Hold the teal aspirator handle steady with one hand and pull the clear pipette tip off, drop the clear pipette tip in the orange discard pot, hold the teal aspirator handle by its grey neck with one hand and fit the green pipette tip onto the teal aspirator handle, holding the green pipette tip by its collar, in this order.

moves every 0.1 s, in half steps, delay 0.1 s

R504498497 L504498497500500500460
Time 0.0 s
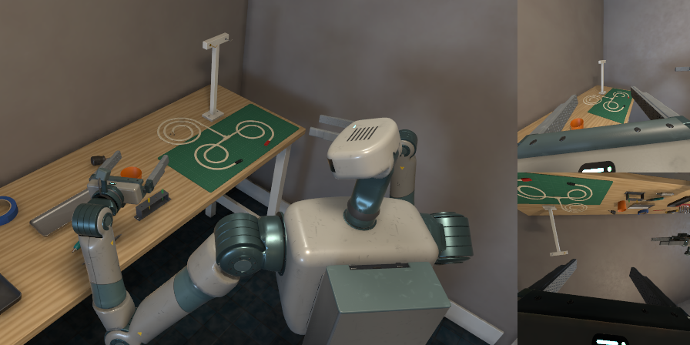C540 R559687541407507536464476410128e642761498 L437694496522507597597484479128e441768407

L499504497496500503460
L491514496493500506460
L478530496484502510460
L465550494475502515461
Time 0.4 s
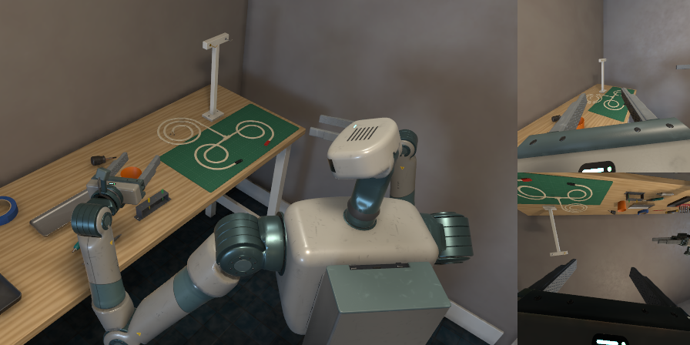C540 R559687541407507536464476410128e642761498 L436695495522510597597486479067e440768407

L454564494466502519500
L449572491461502521500
L447576490458502524500
L445578489458502524500
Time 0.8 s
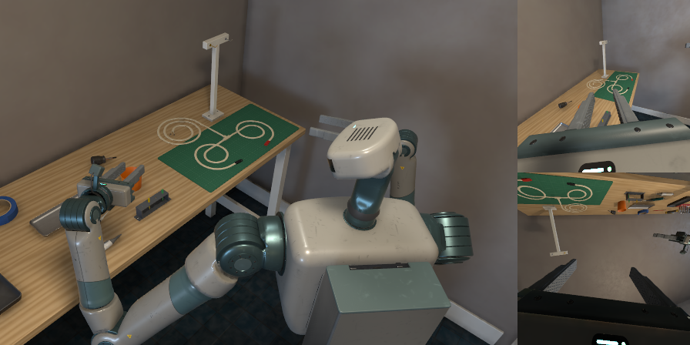C540 R559687541407507536464476410128e642761498 L429705495522528593598492480044e435763401

L443580489457502526500
L440584487457502526500
L438582486457502526500
L438580486457502526500
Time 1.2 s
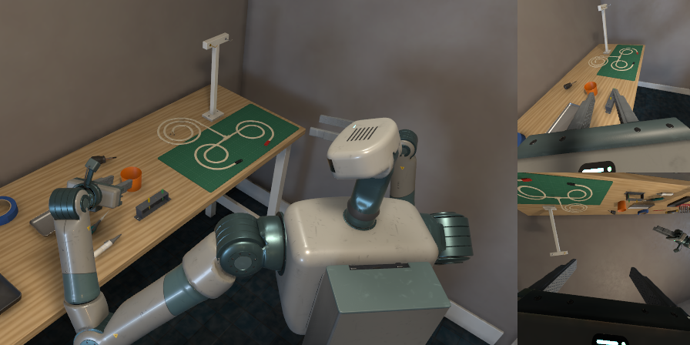C540 R559687541407507536464476410128e642761498 L419718493518552584598500479044e428755395

L438578486457502526500
L441576485457502526500
L439576484457502526500
L437578483455502525500
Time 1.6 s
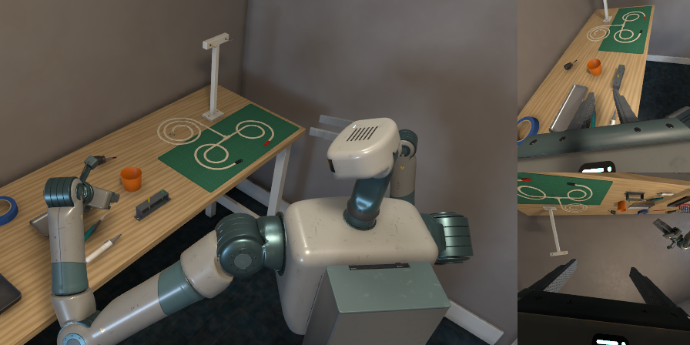C540 R559687541407507536464476410128e642761498 L409731492511572569597508477044e422746391

L435578482455502525500
L435576482457502526500
L440574482459502525500
L444572482462502524500
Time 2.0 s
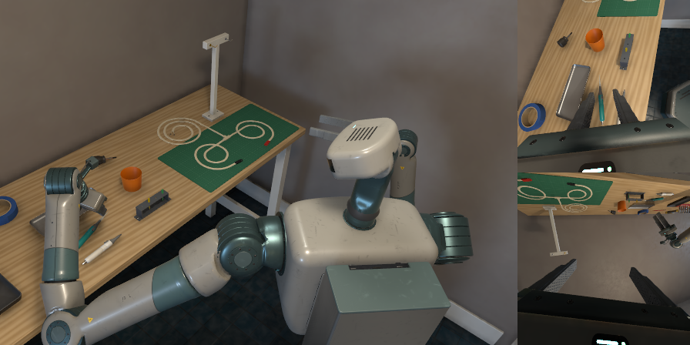C540 R559687541407507536464476410128e642761498 L399744489501587550595515472044e415736389

L451572486466502521500
L459574487472502518500
L471566491481500513500
L484556492489500508500
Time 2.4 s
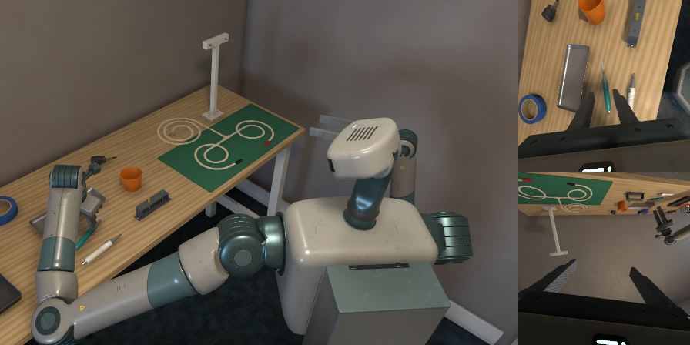C540 R559687541407507536464476410128e642761498 L391756487492594533593519468044e411729390

L494536495
L499520497
L501506498
hold
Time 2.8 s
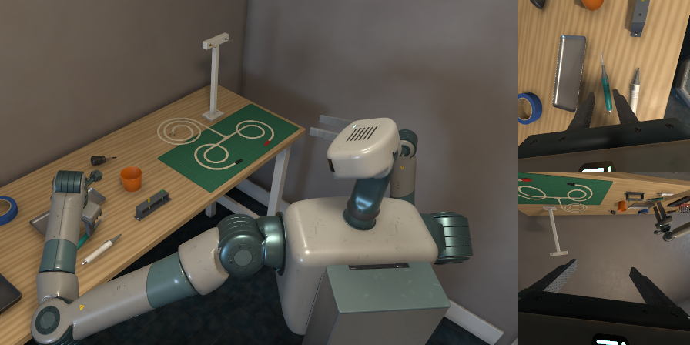C540 R559687541407507536464476410128e642761498 L390762487489595530592521467044e412729389

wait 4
L504494497
hold
hold
hold
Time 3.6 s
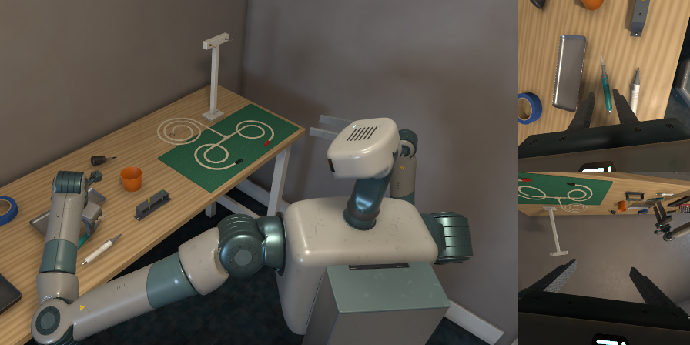C540 R559687541407507536464476410128e642761498 L390762487489595530592521467044e412729389

L503498499500500500486
L503504499
L503512499
L502522501500498500500
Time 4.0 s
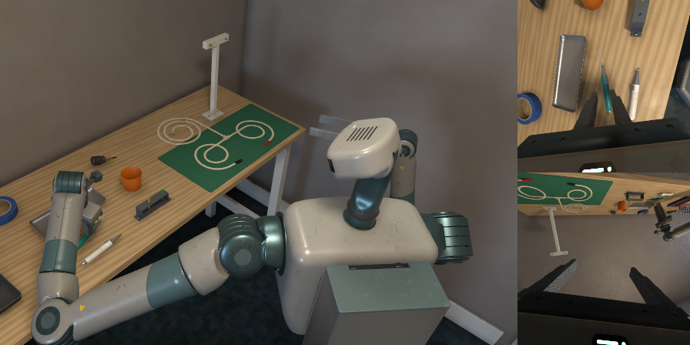C540 R559687541407507536464476410128e642761498 L390763487489595530592521467030e412729389

L502532501
L502534501
L502534501499498502500
L503530499
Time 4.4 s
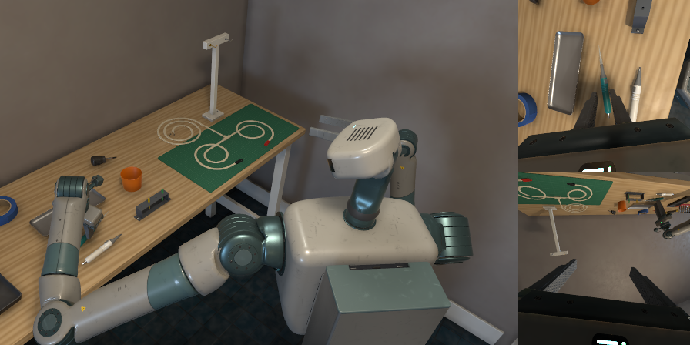C540 R559687541407507536464476410128e642761498 L390768487489595530593521468030e413731389

L503526499
L503520499500500500500
L503514499e505512503
hold
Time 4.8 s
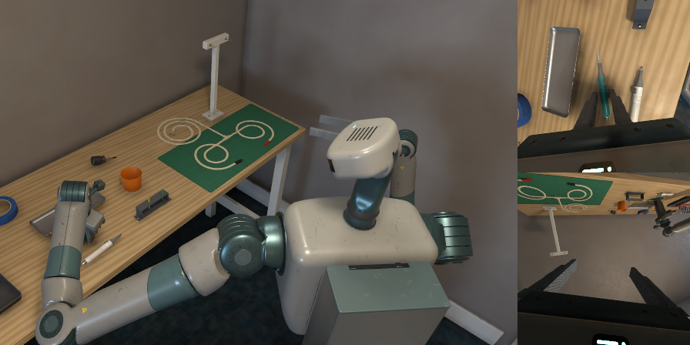C540 R559687541407507536464476410128e642761498 L390772487488595529593521468030e413732388

hold
L501504498
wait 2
L501500498
L501496498500500500470
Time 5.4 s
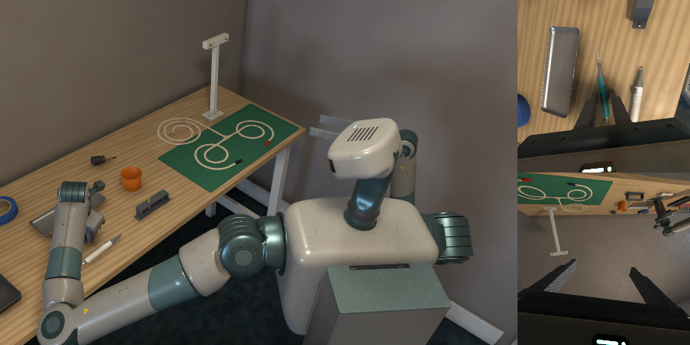C540 R560687541407507536464476410128e642761498 L390772487489595529593521468030e414733388

hold
hold
L503494499
hold
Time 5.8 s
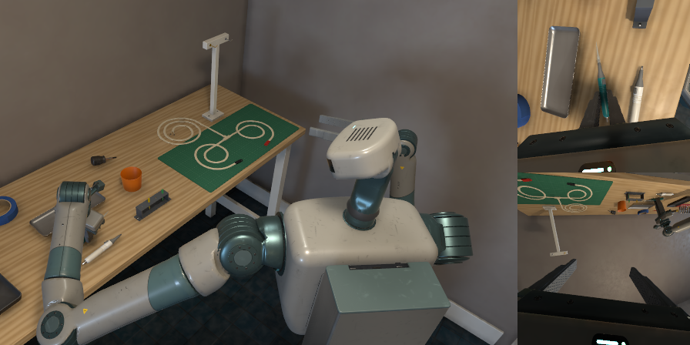C540 R559687541407507536464476410128e642761498 L390772487489595529593520468017e414733388

hold
R501500498500500500460
R490506498495500502460
R478516496488502503460
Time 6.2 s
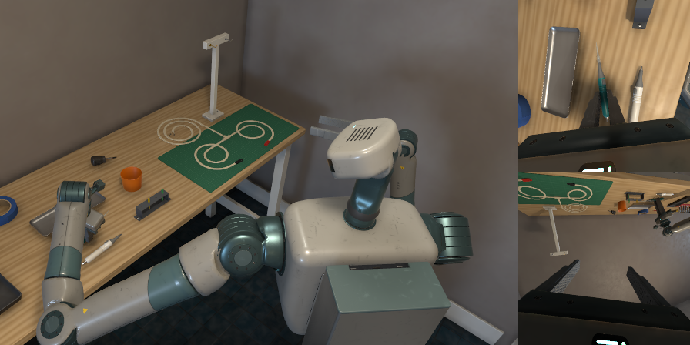C540 R559687541407507536464476410098e642761498 L390772487489595529593521468017e414733388

R460528492477504507460 L501484498
R443540489469504510460 L503468499
R431550487461506512475 L504450500
R424554488456506512500 L513438502499498497500
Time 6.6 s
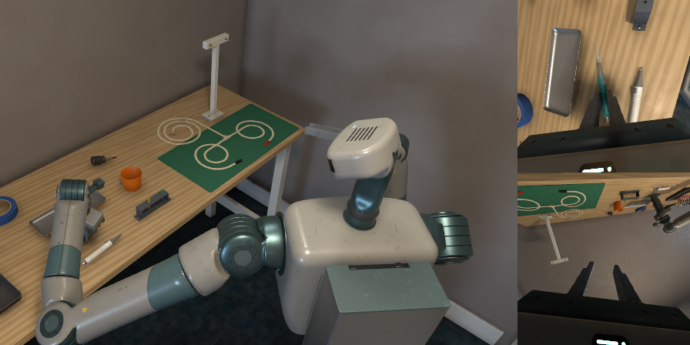C540 R552691540407509536463463415032e637764496 L390769488489595529593521468017e413732389

R420558486455506512500 L531430510498496495500
R418558485455506512500 L551430522498494490500
R416560486454508513500e398536440 L580438536497492483500
R414562486452508513500e394534434 L604448547497488479500e463438553
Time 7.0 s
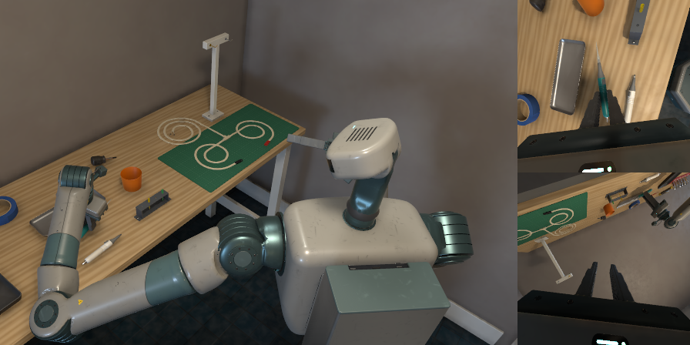C540 R539701539408511537464441428030e624770489 L395759490491596528594517470017e410728392

R414562486451508514500 L618456554497486474500
R417560485452506513500 L625462555496486471500
R423556485455506512500 L626464556496486471500
R426552487459506512500e448514451 L623466554496486471500
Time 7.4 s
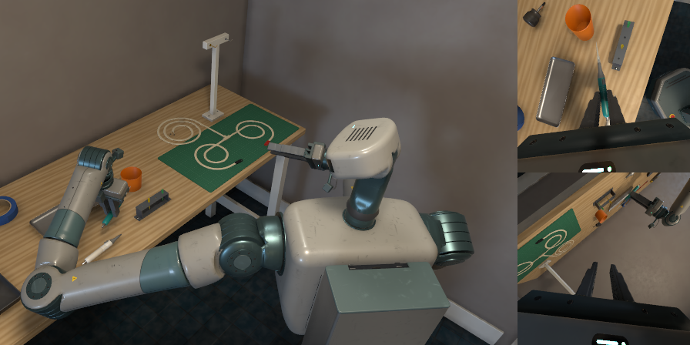C540 R525711537408514537467422447030e608776478 L412753499501597525597505477017e405718401

R431548487462506511500e476510466 L617468551497486474500
R434548489464506510500e497508479 L610470548499486475500
R435546487464506510500e502506486 L606470548499486475500
R431550487462506511500e502506487 L612470553497486474500
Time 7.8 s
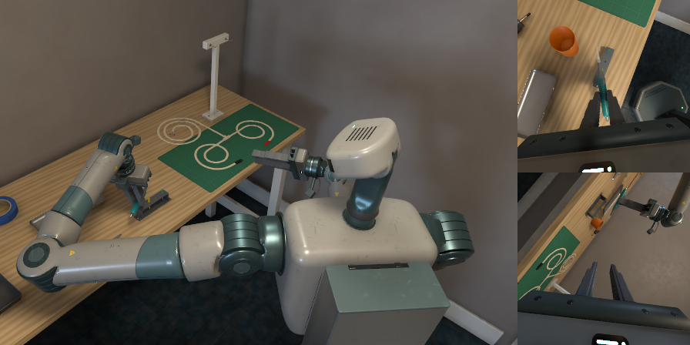C540 R514719535408517537470411466030e601778471 L430748507512596523598491485017e401707411

R422554487456506512500e498504490 L623468558496486471500
R418554490458506513500e499500497 L632464563496486471500
R417552494462504511500e489498499 L637462565496484471500e536552619
R418544501472504509500e490492513 L633462561496486471500e533528607
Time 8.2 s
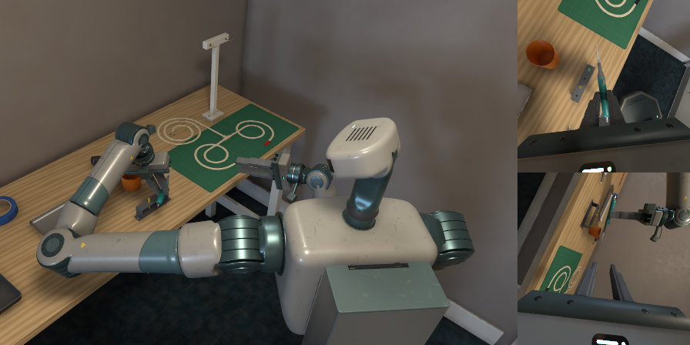C540 R501727534409519536475404488030e601778470 L448744516525594523597476493017e404715427

R419536508480502506500e480486519 L622464556497486474500
R420528515488502503500e476482526 L602468546498488477500
R422522520e482476538 L582474537498490481500
R434514522497500501500e486476540 L555482524
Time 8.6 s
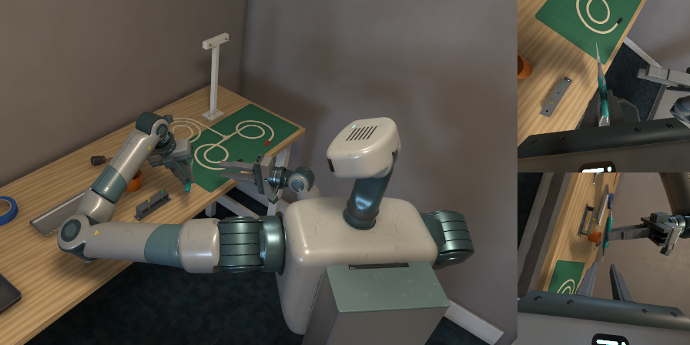C540 R488733535408521534478402500030e599777471 L467739525535591523593463501017e409720443

R449510518e486480529
R471504510e488488516
Re492494507
R496498500
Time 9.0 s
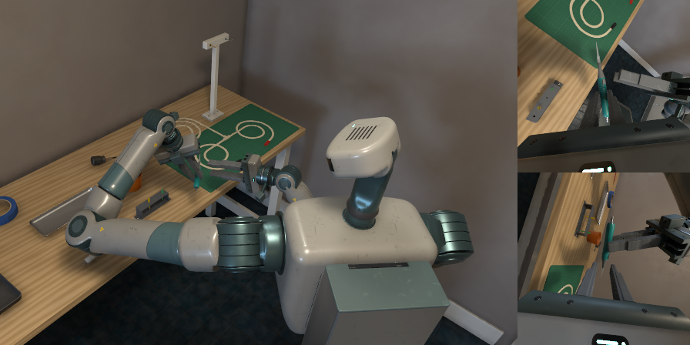C540 R480735538408521534478402501030e597774476 L472737527538589523592460503017e412722449

hold
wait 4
R504496497
R504496495
hold
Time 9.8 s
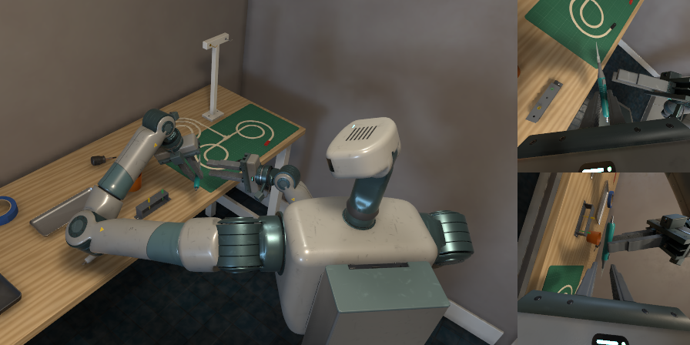C540 R480735538408521534478402500030e596774477 L472737527538589523592460503017e412722449

R504496497
hold
L503498499
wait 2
R496500500
R490500502
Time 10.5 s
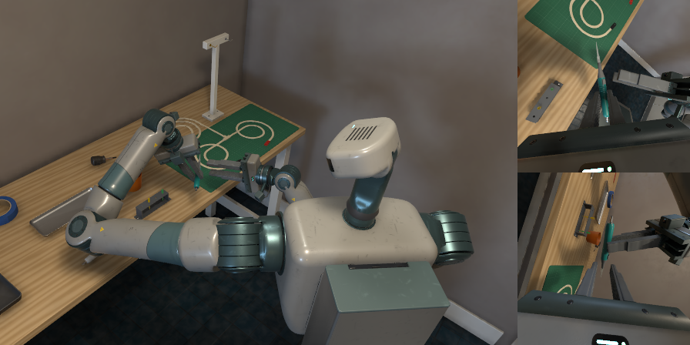C540 R480735538408521534478402501030e596774476 L472737528538589523592460503017e412722449

R480502506500502500500
R473502509e490486517
R466504511e496482531
R465506512e496480531
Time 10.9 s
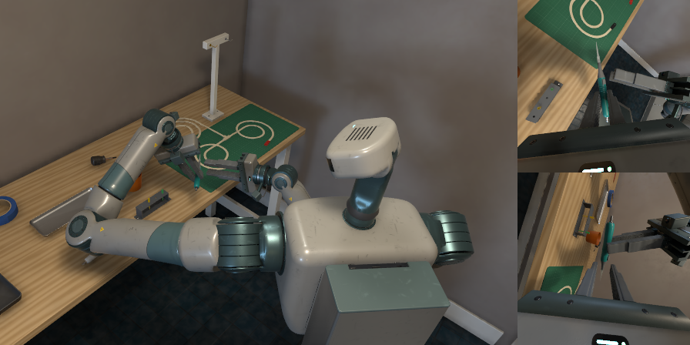C540 R477736539408521535478402501030e594773477 L472737528538589523592460503017e412722449

R471506510497500501500e490484522
R477504507e486488511
R487502505e488492506
Re492496503
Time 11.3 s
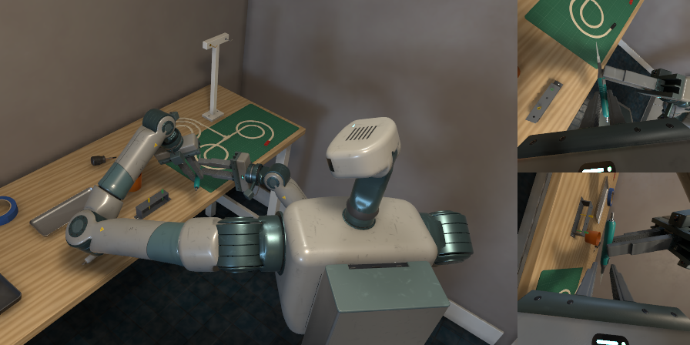C540 R472737541409521535478402502030e593770481 L472737528538589523592460503017e412722449

R500498500
R501496498500502500470
hold
hold
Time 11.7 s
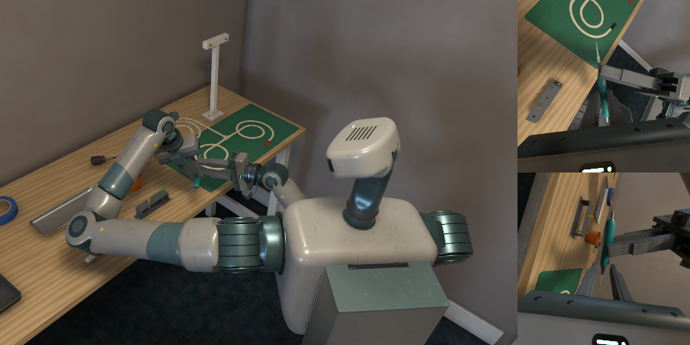C540 R471737542409521535478402502025e592770481 L472737528538589523592460503017e412722449

hold
hold
hold
R503496499500500500510
R502496496500500500507
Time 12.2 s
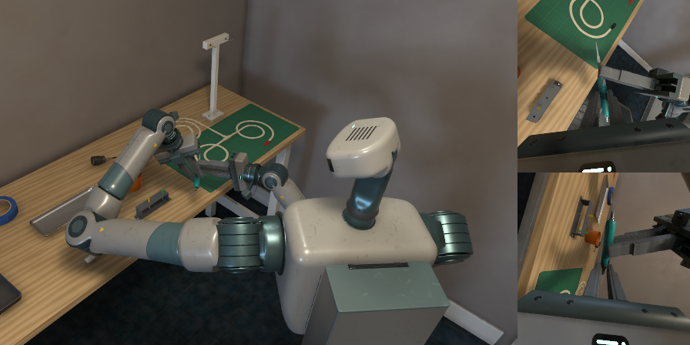C540 R471737542409521535478402502015e592770480 L472737528538589523592460503017e412722449

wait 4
R504498497
hold
R502498496502500501478
hold
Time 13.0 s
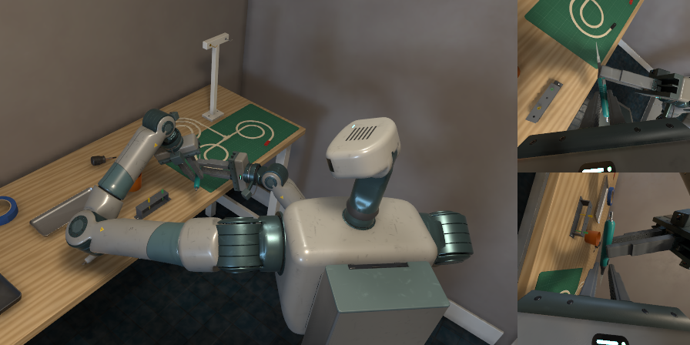C540 R471737541409521535478402502022e592770480 L472737528538589523592460503017e412722449

R502496496
hold
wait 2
L503498499500500500515
hold
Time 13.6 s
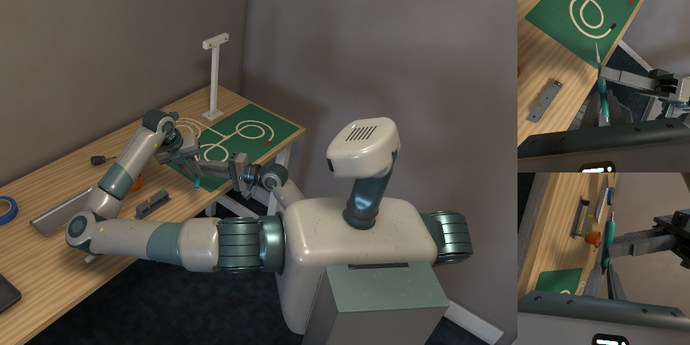C540 R471737541409521535478402502016e592770480 L472737528538589524592460503017e412722448

hold
hold
L499490497
L493476497
L483458499e489468504
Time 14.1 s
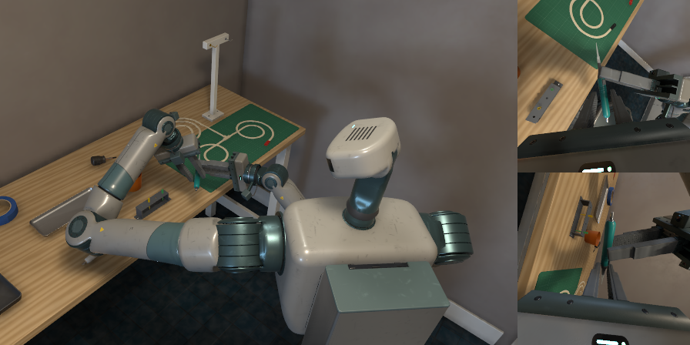C540 R471737541409521535478402501016e592770480 L472737528538589524592460503032e412722449

L474440499502502501500e480448499
R503498499496498500500 L471438501503508504490e482444505
R504498502489498499500 L469444505506516507500e484448506
R506496505480496499500 L472464509509524513500e489456508
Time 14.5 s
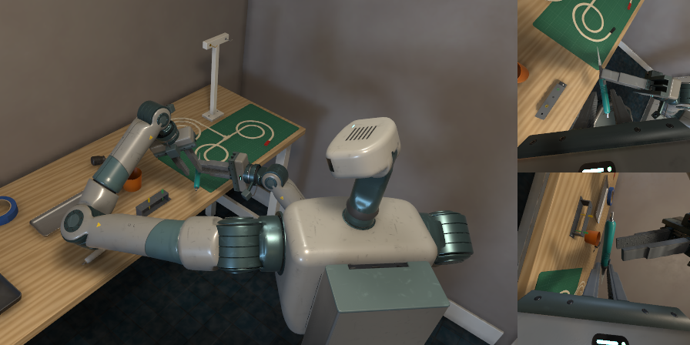C540 R471737541409521535478402502016e592770480 L468730528538589524592460502024e410715449

R508494511471494500500 L474482512512532517500e491464505
R510492511463492498500 L477498516515538520500e497478507
R509490513456490499500e499462553 L480508519517542521500
R511490514452488499500e513454570 L482514520517544524500
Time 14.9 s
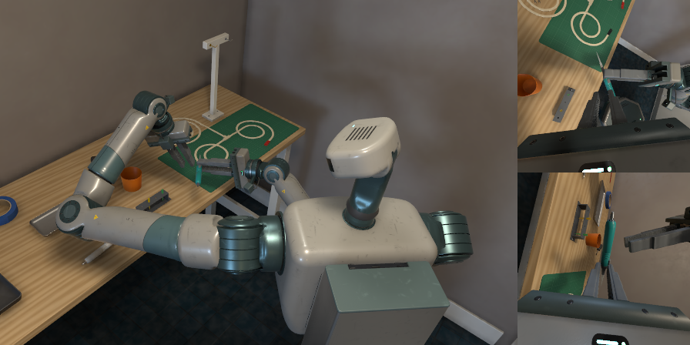C540 R471737543408526529478404514016e591768483 L463726530535591523594468485022e408709450

R512490517450488498500e516450574 L482516520517544524500
R514490518448488497500 L482516520517544524500
R515488516448488497500 L480516519517544524500
R513488515450488498500 L480516519517544524500
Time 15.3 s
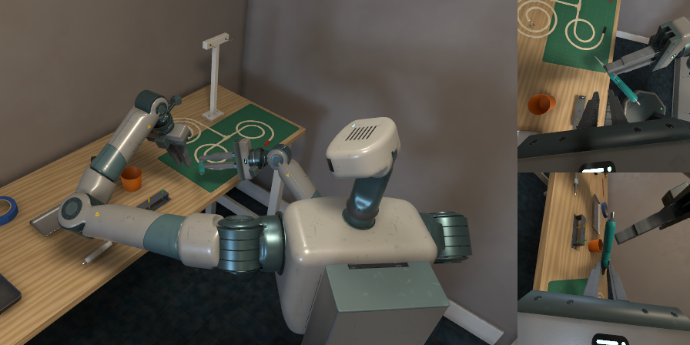C540 R473736546407533516475411538016e593761493 L460729533529593524590482461022e409709452

R511488514452488499500 L480516519517544524500
R512488512452488499500 L482516520517544524500
R514486513450488498500 L481516522517544524500
R515484516450490498500 L481514522517544524500
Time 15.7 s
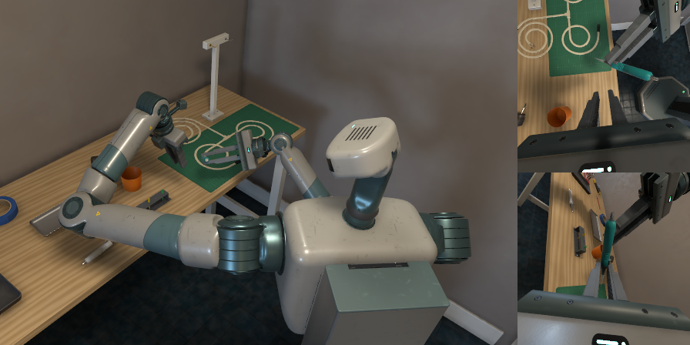C540 R474735548407536500471425559016e592755500 L457732537523594526579498439022e409709452

R513486515448488497500 L481514522517544524500
R513484515448488497500 L483514521518544522500
R513484515448488497500 L488514521517542521500
R514484513453490497500 L500514524516538518500
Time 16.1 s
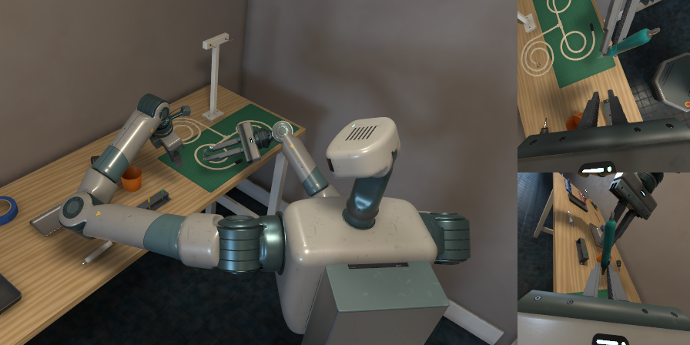C540 R476733551408535484466444576016e589748505 L453734540518594530561513422022e409710452

R514484513454490498500 L518512528512530517500
R512486512461492499500 L538510531508520511500
R511488510467492500500 L558508536506512507500
R508490506476496500500 L569506537
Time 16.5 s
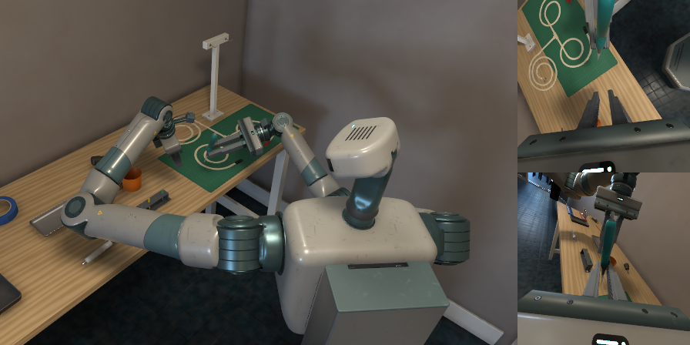C540 R478731553409530470461466585016e587741509 L455737545515593534545524414022e410711454

L573504537
L569504533
L559504526
L542502518
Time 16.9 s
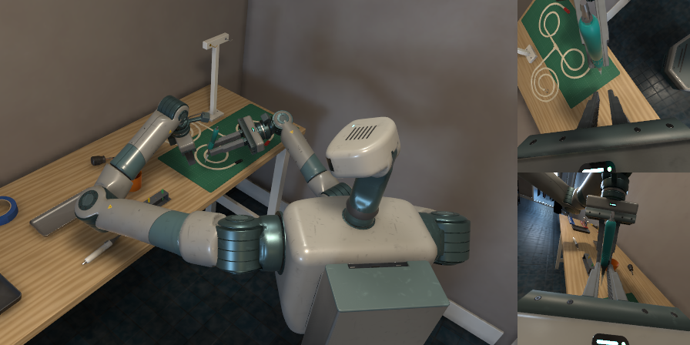C540 R478730554410527466459475588016e586738511 L465738551515593534542525413022e416714463

hold
L513498502
hold
hold
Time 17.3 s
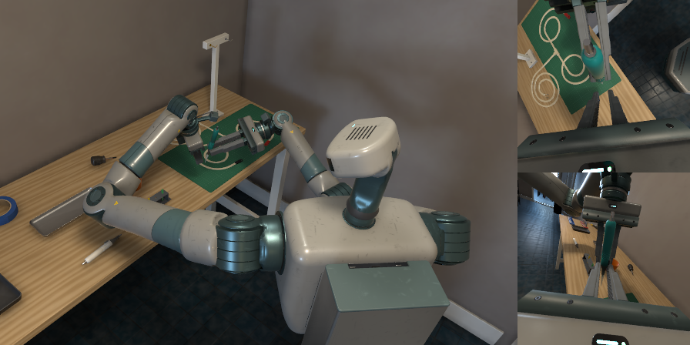C540 R478730554410527466459475588016e586738511 L470739553515593534542525413022e419715467

hold
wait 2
L508498502
L513500506501500503500
L520500509503502504500
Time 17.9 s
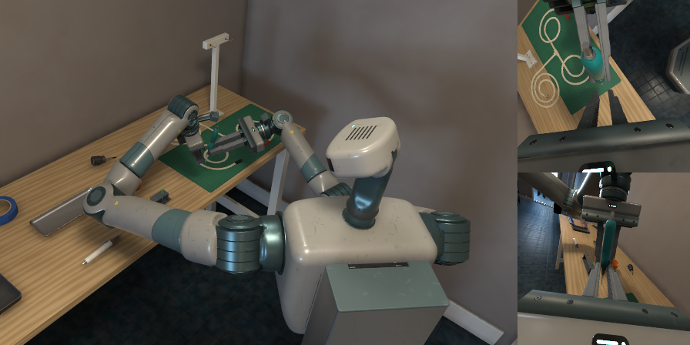C540 R478730554410527466459475588016e586738511 L471739554515593534542525413022e419715467

L525502512
L525502512504502502500
L522502510504500502500
L514500507
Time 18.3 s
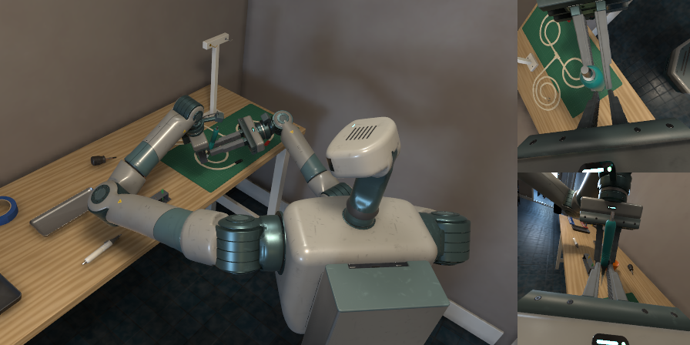C540 R478730555410527466459475588016e586738511 L474740556514592535541527413022e421716470

hold
hold
L504496500500500500492
hold
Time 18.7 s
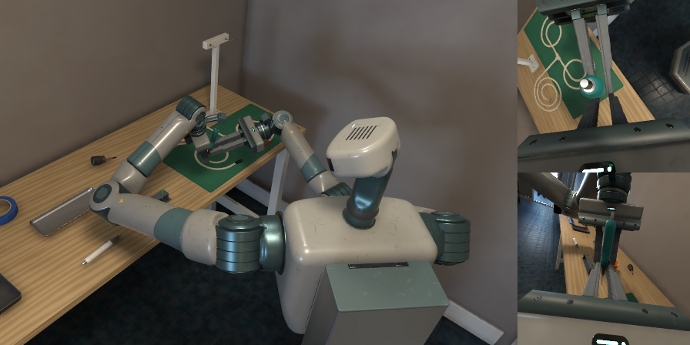C540 R478730554410527466459475588016e586738511 L475740556513592536541528413022e421716471

L504496497500500500494
hold
R504498497500498500500 L501498498502500501497
L501498498
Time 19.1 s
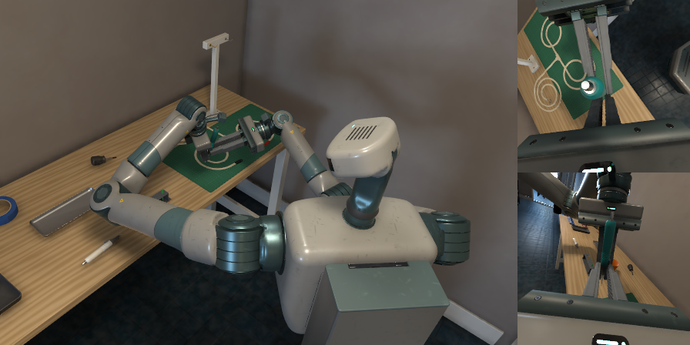C540 R478730555410527466459475588016e586738511 L475740556514592536541528413007e422716471

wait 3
L501500498
L500504500
L499510502
L497514501
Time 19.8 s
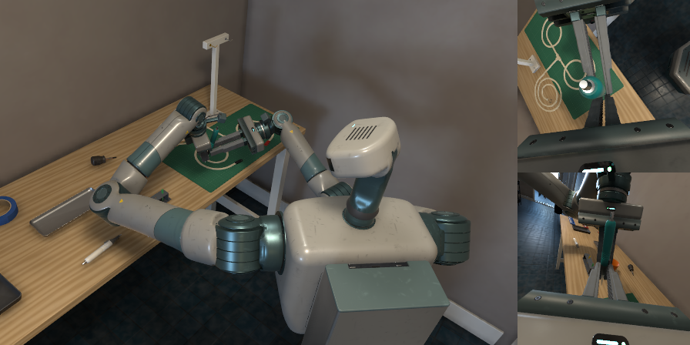C540 R478730555410527465459475587016e586737511 L475740557514592537541529413006e421716471

R504494497 L496518503499500502500
L496518503
L496516503
L500512500
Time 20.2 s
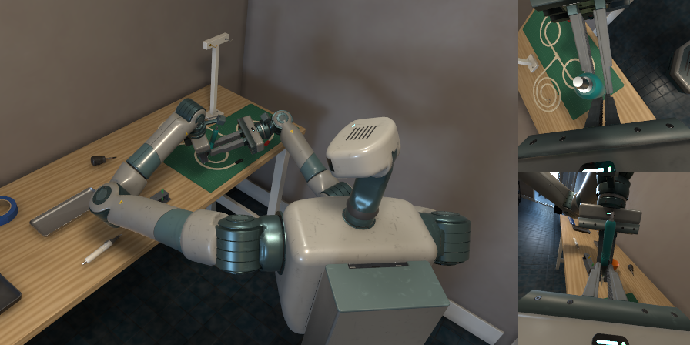C540 R478730555410527465459475587016e586737511 L474743557513592537541529413006e421717470

hold
L501502498
hold
hold
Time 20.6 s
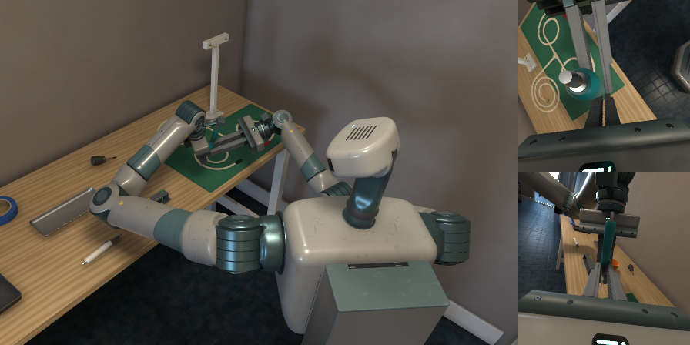C540 R478730555410527465458475587016e586737511 L474744557513592536540529413006e421718470

L489496490498500499500
L473494483
L452492471496498498500
L438492464
L426492460497494496500
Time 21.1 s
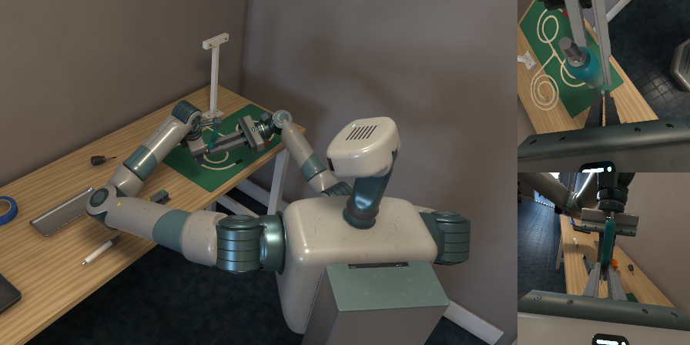C540 R478730555410527465458475587016e586737511 L470744556514592536541528413006e419717467

L422492463498488495500
L425492471496478494500
L430492480497468492500
L434496489498460490500
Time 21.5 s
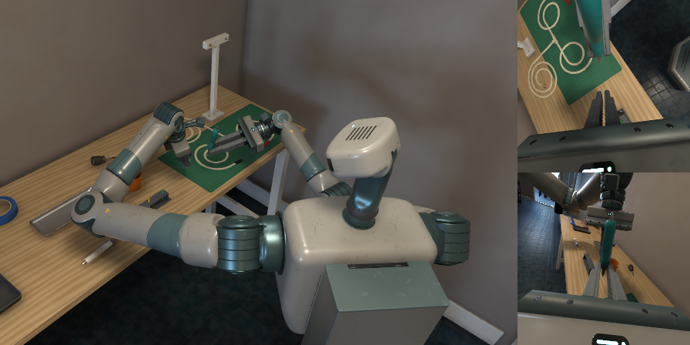C540 R478730555410527465458475587016e586737511 L458743550514593535546525415006e413714457

L438496495498454490500
L441496498500452491500
L445496500500452491500
L446498501500452491500
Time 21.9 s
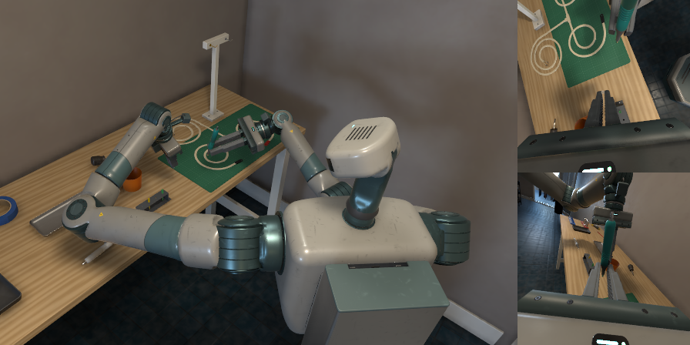C540 R478730555410527465459475587016e586737511 L448743549511592537566521428006e410713452

L449496500500452491500
L446496501500452491500
L445496500501450489500
L443498499499448488500e499506493
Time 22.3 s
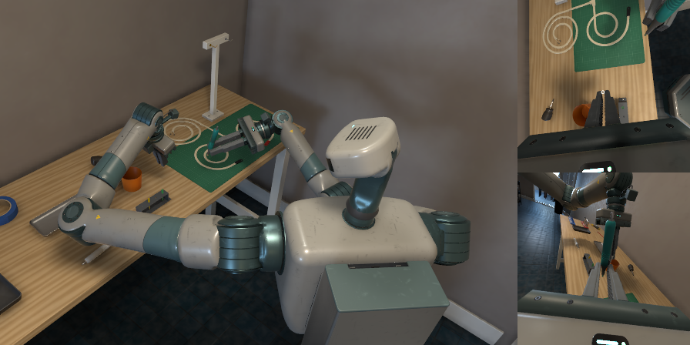C540 R478730555410527465458475587016e586737511 L439743549506592539583517447006e409712449

L441498498499448488500
L443498499500450491500
L445496500500450491500
L447496499500452491500
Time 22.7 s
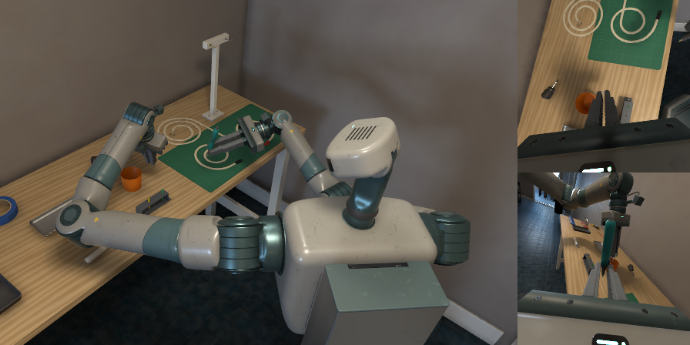C540 R478730555410527465459475587016e586737511 L430743550501592539596511473006e408713447

L447498499500452491500
L447500499500452491500
L447500499500452491500
L453506497500456491500
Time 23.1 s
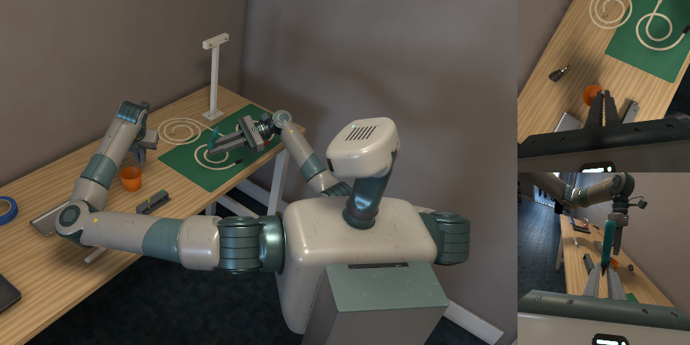C540 R478730555410527465459475587016e586737511 L421743550496592538600505498006e408712447

L460510496499462493500
L470516497500472496500
L481516498
L492512498501492498500
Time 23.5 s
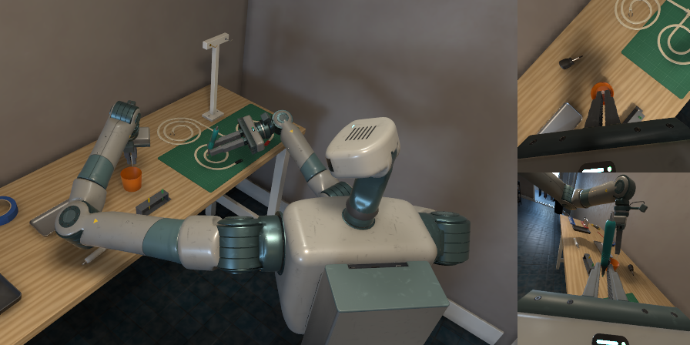C540 R478730555410527465459475587016e586737511 L414745550492593536598501520006e408713447

hold
L501500498
hold
hold
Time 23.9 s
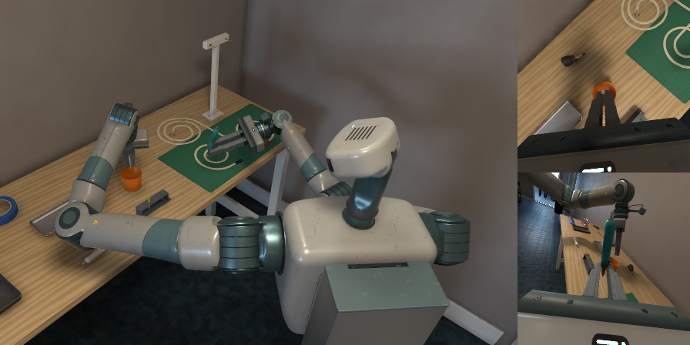C540 R478730555410527465458475587016e586737511 L413747550491593536597500524006e408713446

L503508499
L501520498
L502532496
L502540496
L502540496
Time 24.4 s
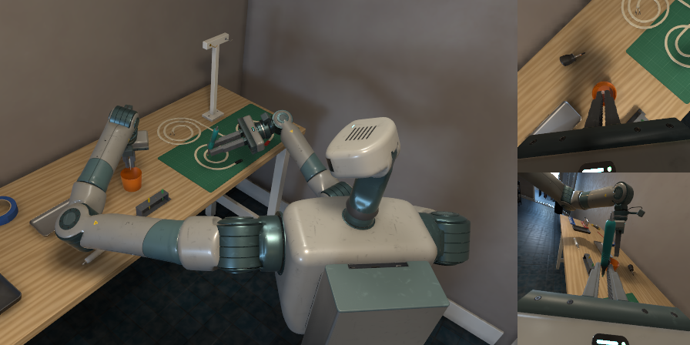C540 R478730555410527465459475587016e586737511 L413749550491593536597500524006e408714445

L502534496500500500524
L504524497
hold
L503502499
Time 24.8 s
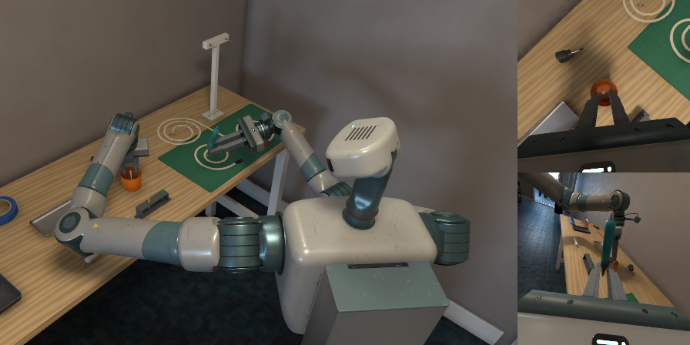C540 R478730555410527465458475587016e586737511 L412756550491593536597500524030e408716444

hold
hold
hold
L507490494500496500500
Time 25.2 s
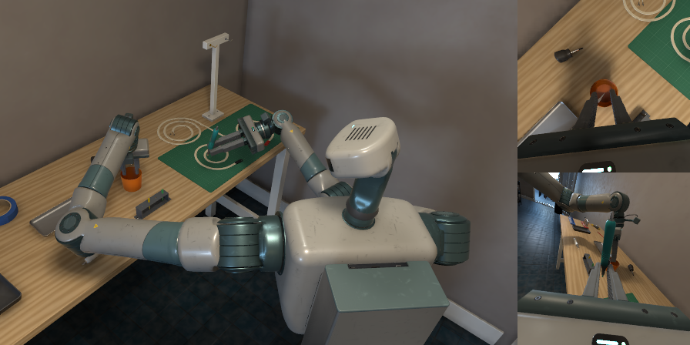C540 R478730555410527465458475587016e586737511 L413756550491593536597500524030e408717444

L513484491500492500500
L527480486502486501500
L539480479502478501500
L557486469500466500500
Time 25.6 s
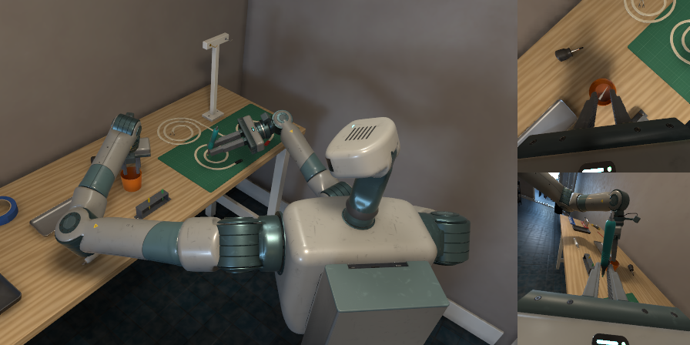C540 R478730555410527465458475587016e586737511 L414755549490593536596500527030e408716444

L571492463500458500500
L580498458500452500500
L583500455500452500500
L584500454500450500500e517508535
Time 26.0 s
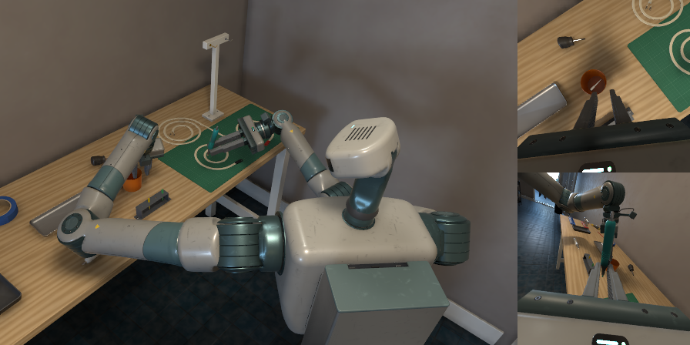C540 R478730555410527465458475587016e586737511 L424753544483593534589500546030e409719445

L584502454497450501500e512494539
L580504458497454501500e511484543
L569506462498458499500e512486541
L554506470500468500500e510490531
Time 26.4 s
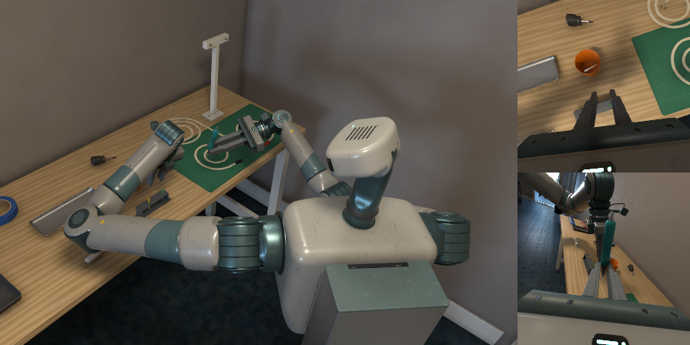C540 R478730555410527465458475587016e586737511 L437754537474593528574500568030e412719450

L540508477500476500500e507494523
L525506485
hold
hold
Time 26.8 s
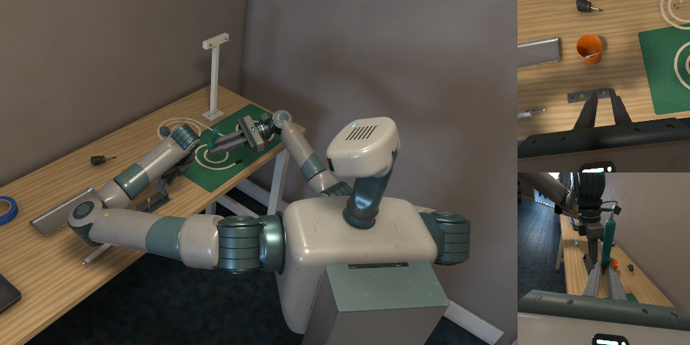C540 R478730555410527465459475587016e586737511 L444756533470592524562500578030e413718454

hold
hold
L502504496500500500492e498496499
L501510498e496490498
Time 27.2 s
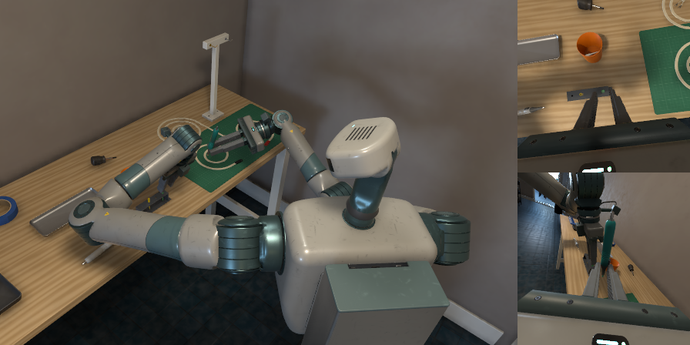C540 R478730555410527465458475587016e586737511 L444756533470593523562500579028e413717455

L501516498500500500494e494490495
L501520498e495490496
L502524496501500498500
L502526496
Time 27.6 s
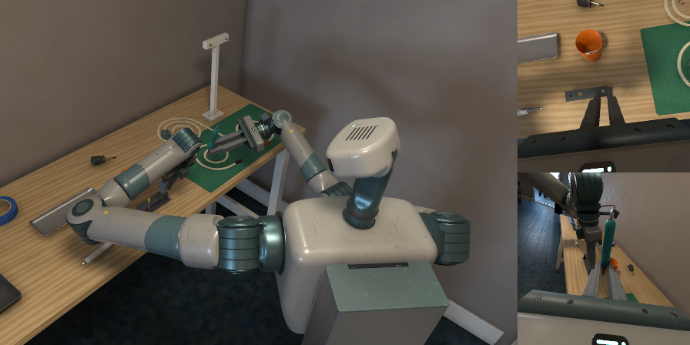C540 R478730555410527465459475587016e586737511 L444759533470593523562500579016e412716454

L501522498
L501518498
L503514499
L504510497
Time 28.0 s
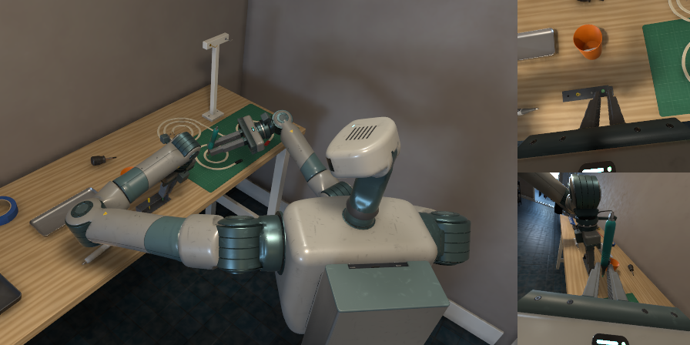C540 R478730555410527465459475587016e586737511 L444763533471593523562500579016e411716452

L504506497
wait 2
L501498498
hold
L501496498
L501496498498500499493
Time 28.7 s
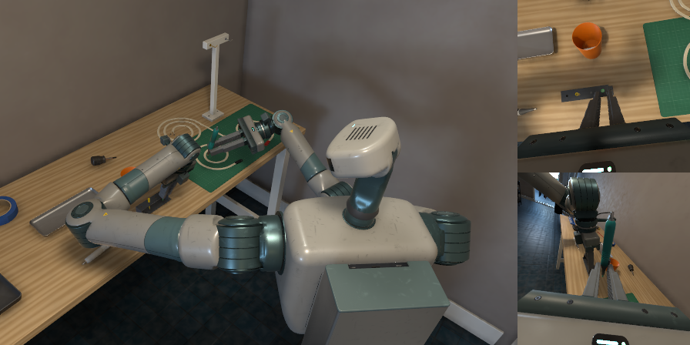C540 R478730555410527465459475587016e586737511 L444764533471593523562500579016e412717452

hold
L503496499500500500496
L503498499500500500497
hold
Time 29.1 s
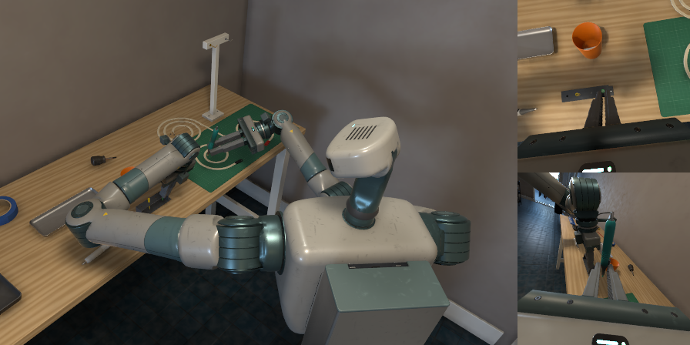C540 R478730555410527465458475587016e586737511 L444764533471593523562500579006e412717452

hold
L504496497500500500497
L504490497
L501480498
L503468499
L501458498e497474512
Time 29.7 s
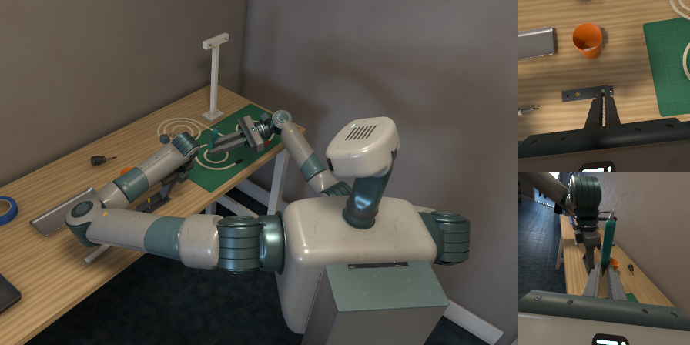C540 R478730555410527465458475587016e586737511 L444762533471593522562500579006e412717452

L503450499e492460512
L501448498e490448513
L504454497e492454512
L504462497e492462507
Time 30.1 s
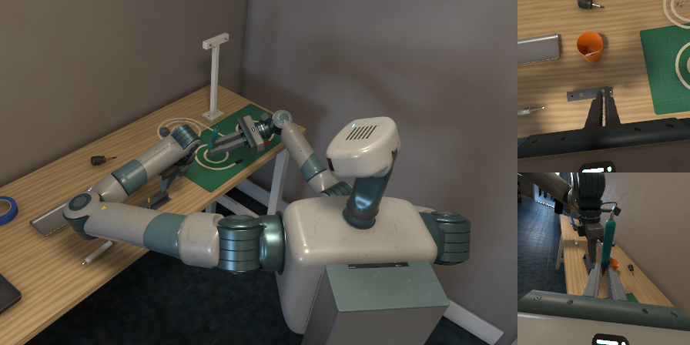C540 R478730555410527465459475587016e586737511 L444755533471593523562500579006e410711454

hold
L501486498
hold
hold
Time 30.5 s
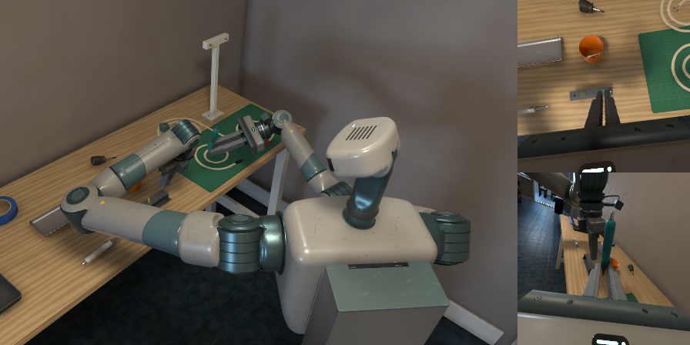C540 R478730555410527465459475587016e586737511 L444752533471593523562500579006e409706454

hold
L503484499
L503472499501504503500
L505464503501512503500
L507466503500520504500
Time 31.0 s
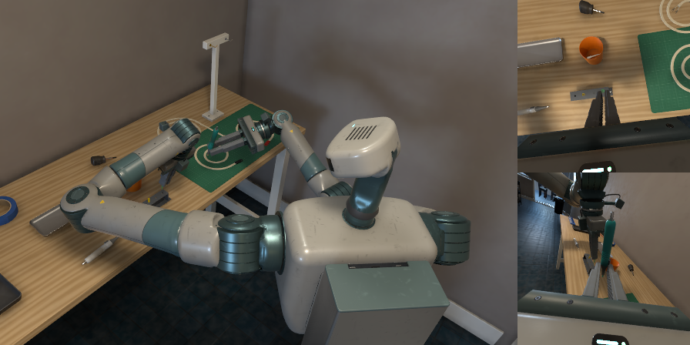C540 R478730555410527465458475587016e586737511 L444750533471593523562500579006e409706455

L507472508497532505500
L508478511499540506500
L510486511498546508500
L512490512498548508500
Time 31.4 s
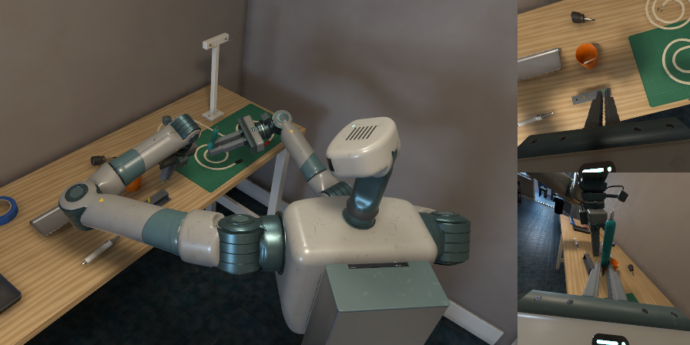C540 R478730555410527465458475587016e586737511 L444746534472592526573502569006e409704455

L512492512498550508500
L512492512498550508500
L512492512499550506500
L512494512499550506500
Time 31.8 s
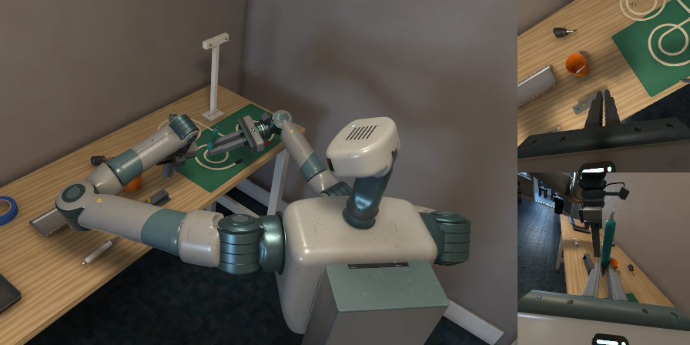C540 R478730555410527465458475587016e586737511 L446745537476592532588506547006e408702453

L512494512499550506500
L512494512498552508500
L512494512498552508500
L514494513498552508500
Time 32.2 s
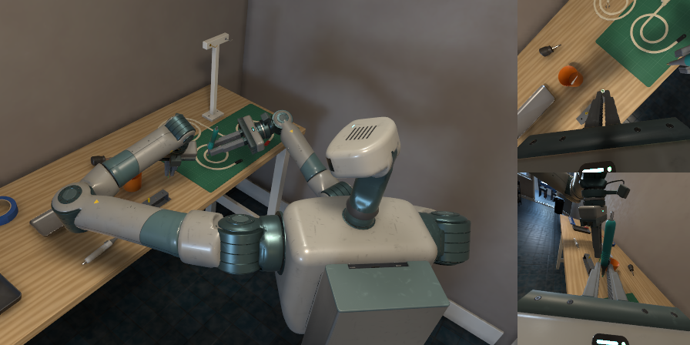C540 R478730555410527465458475587016e586737511 L447744539482591537597510521006e406701450

L514494513498550508500
L515494511498550508500
L513492510498550508500
L513492510498552508500
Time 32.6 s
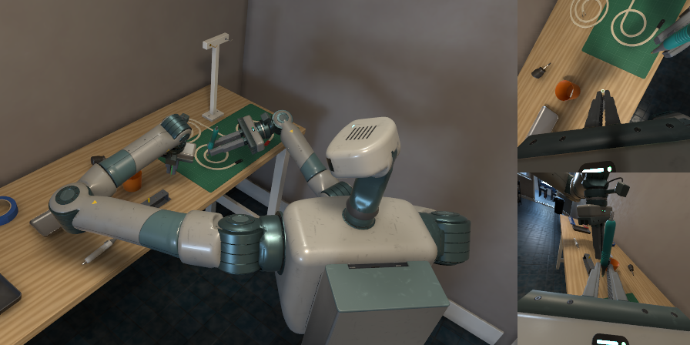C540 R478730555410527465459475587016e586737511 L449744541489591540599515493006e406700449

L513494510498550508500
L513494510498550508500
L515494510498550508500e499490502
L514494509498550508500
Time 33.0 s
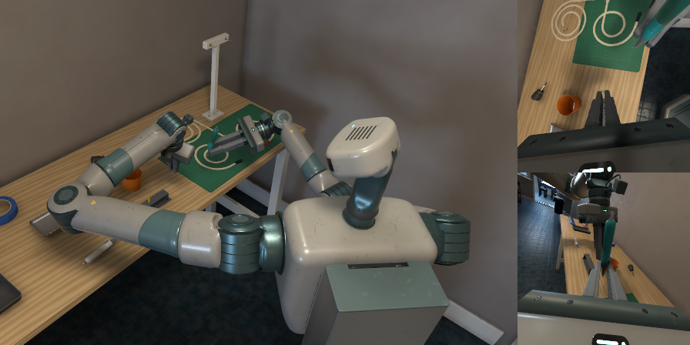C540 R478730555410527465459475587016e586737511 L451743543496591541592519466006e405699448

L514494509498552508500
L514494509498552508500
L514494509499552506500
L514494509499550506500
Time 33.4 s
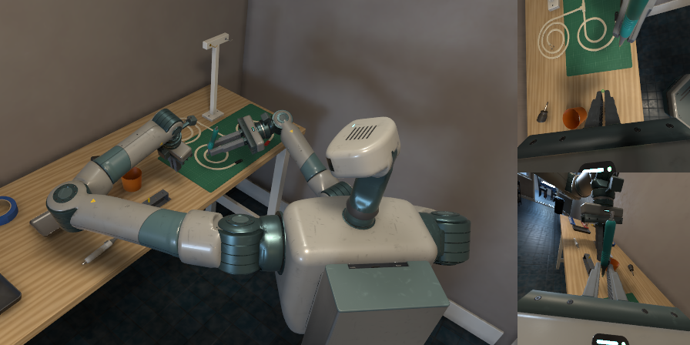C540 R478730555410527465459475587016e586737511 L453743545504592540578522442006e405698448

L514494509498550508500
L515494510500548509500
L523496513500544509500
L531496515501536507500
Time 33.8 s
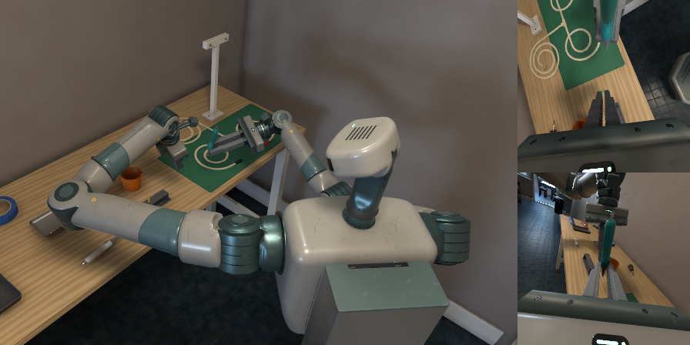C540 R478730555410527465459475587016e586737511 L454742546511592537559524423006e406698449

L545496521502526505500
L556496527503518504500
L563498530503510504500
L565498531
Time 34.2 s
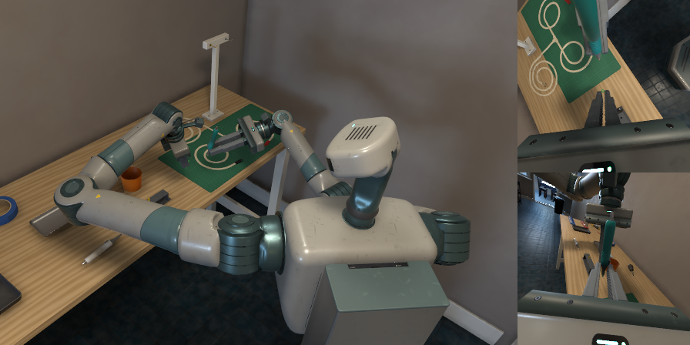C540 R478730555410527465459475587016e586737511 L460742550514592536544527414006e408699455

L558498527504502502500
L547498522
L532498513
hold
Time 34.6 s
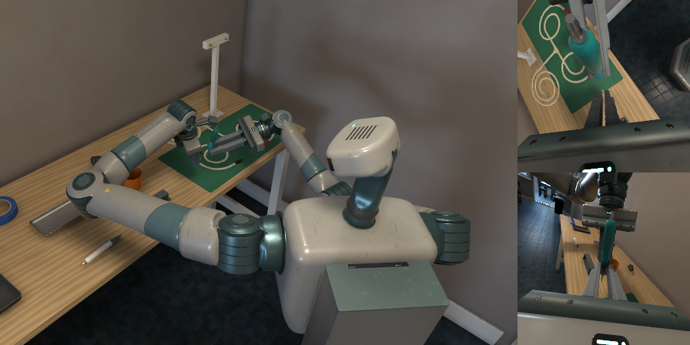C540 R478730555410527465459475587016e586737511 L469742554513592537542528414006e412701463

hold
hold
hold
L506496501
L511494501
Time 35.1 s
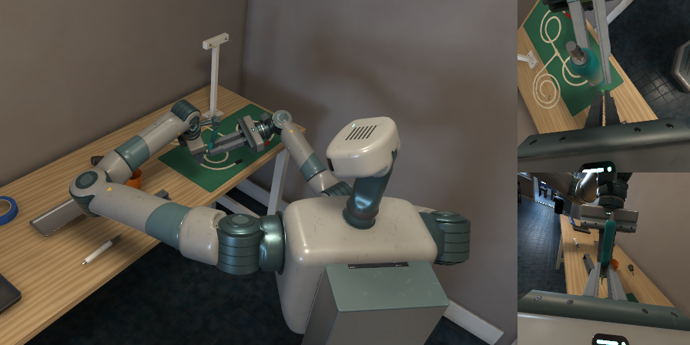C540 R478730555410527465458475587016e586737511 L471742555514592537542529414006e413701464

L514492502499502502500
L518490504
L518492504
L517492501
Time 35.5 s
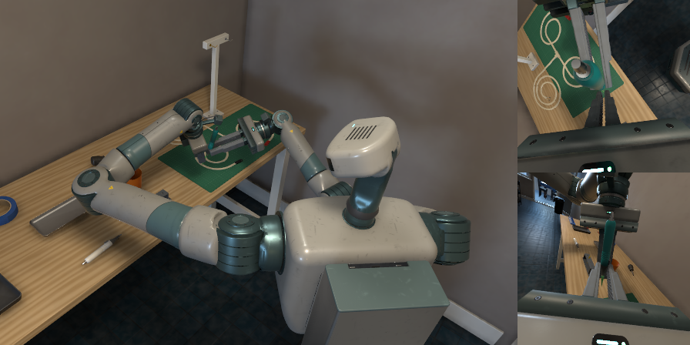C540 R478730555410527465459475587016e586737511 L473741556513592537541529413006e414701466

L513494502
hold
L505494498
L504492497
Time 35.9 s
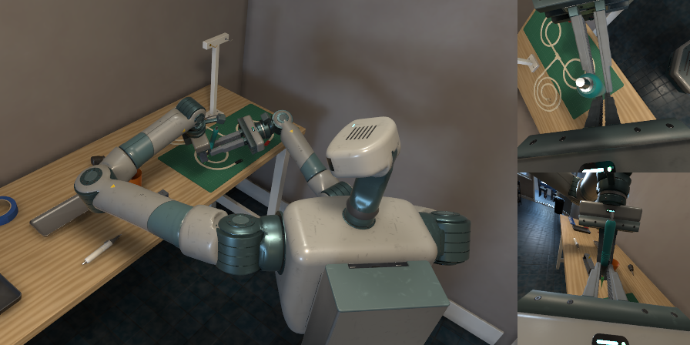C540 R478730555410527465459475587016e586737511 L474741557513592537541529413006e415701467

L504490495
L504488495
L504486495
L504484495
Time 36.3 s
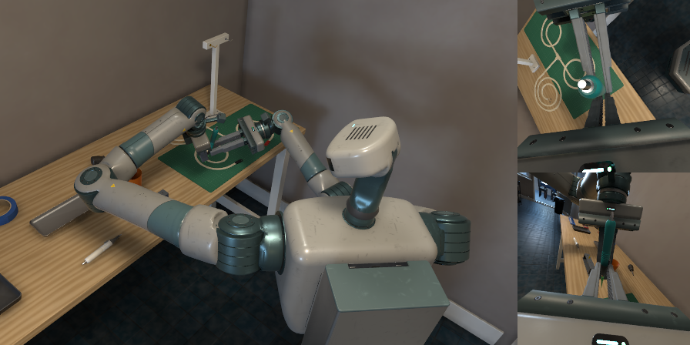C540 R478730555410527465458475587016e586737511 L475740556513592537541529413006e415700468

L504484495
L506486496
L506488496
hold
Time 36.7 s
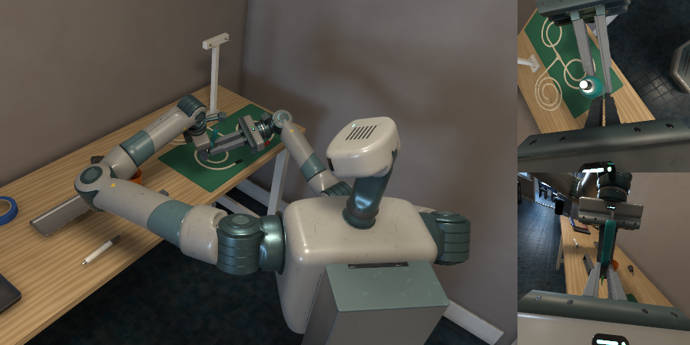C540 R478730554410526465458475587016e586737511 L475739556513592536541528413006e415700468

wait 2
L504488495
L506484496
L507482494
L507480494
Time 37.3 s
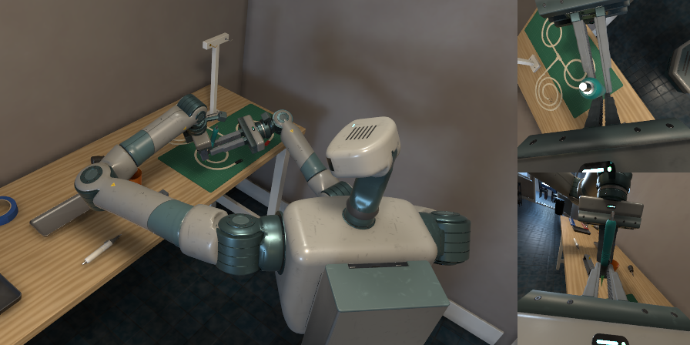C540 R478729554410526465458475587016e586737511 L475738556513592536541528413006e415700468

hold
hold
hold
L504494497
L503500499
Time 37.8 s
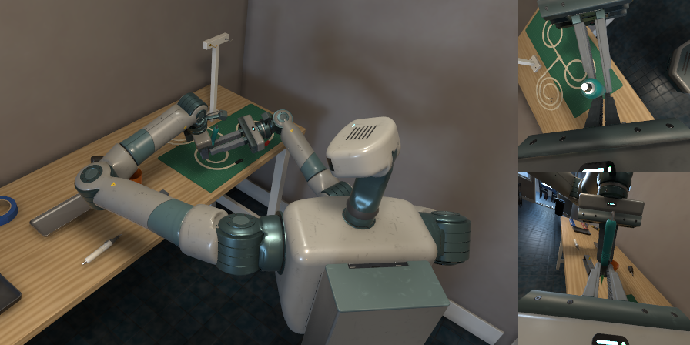C540 R478729554410526464458475587016e586737511 L475737556513592536541528413006e415699468

L502504501
L500508500
L500506500
hold
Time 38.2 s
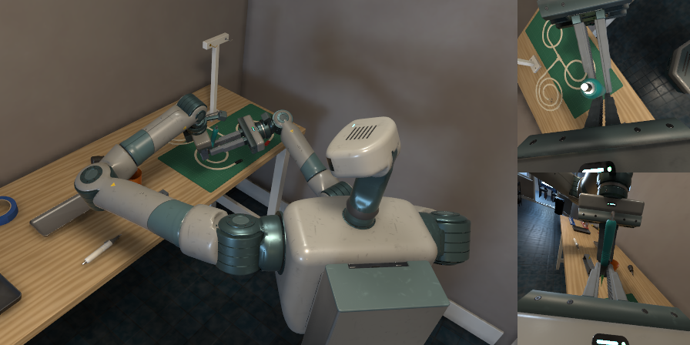C540 R478730555410527465458475587016e586737511 L475738556513592536541528413006e415700468

hold
hold
L501498498
L503496499500500500512
hold
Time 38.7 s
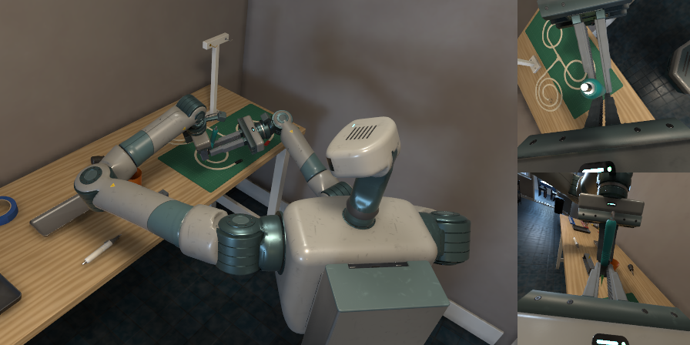C540 R478730555410527465459475587016e586737511 L475738556514592537541528413007e415700468

L504494497
hold
L504496497
hold
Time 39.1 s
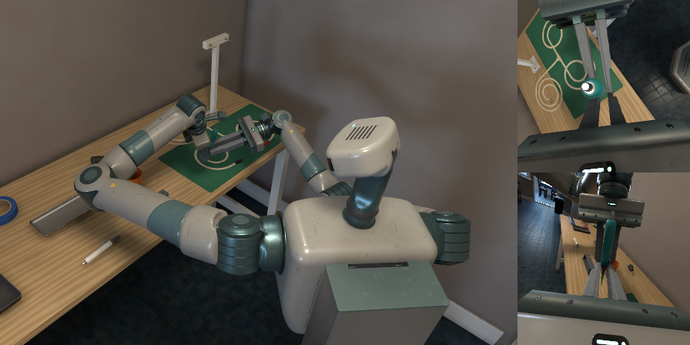C540 R478730555410527465458475587016e586737511 L475738556514592537541528413018e415700468

L499498497
L487496490
L471494482
L448490469
L430488460500498500514
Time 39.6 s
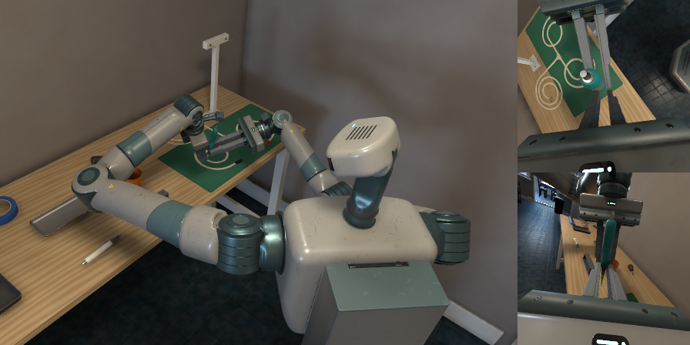C540 R478730555410527465458475587016e586737511 L472738555514592537540528413018e414699466

R501500494506502501500 L424484455497492496500
R499502493515504501500 L431482454494488493500e467480435
R497504488526506501500 L452480457492478489500e476478453
R495506487534508503500 L472476462487470485500
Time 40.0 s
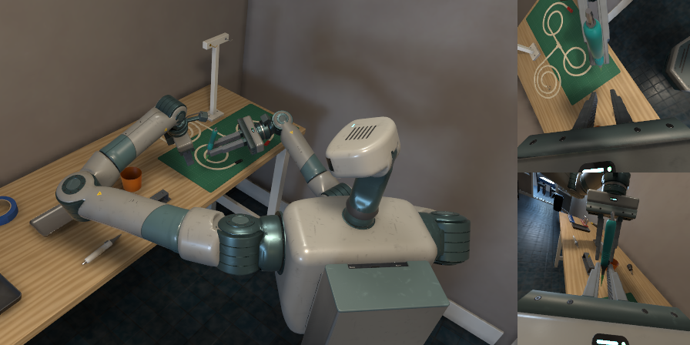C540 R478731554410528467460471587016e586738511 L461736548514592536545526414032e408697456

R494508484541508502500e507538477 L490474464485464480500
R493510483545510504500 L499472469483460479500
R492508480549510504500 L506472469483458476500
R492510480552512503500 L507472470483456476500
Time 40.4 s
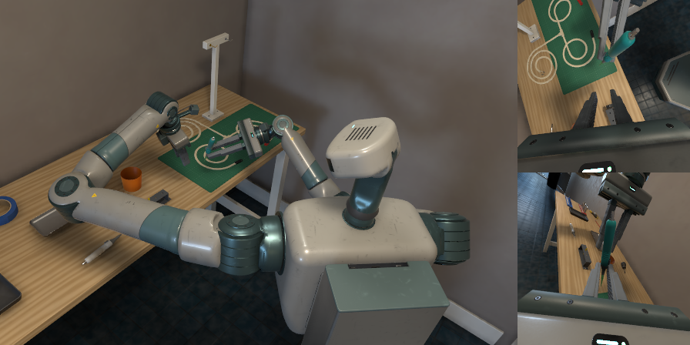C540 R477733552408533479464452580016e588744507 L459732543518593532563514423032e406694451

R492510480552510503500 L509470471483454476500
R493508481552510503500 L509470471483454476500
R493508481549510504500 L509470471483456476500
R492506480549510504500 L509472471483456476500
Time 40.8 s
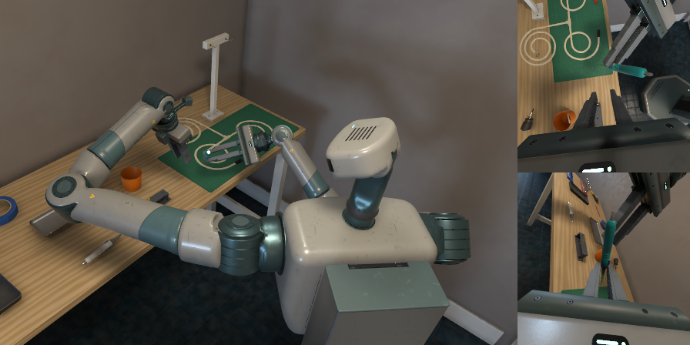C540 R475734549407536494469431565016e591751503 L460728538523593528581498441032e405693450

R492506480549510504500 L509470471483456476500
R492506480549512504500 L509470471483456476500
R493506481552512503500 L511470472483456476500
R493506481552512503500 L511470472483456476500
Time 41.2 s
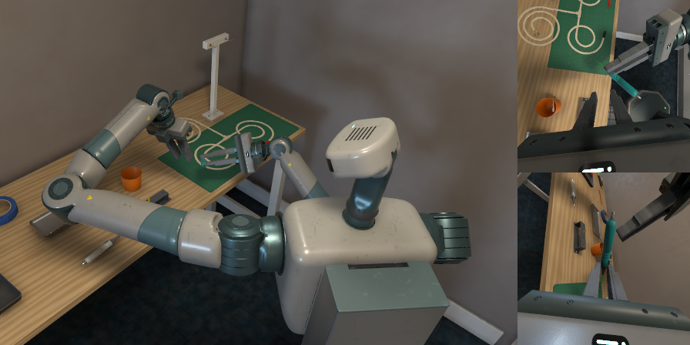C540 R473736547407534509473415546016e593757498 L461724534529592525591482463032e404691448

R493504481552512503500 L511472472483456476500
R492502480552510503500 L510474474483458476500
R492502479549510504500 L514484476483462479500
R493500481545510504500 L518498480486468482500
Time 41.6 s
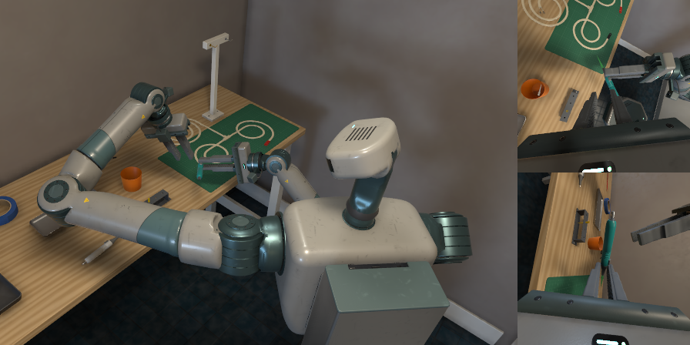C540 R472737544407529524476405522016e595763492 L462720530535591524594468487032e403690444

R496502485537508502500 L523522484491476487500
R497500488528506502500 L528540487494484490500
R499500493519504502500 L528546491
L524544496
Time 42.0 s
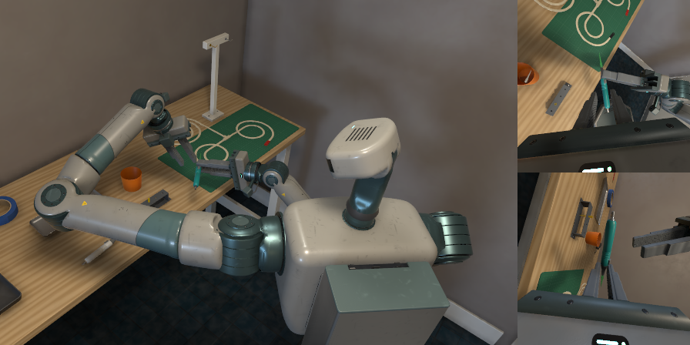C540 R471738542408522533478403504016e596768486 L465723528538589524592460502032e402691441

R502498496 L517528497
hold
hold
L504500497
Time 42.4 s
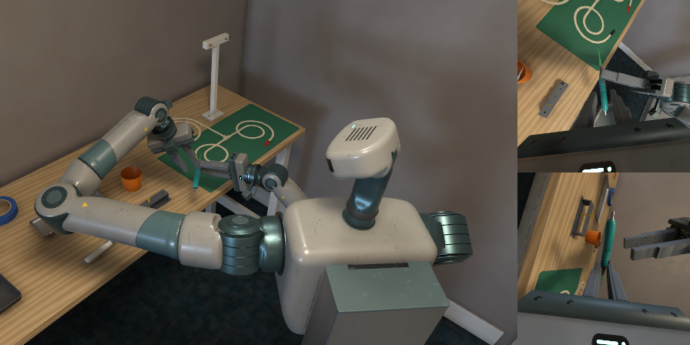C540 R471738542408520534479402501016e596769484 L467728528539589524591460503032e402693441

hold
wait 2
L505504498
L508512497502500501500
L514524498
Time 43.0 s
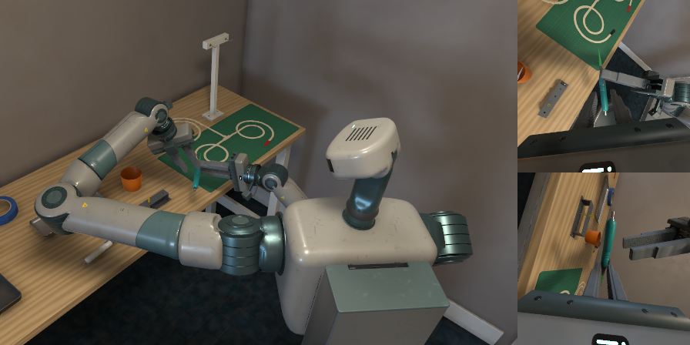C540 R471738542408520534479402501016e596769484 L468729528539589524591460503032e402693441

L516534499504502500500
L518538500504502500500
L516538499504502500500
L516532499
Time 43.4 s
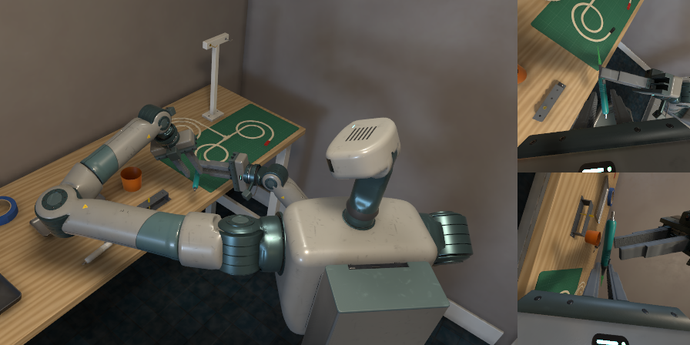C540 R471738542408520534479402501016e596769484 L470734528539589525591460501032e402694440

L514526498504502500500
L510516498
L505508498502500501500
hold
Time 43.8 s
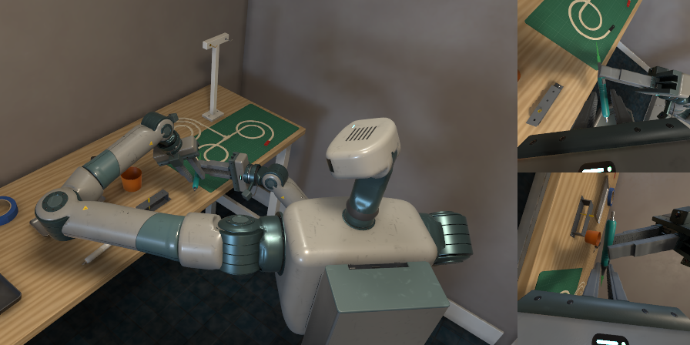C540 R471738542408520534479402501016e596769484 L472738528539588526591460500032e402696439

L503498499500500500468
hold
hold
R503498499501500498500
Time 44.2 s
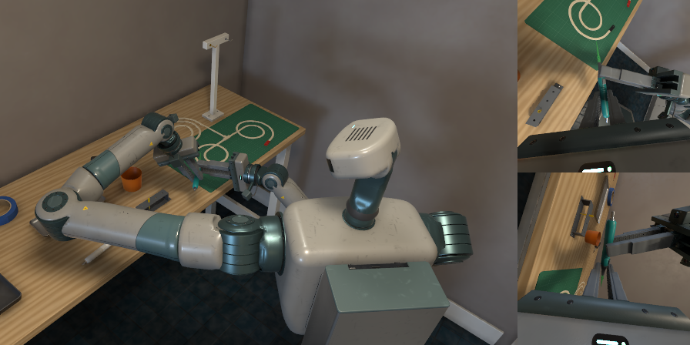C540 R471738542408520534479402501016e596769484 L472739528539588526591460500017e402696439

hold
hold
hold
R502498496500500500516
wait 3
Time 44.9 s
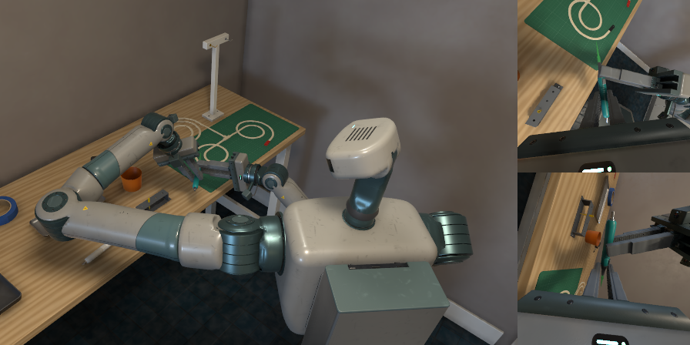C540 R471738542408521534478402501016e596769484 L472739528539588526591459500017e402696439

hold
hold
R505496498
R517492493
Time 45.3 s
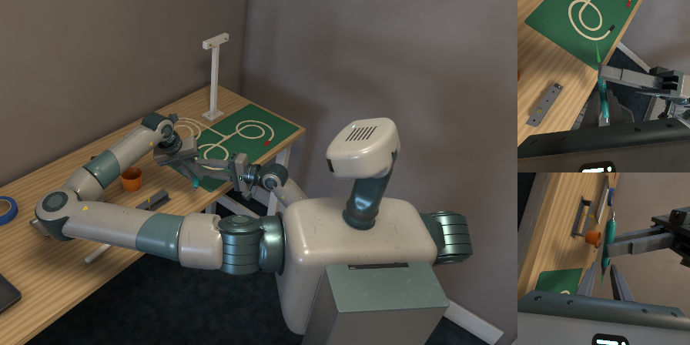C540 R471738542408521534478402501032e596769484 L472739528539588526591460500017e402696439

R535486488
R562476476
R587466466 L500498496
R604460459e568518497 L484502488502502505500
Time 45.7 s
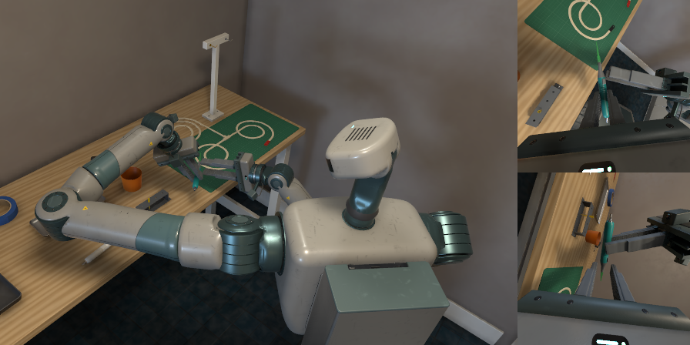C540 R476736540409521535478402501032e598770484 L472739528539588526591459500017e402696439

R612458456e576516499 L464508478502504510500
R615454455e577512501 L439516466502506514500
R610456455e572508501 L418522454502508519500
R594464461e561506502 L396528444502512523500
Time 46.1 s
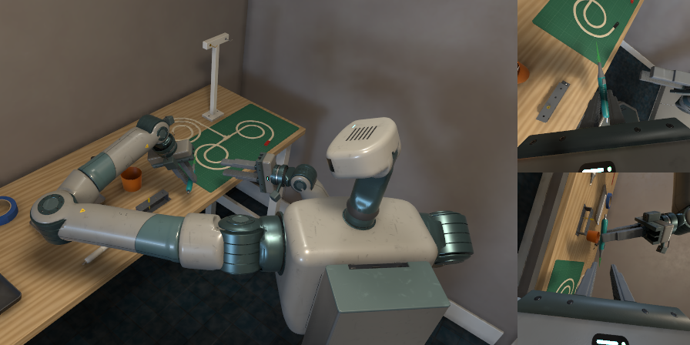C540 R493729533409521535478402501032e609773483 L465740525535590526593464497017e401695435

R572472470e547502503 L382532437502514528500
R545482479 L376534434501514529500
L374532434501514529500
L373532433504514529500
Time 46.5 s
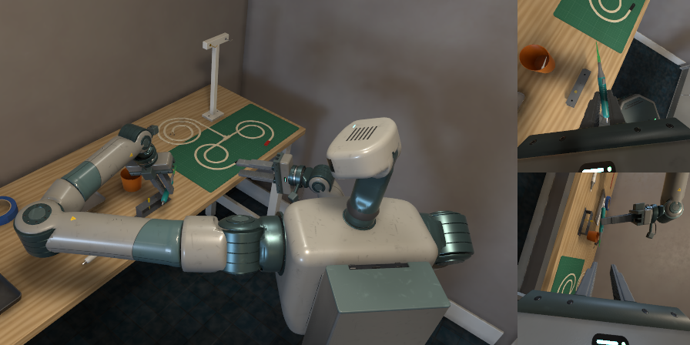C540 R504725529409521535478402501032e618774483 L447746516524594526597478490017e399689421

L371532432503514530500
L367532430503514530500
L367532430503514530500
R503498499 L368532433503514530500
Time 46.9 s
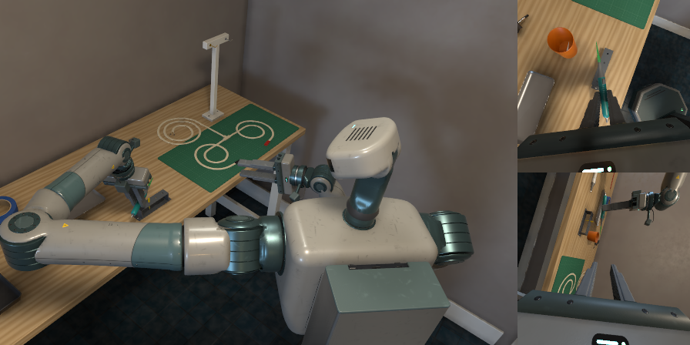C540 R505725529408521534478402501032e619774483 L426751505512596526598493482017e398682407

L373530435504514529500e511458430
L375530436504514529500
L377532437504514529500
L390538443503512526500
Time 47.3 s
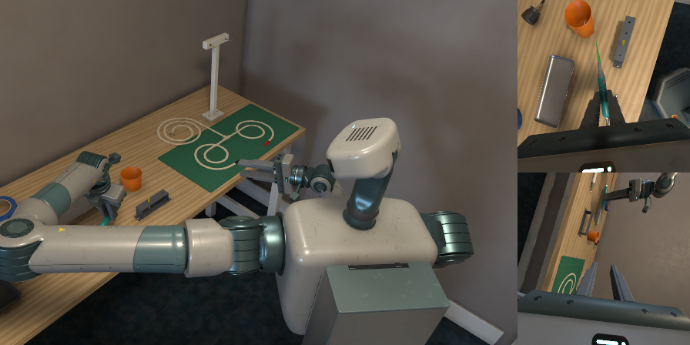C540 R505725529408521534478402501032e619774483 L406757495499596528596509474017e400674395

L410544451500510522500
L439550466501506516500
L462552477
L479546488
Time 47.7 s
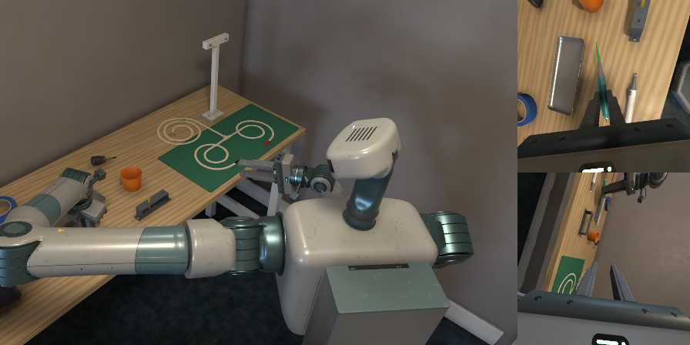C540 R505725529408521534478402501032e619774483 L392764488490595529593519470017e401670389

L491538491501502503500
L497526496
L501518498
hold
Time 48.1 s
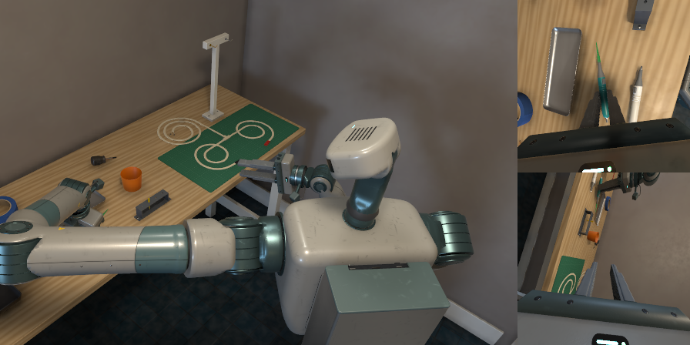C540 R505725529408521534478402501032e619774483 L390771487489595529593521469017e401670390

L503504499
hold
hold
hold
L504496497500500500511
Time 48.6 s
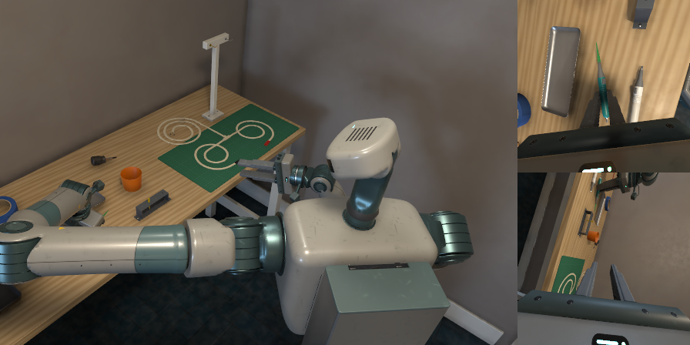C540 R505725529408521534478402501032e619774483 L390772487489595529593521469017e401671390

hold
hold
L501498498
L501496498
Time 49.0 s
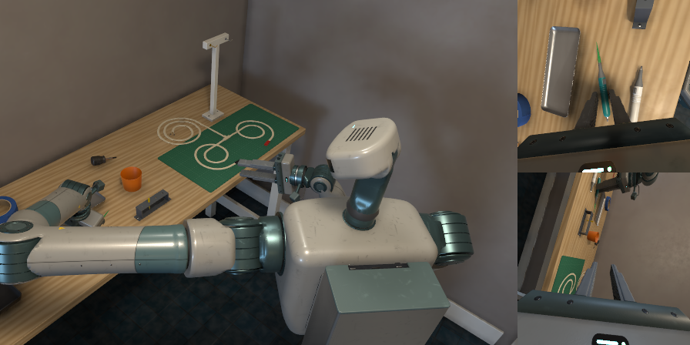C540 R505725529408521534478402501032e619774483 L390772487489595529593521469028e401671390

L501484498
L504470497
L509448495
L515432492500500500532
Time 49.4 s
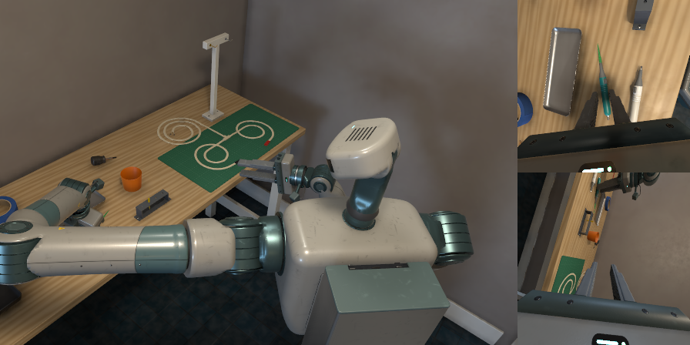C540 R505725529408521534478402501032e619774483 L390769487489595529593521469028e401670390

L528414482e512478466
L539400474e516472457
L553398468e519472451
L557402465
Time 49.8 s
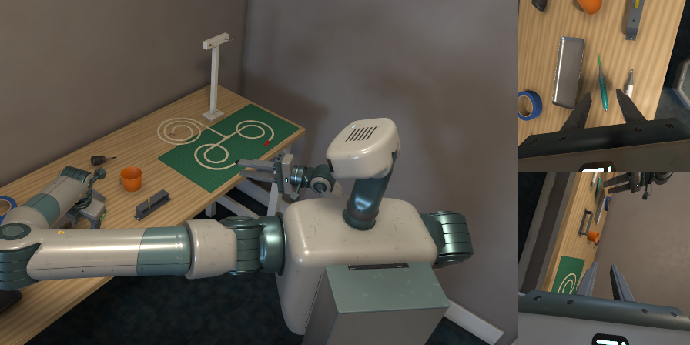C540 R505725529408521534478402501032e619774483 L394756485489595529593521469060e403667385

L553416468
L543432474
L528456482
L517476488
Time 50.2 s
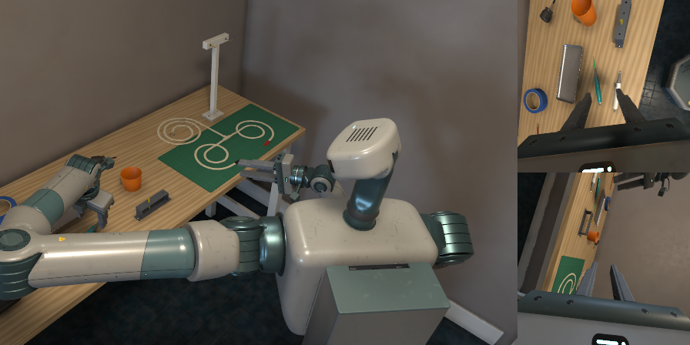C540 R505725529408521534478402501032e619774483 L402744480488595530593521469060e406662377

hold
L504496497500500500500
hold
hold
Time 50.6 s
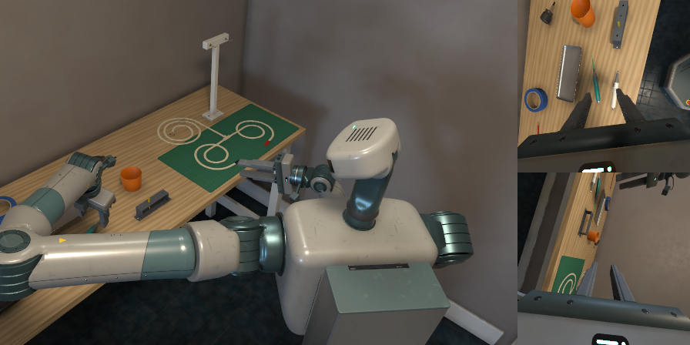C540 R505725529408521534478402501032e619774483 L402742479489595529593521469060e407661376

hold
hold
hold
hold
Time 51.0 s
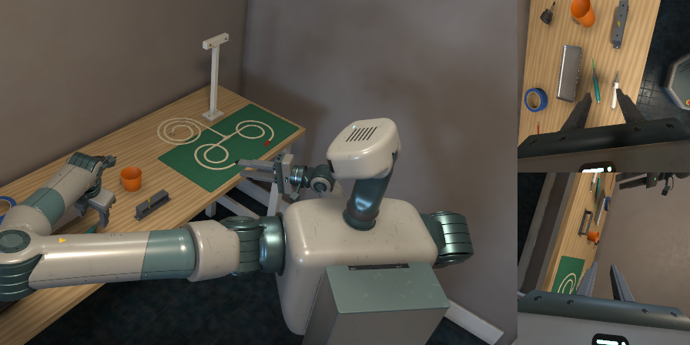C540 R505725529408521534478402501032e619774483 L402742479488595529593521469060e407661376

hold
hold
hold
hold
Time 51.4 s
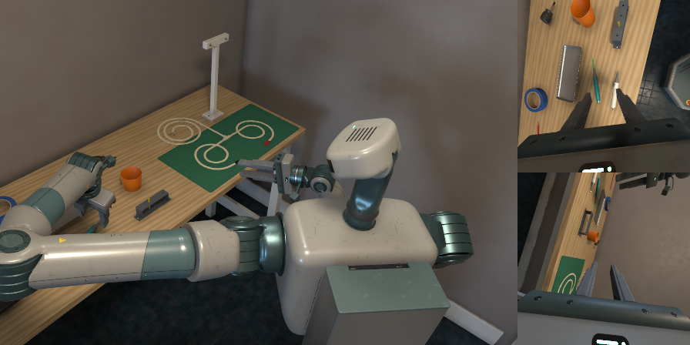C540 R505725529408521534478402501032e619774483 L402742479489595529593521469060e407661376

done
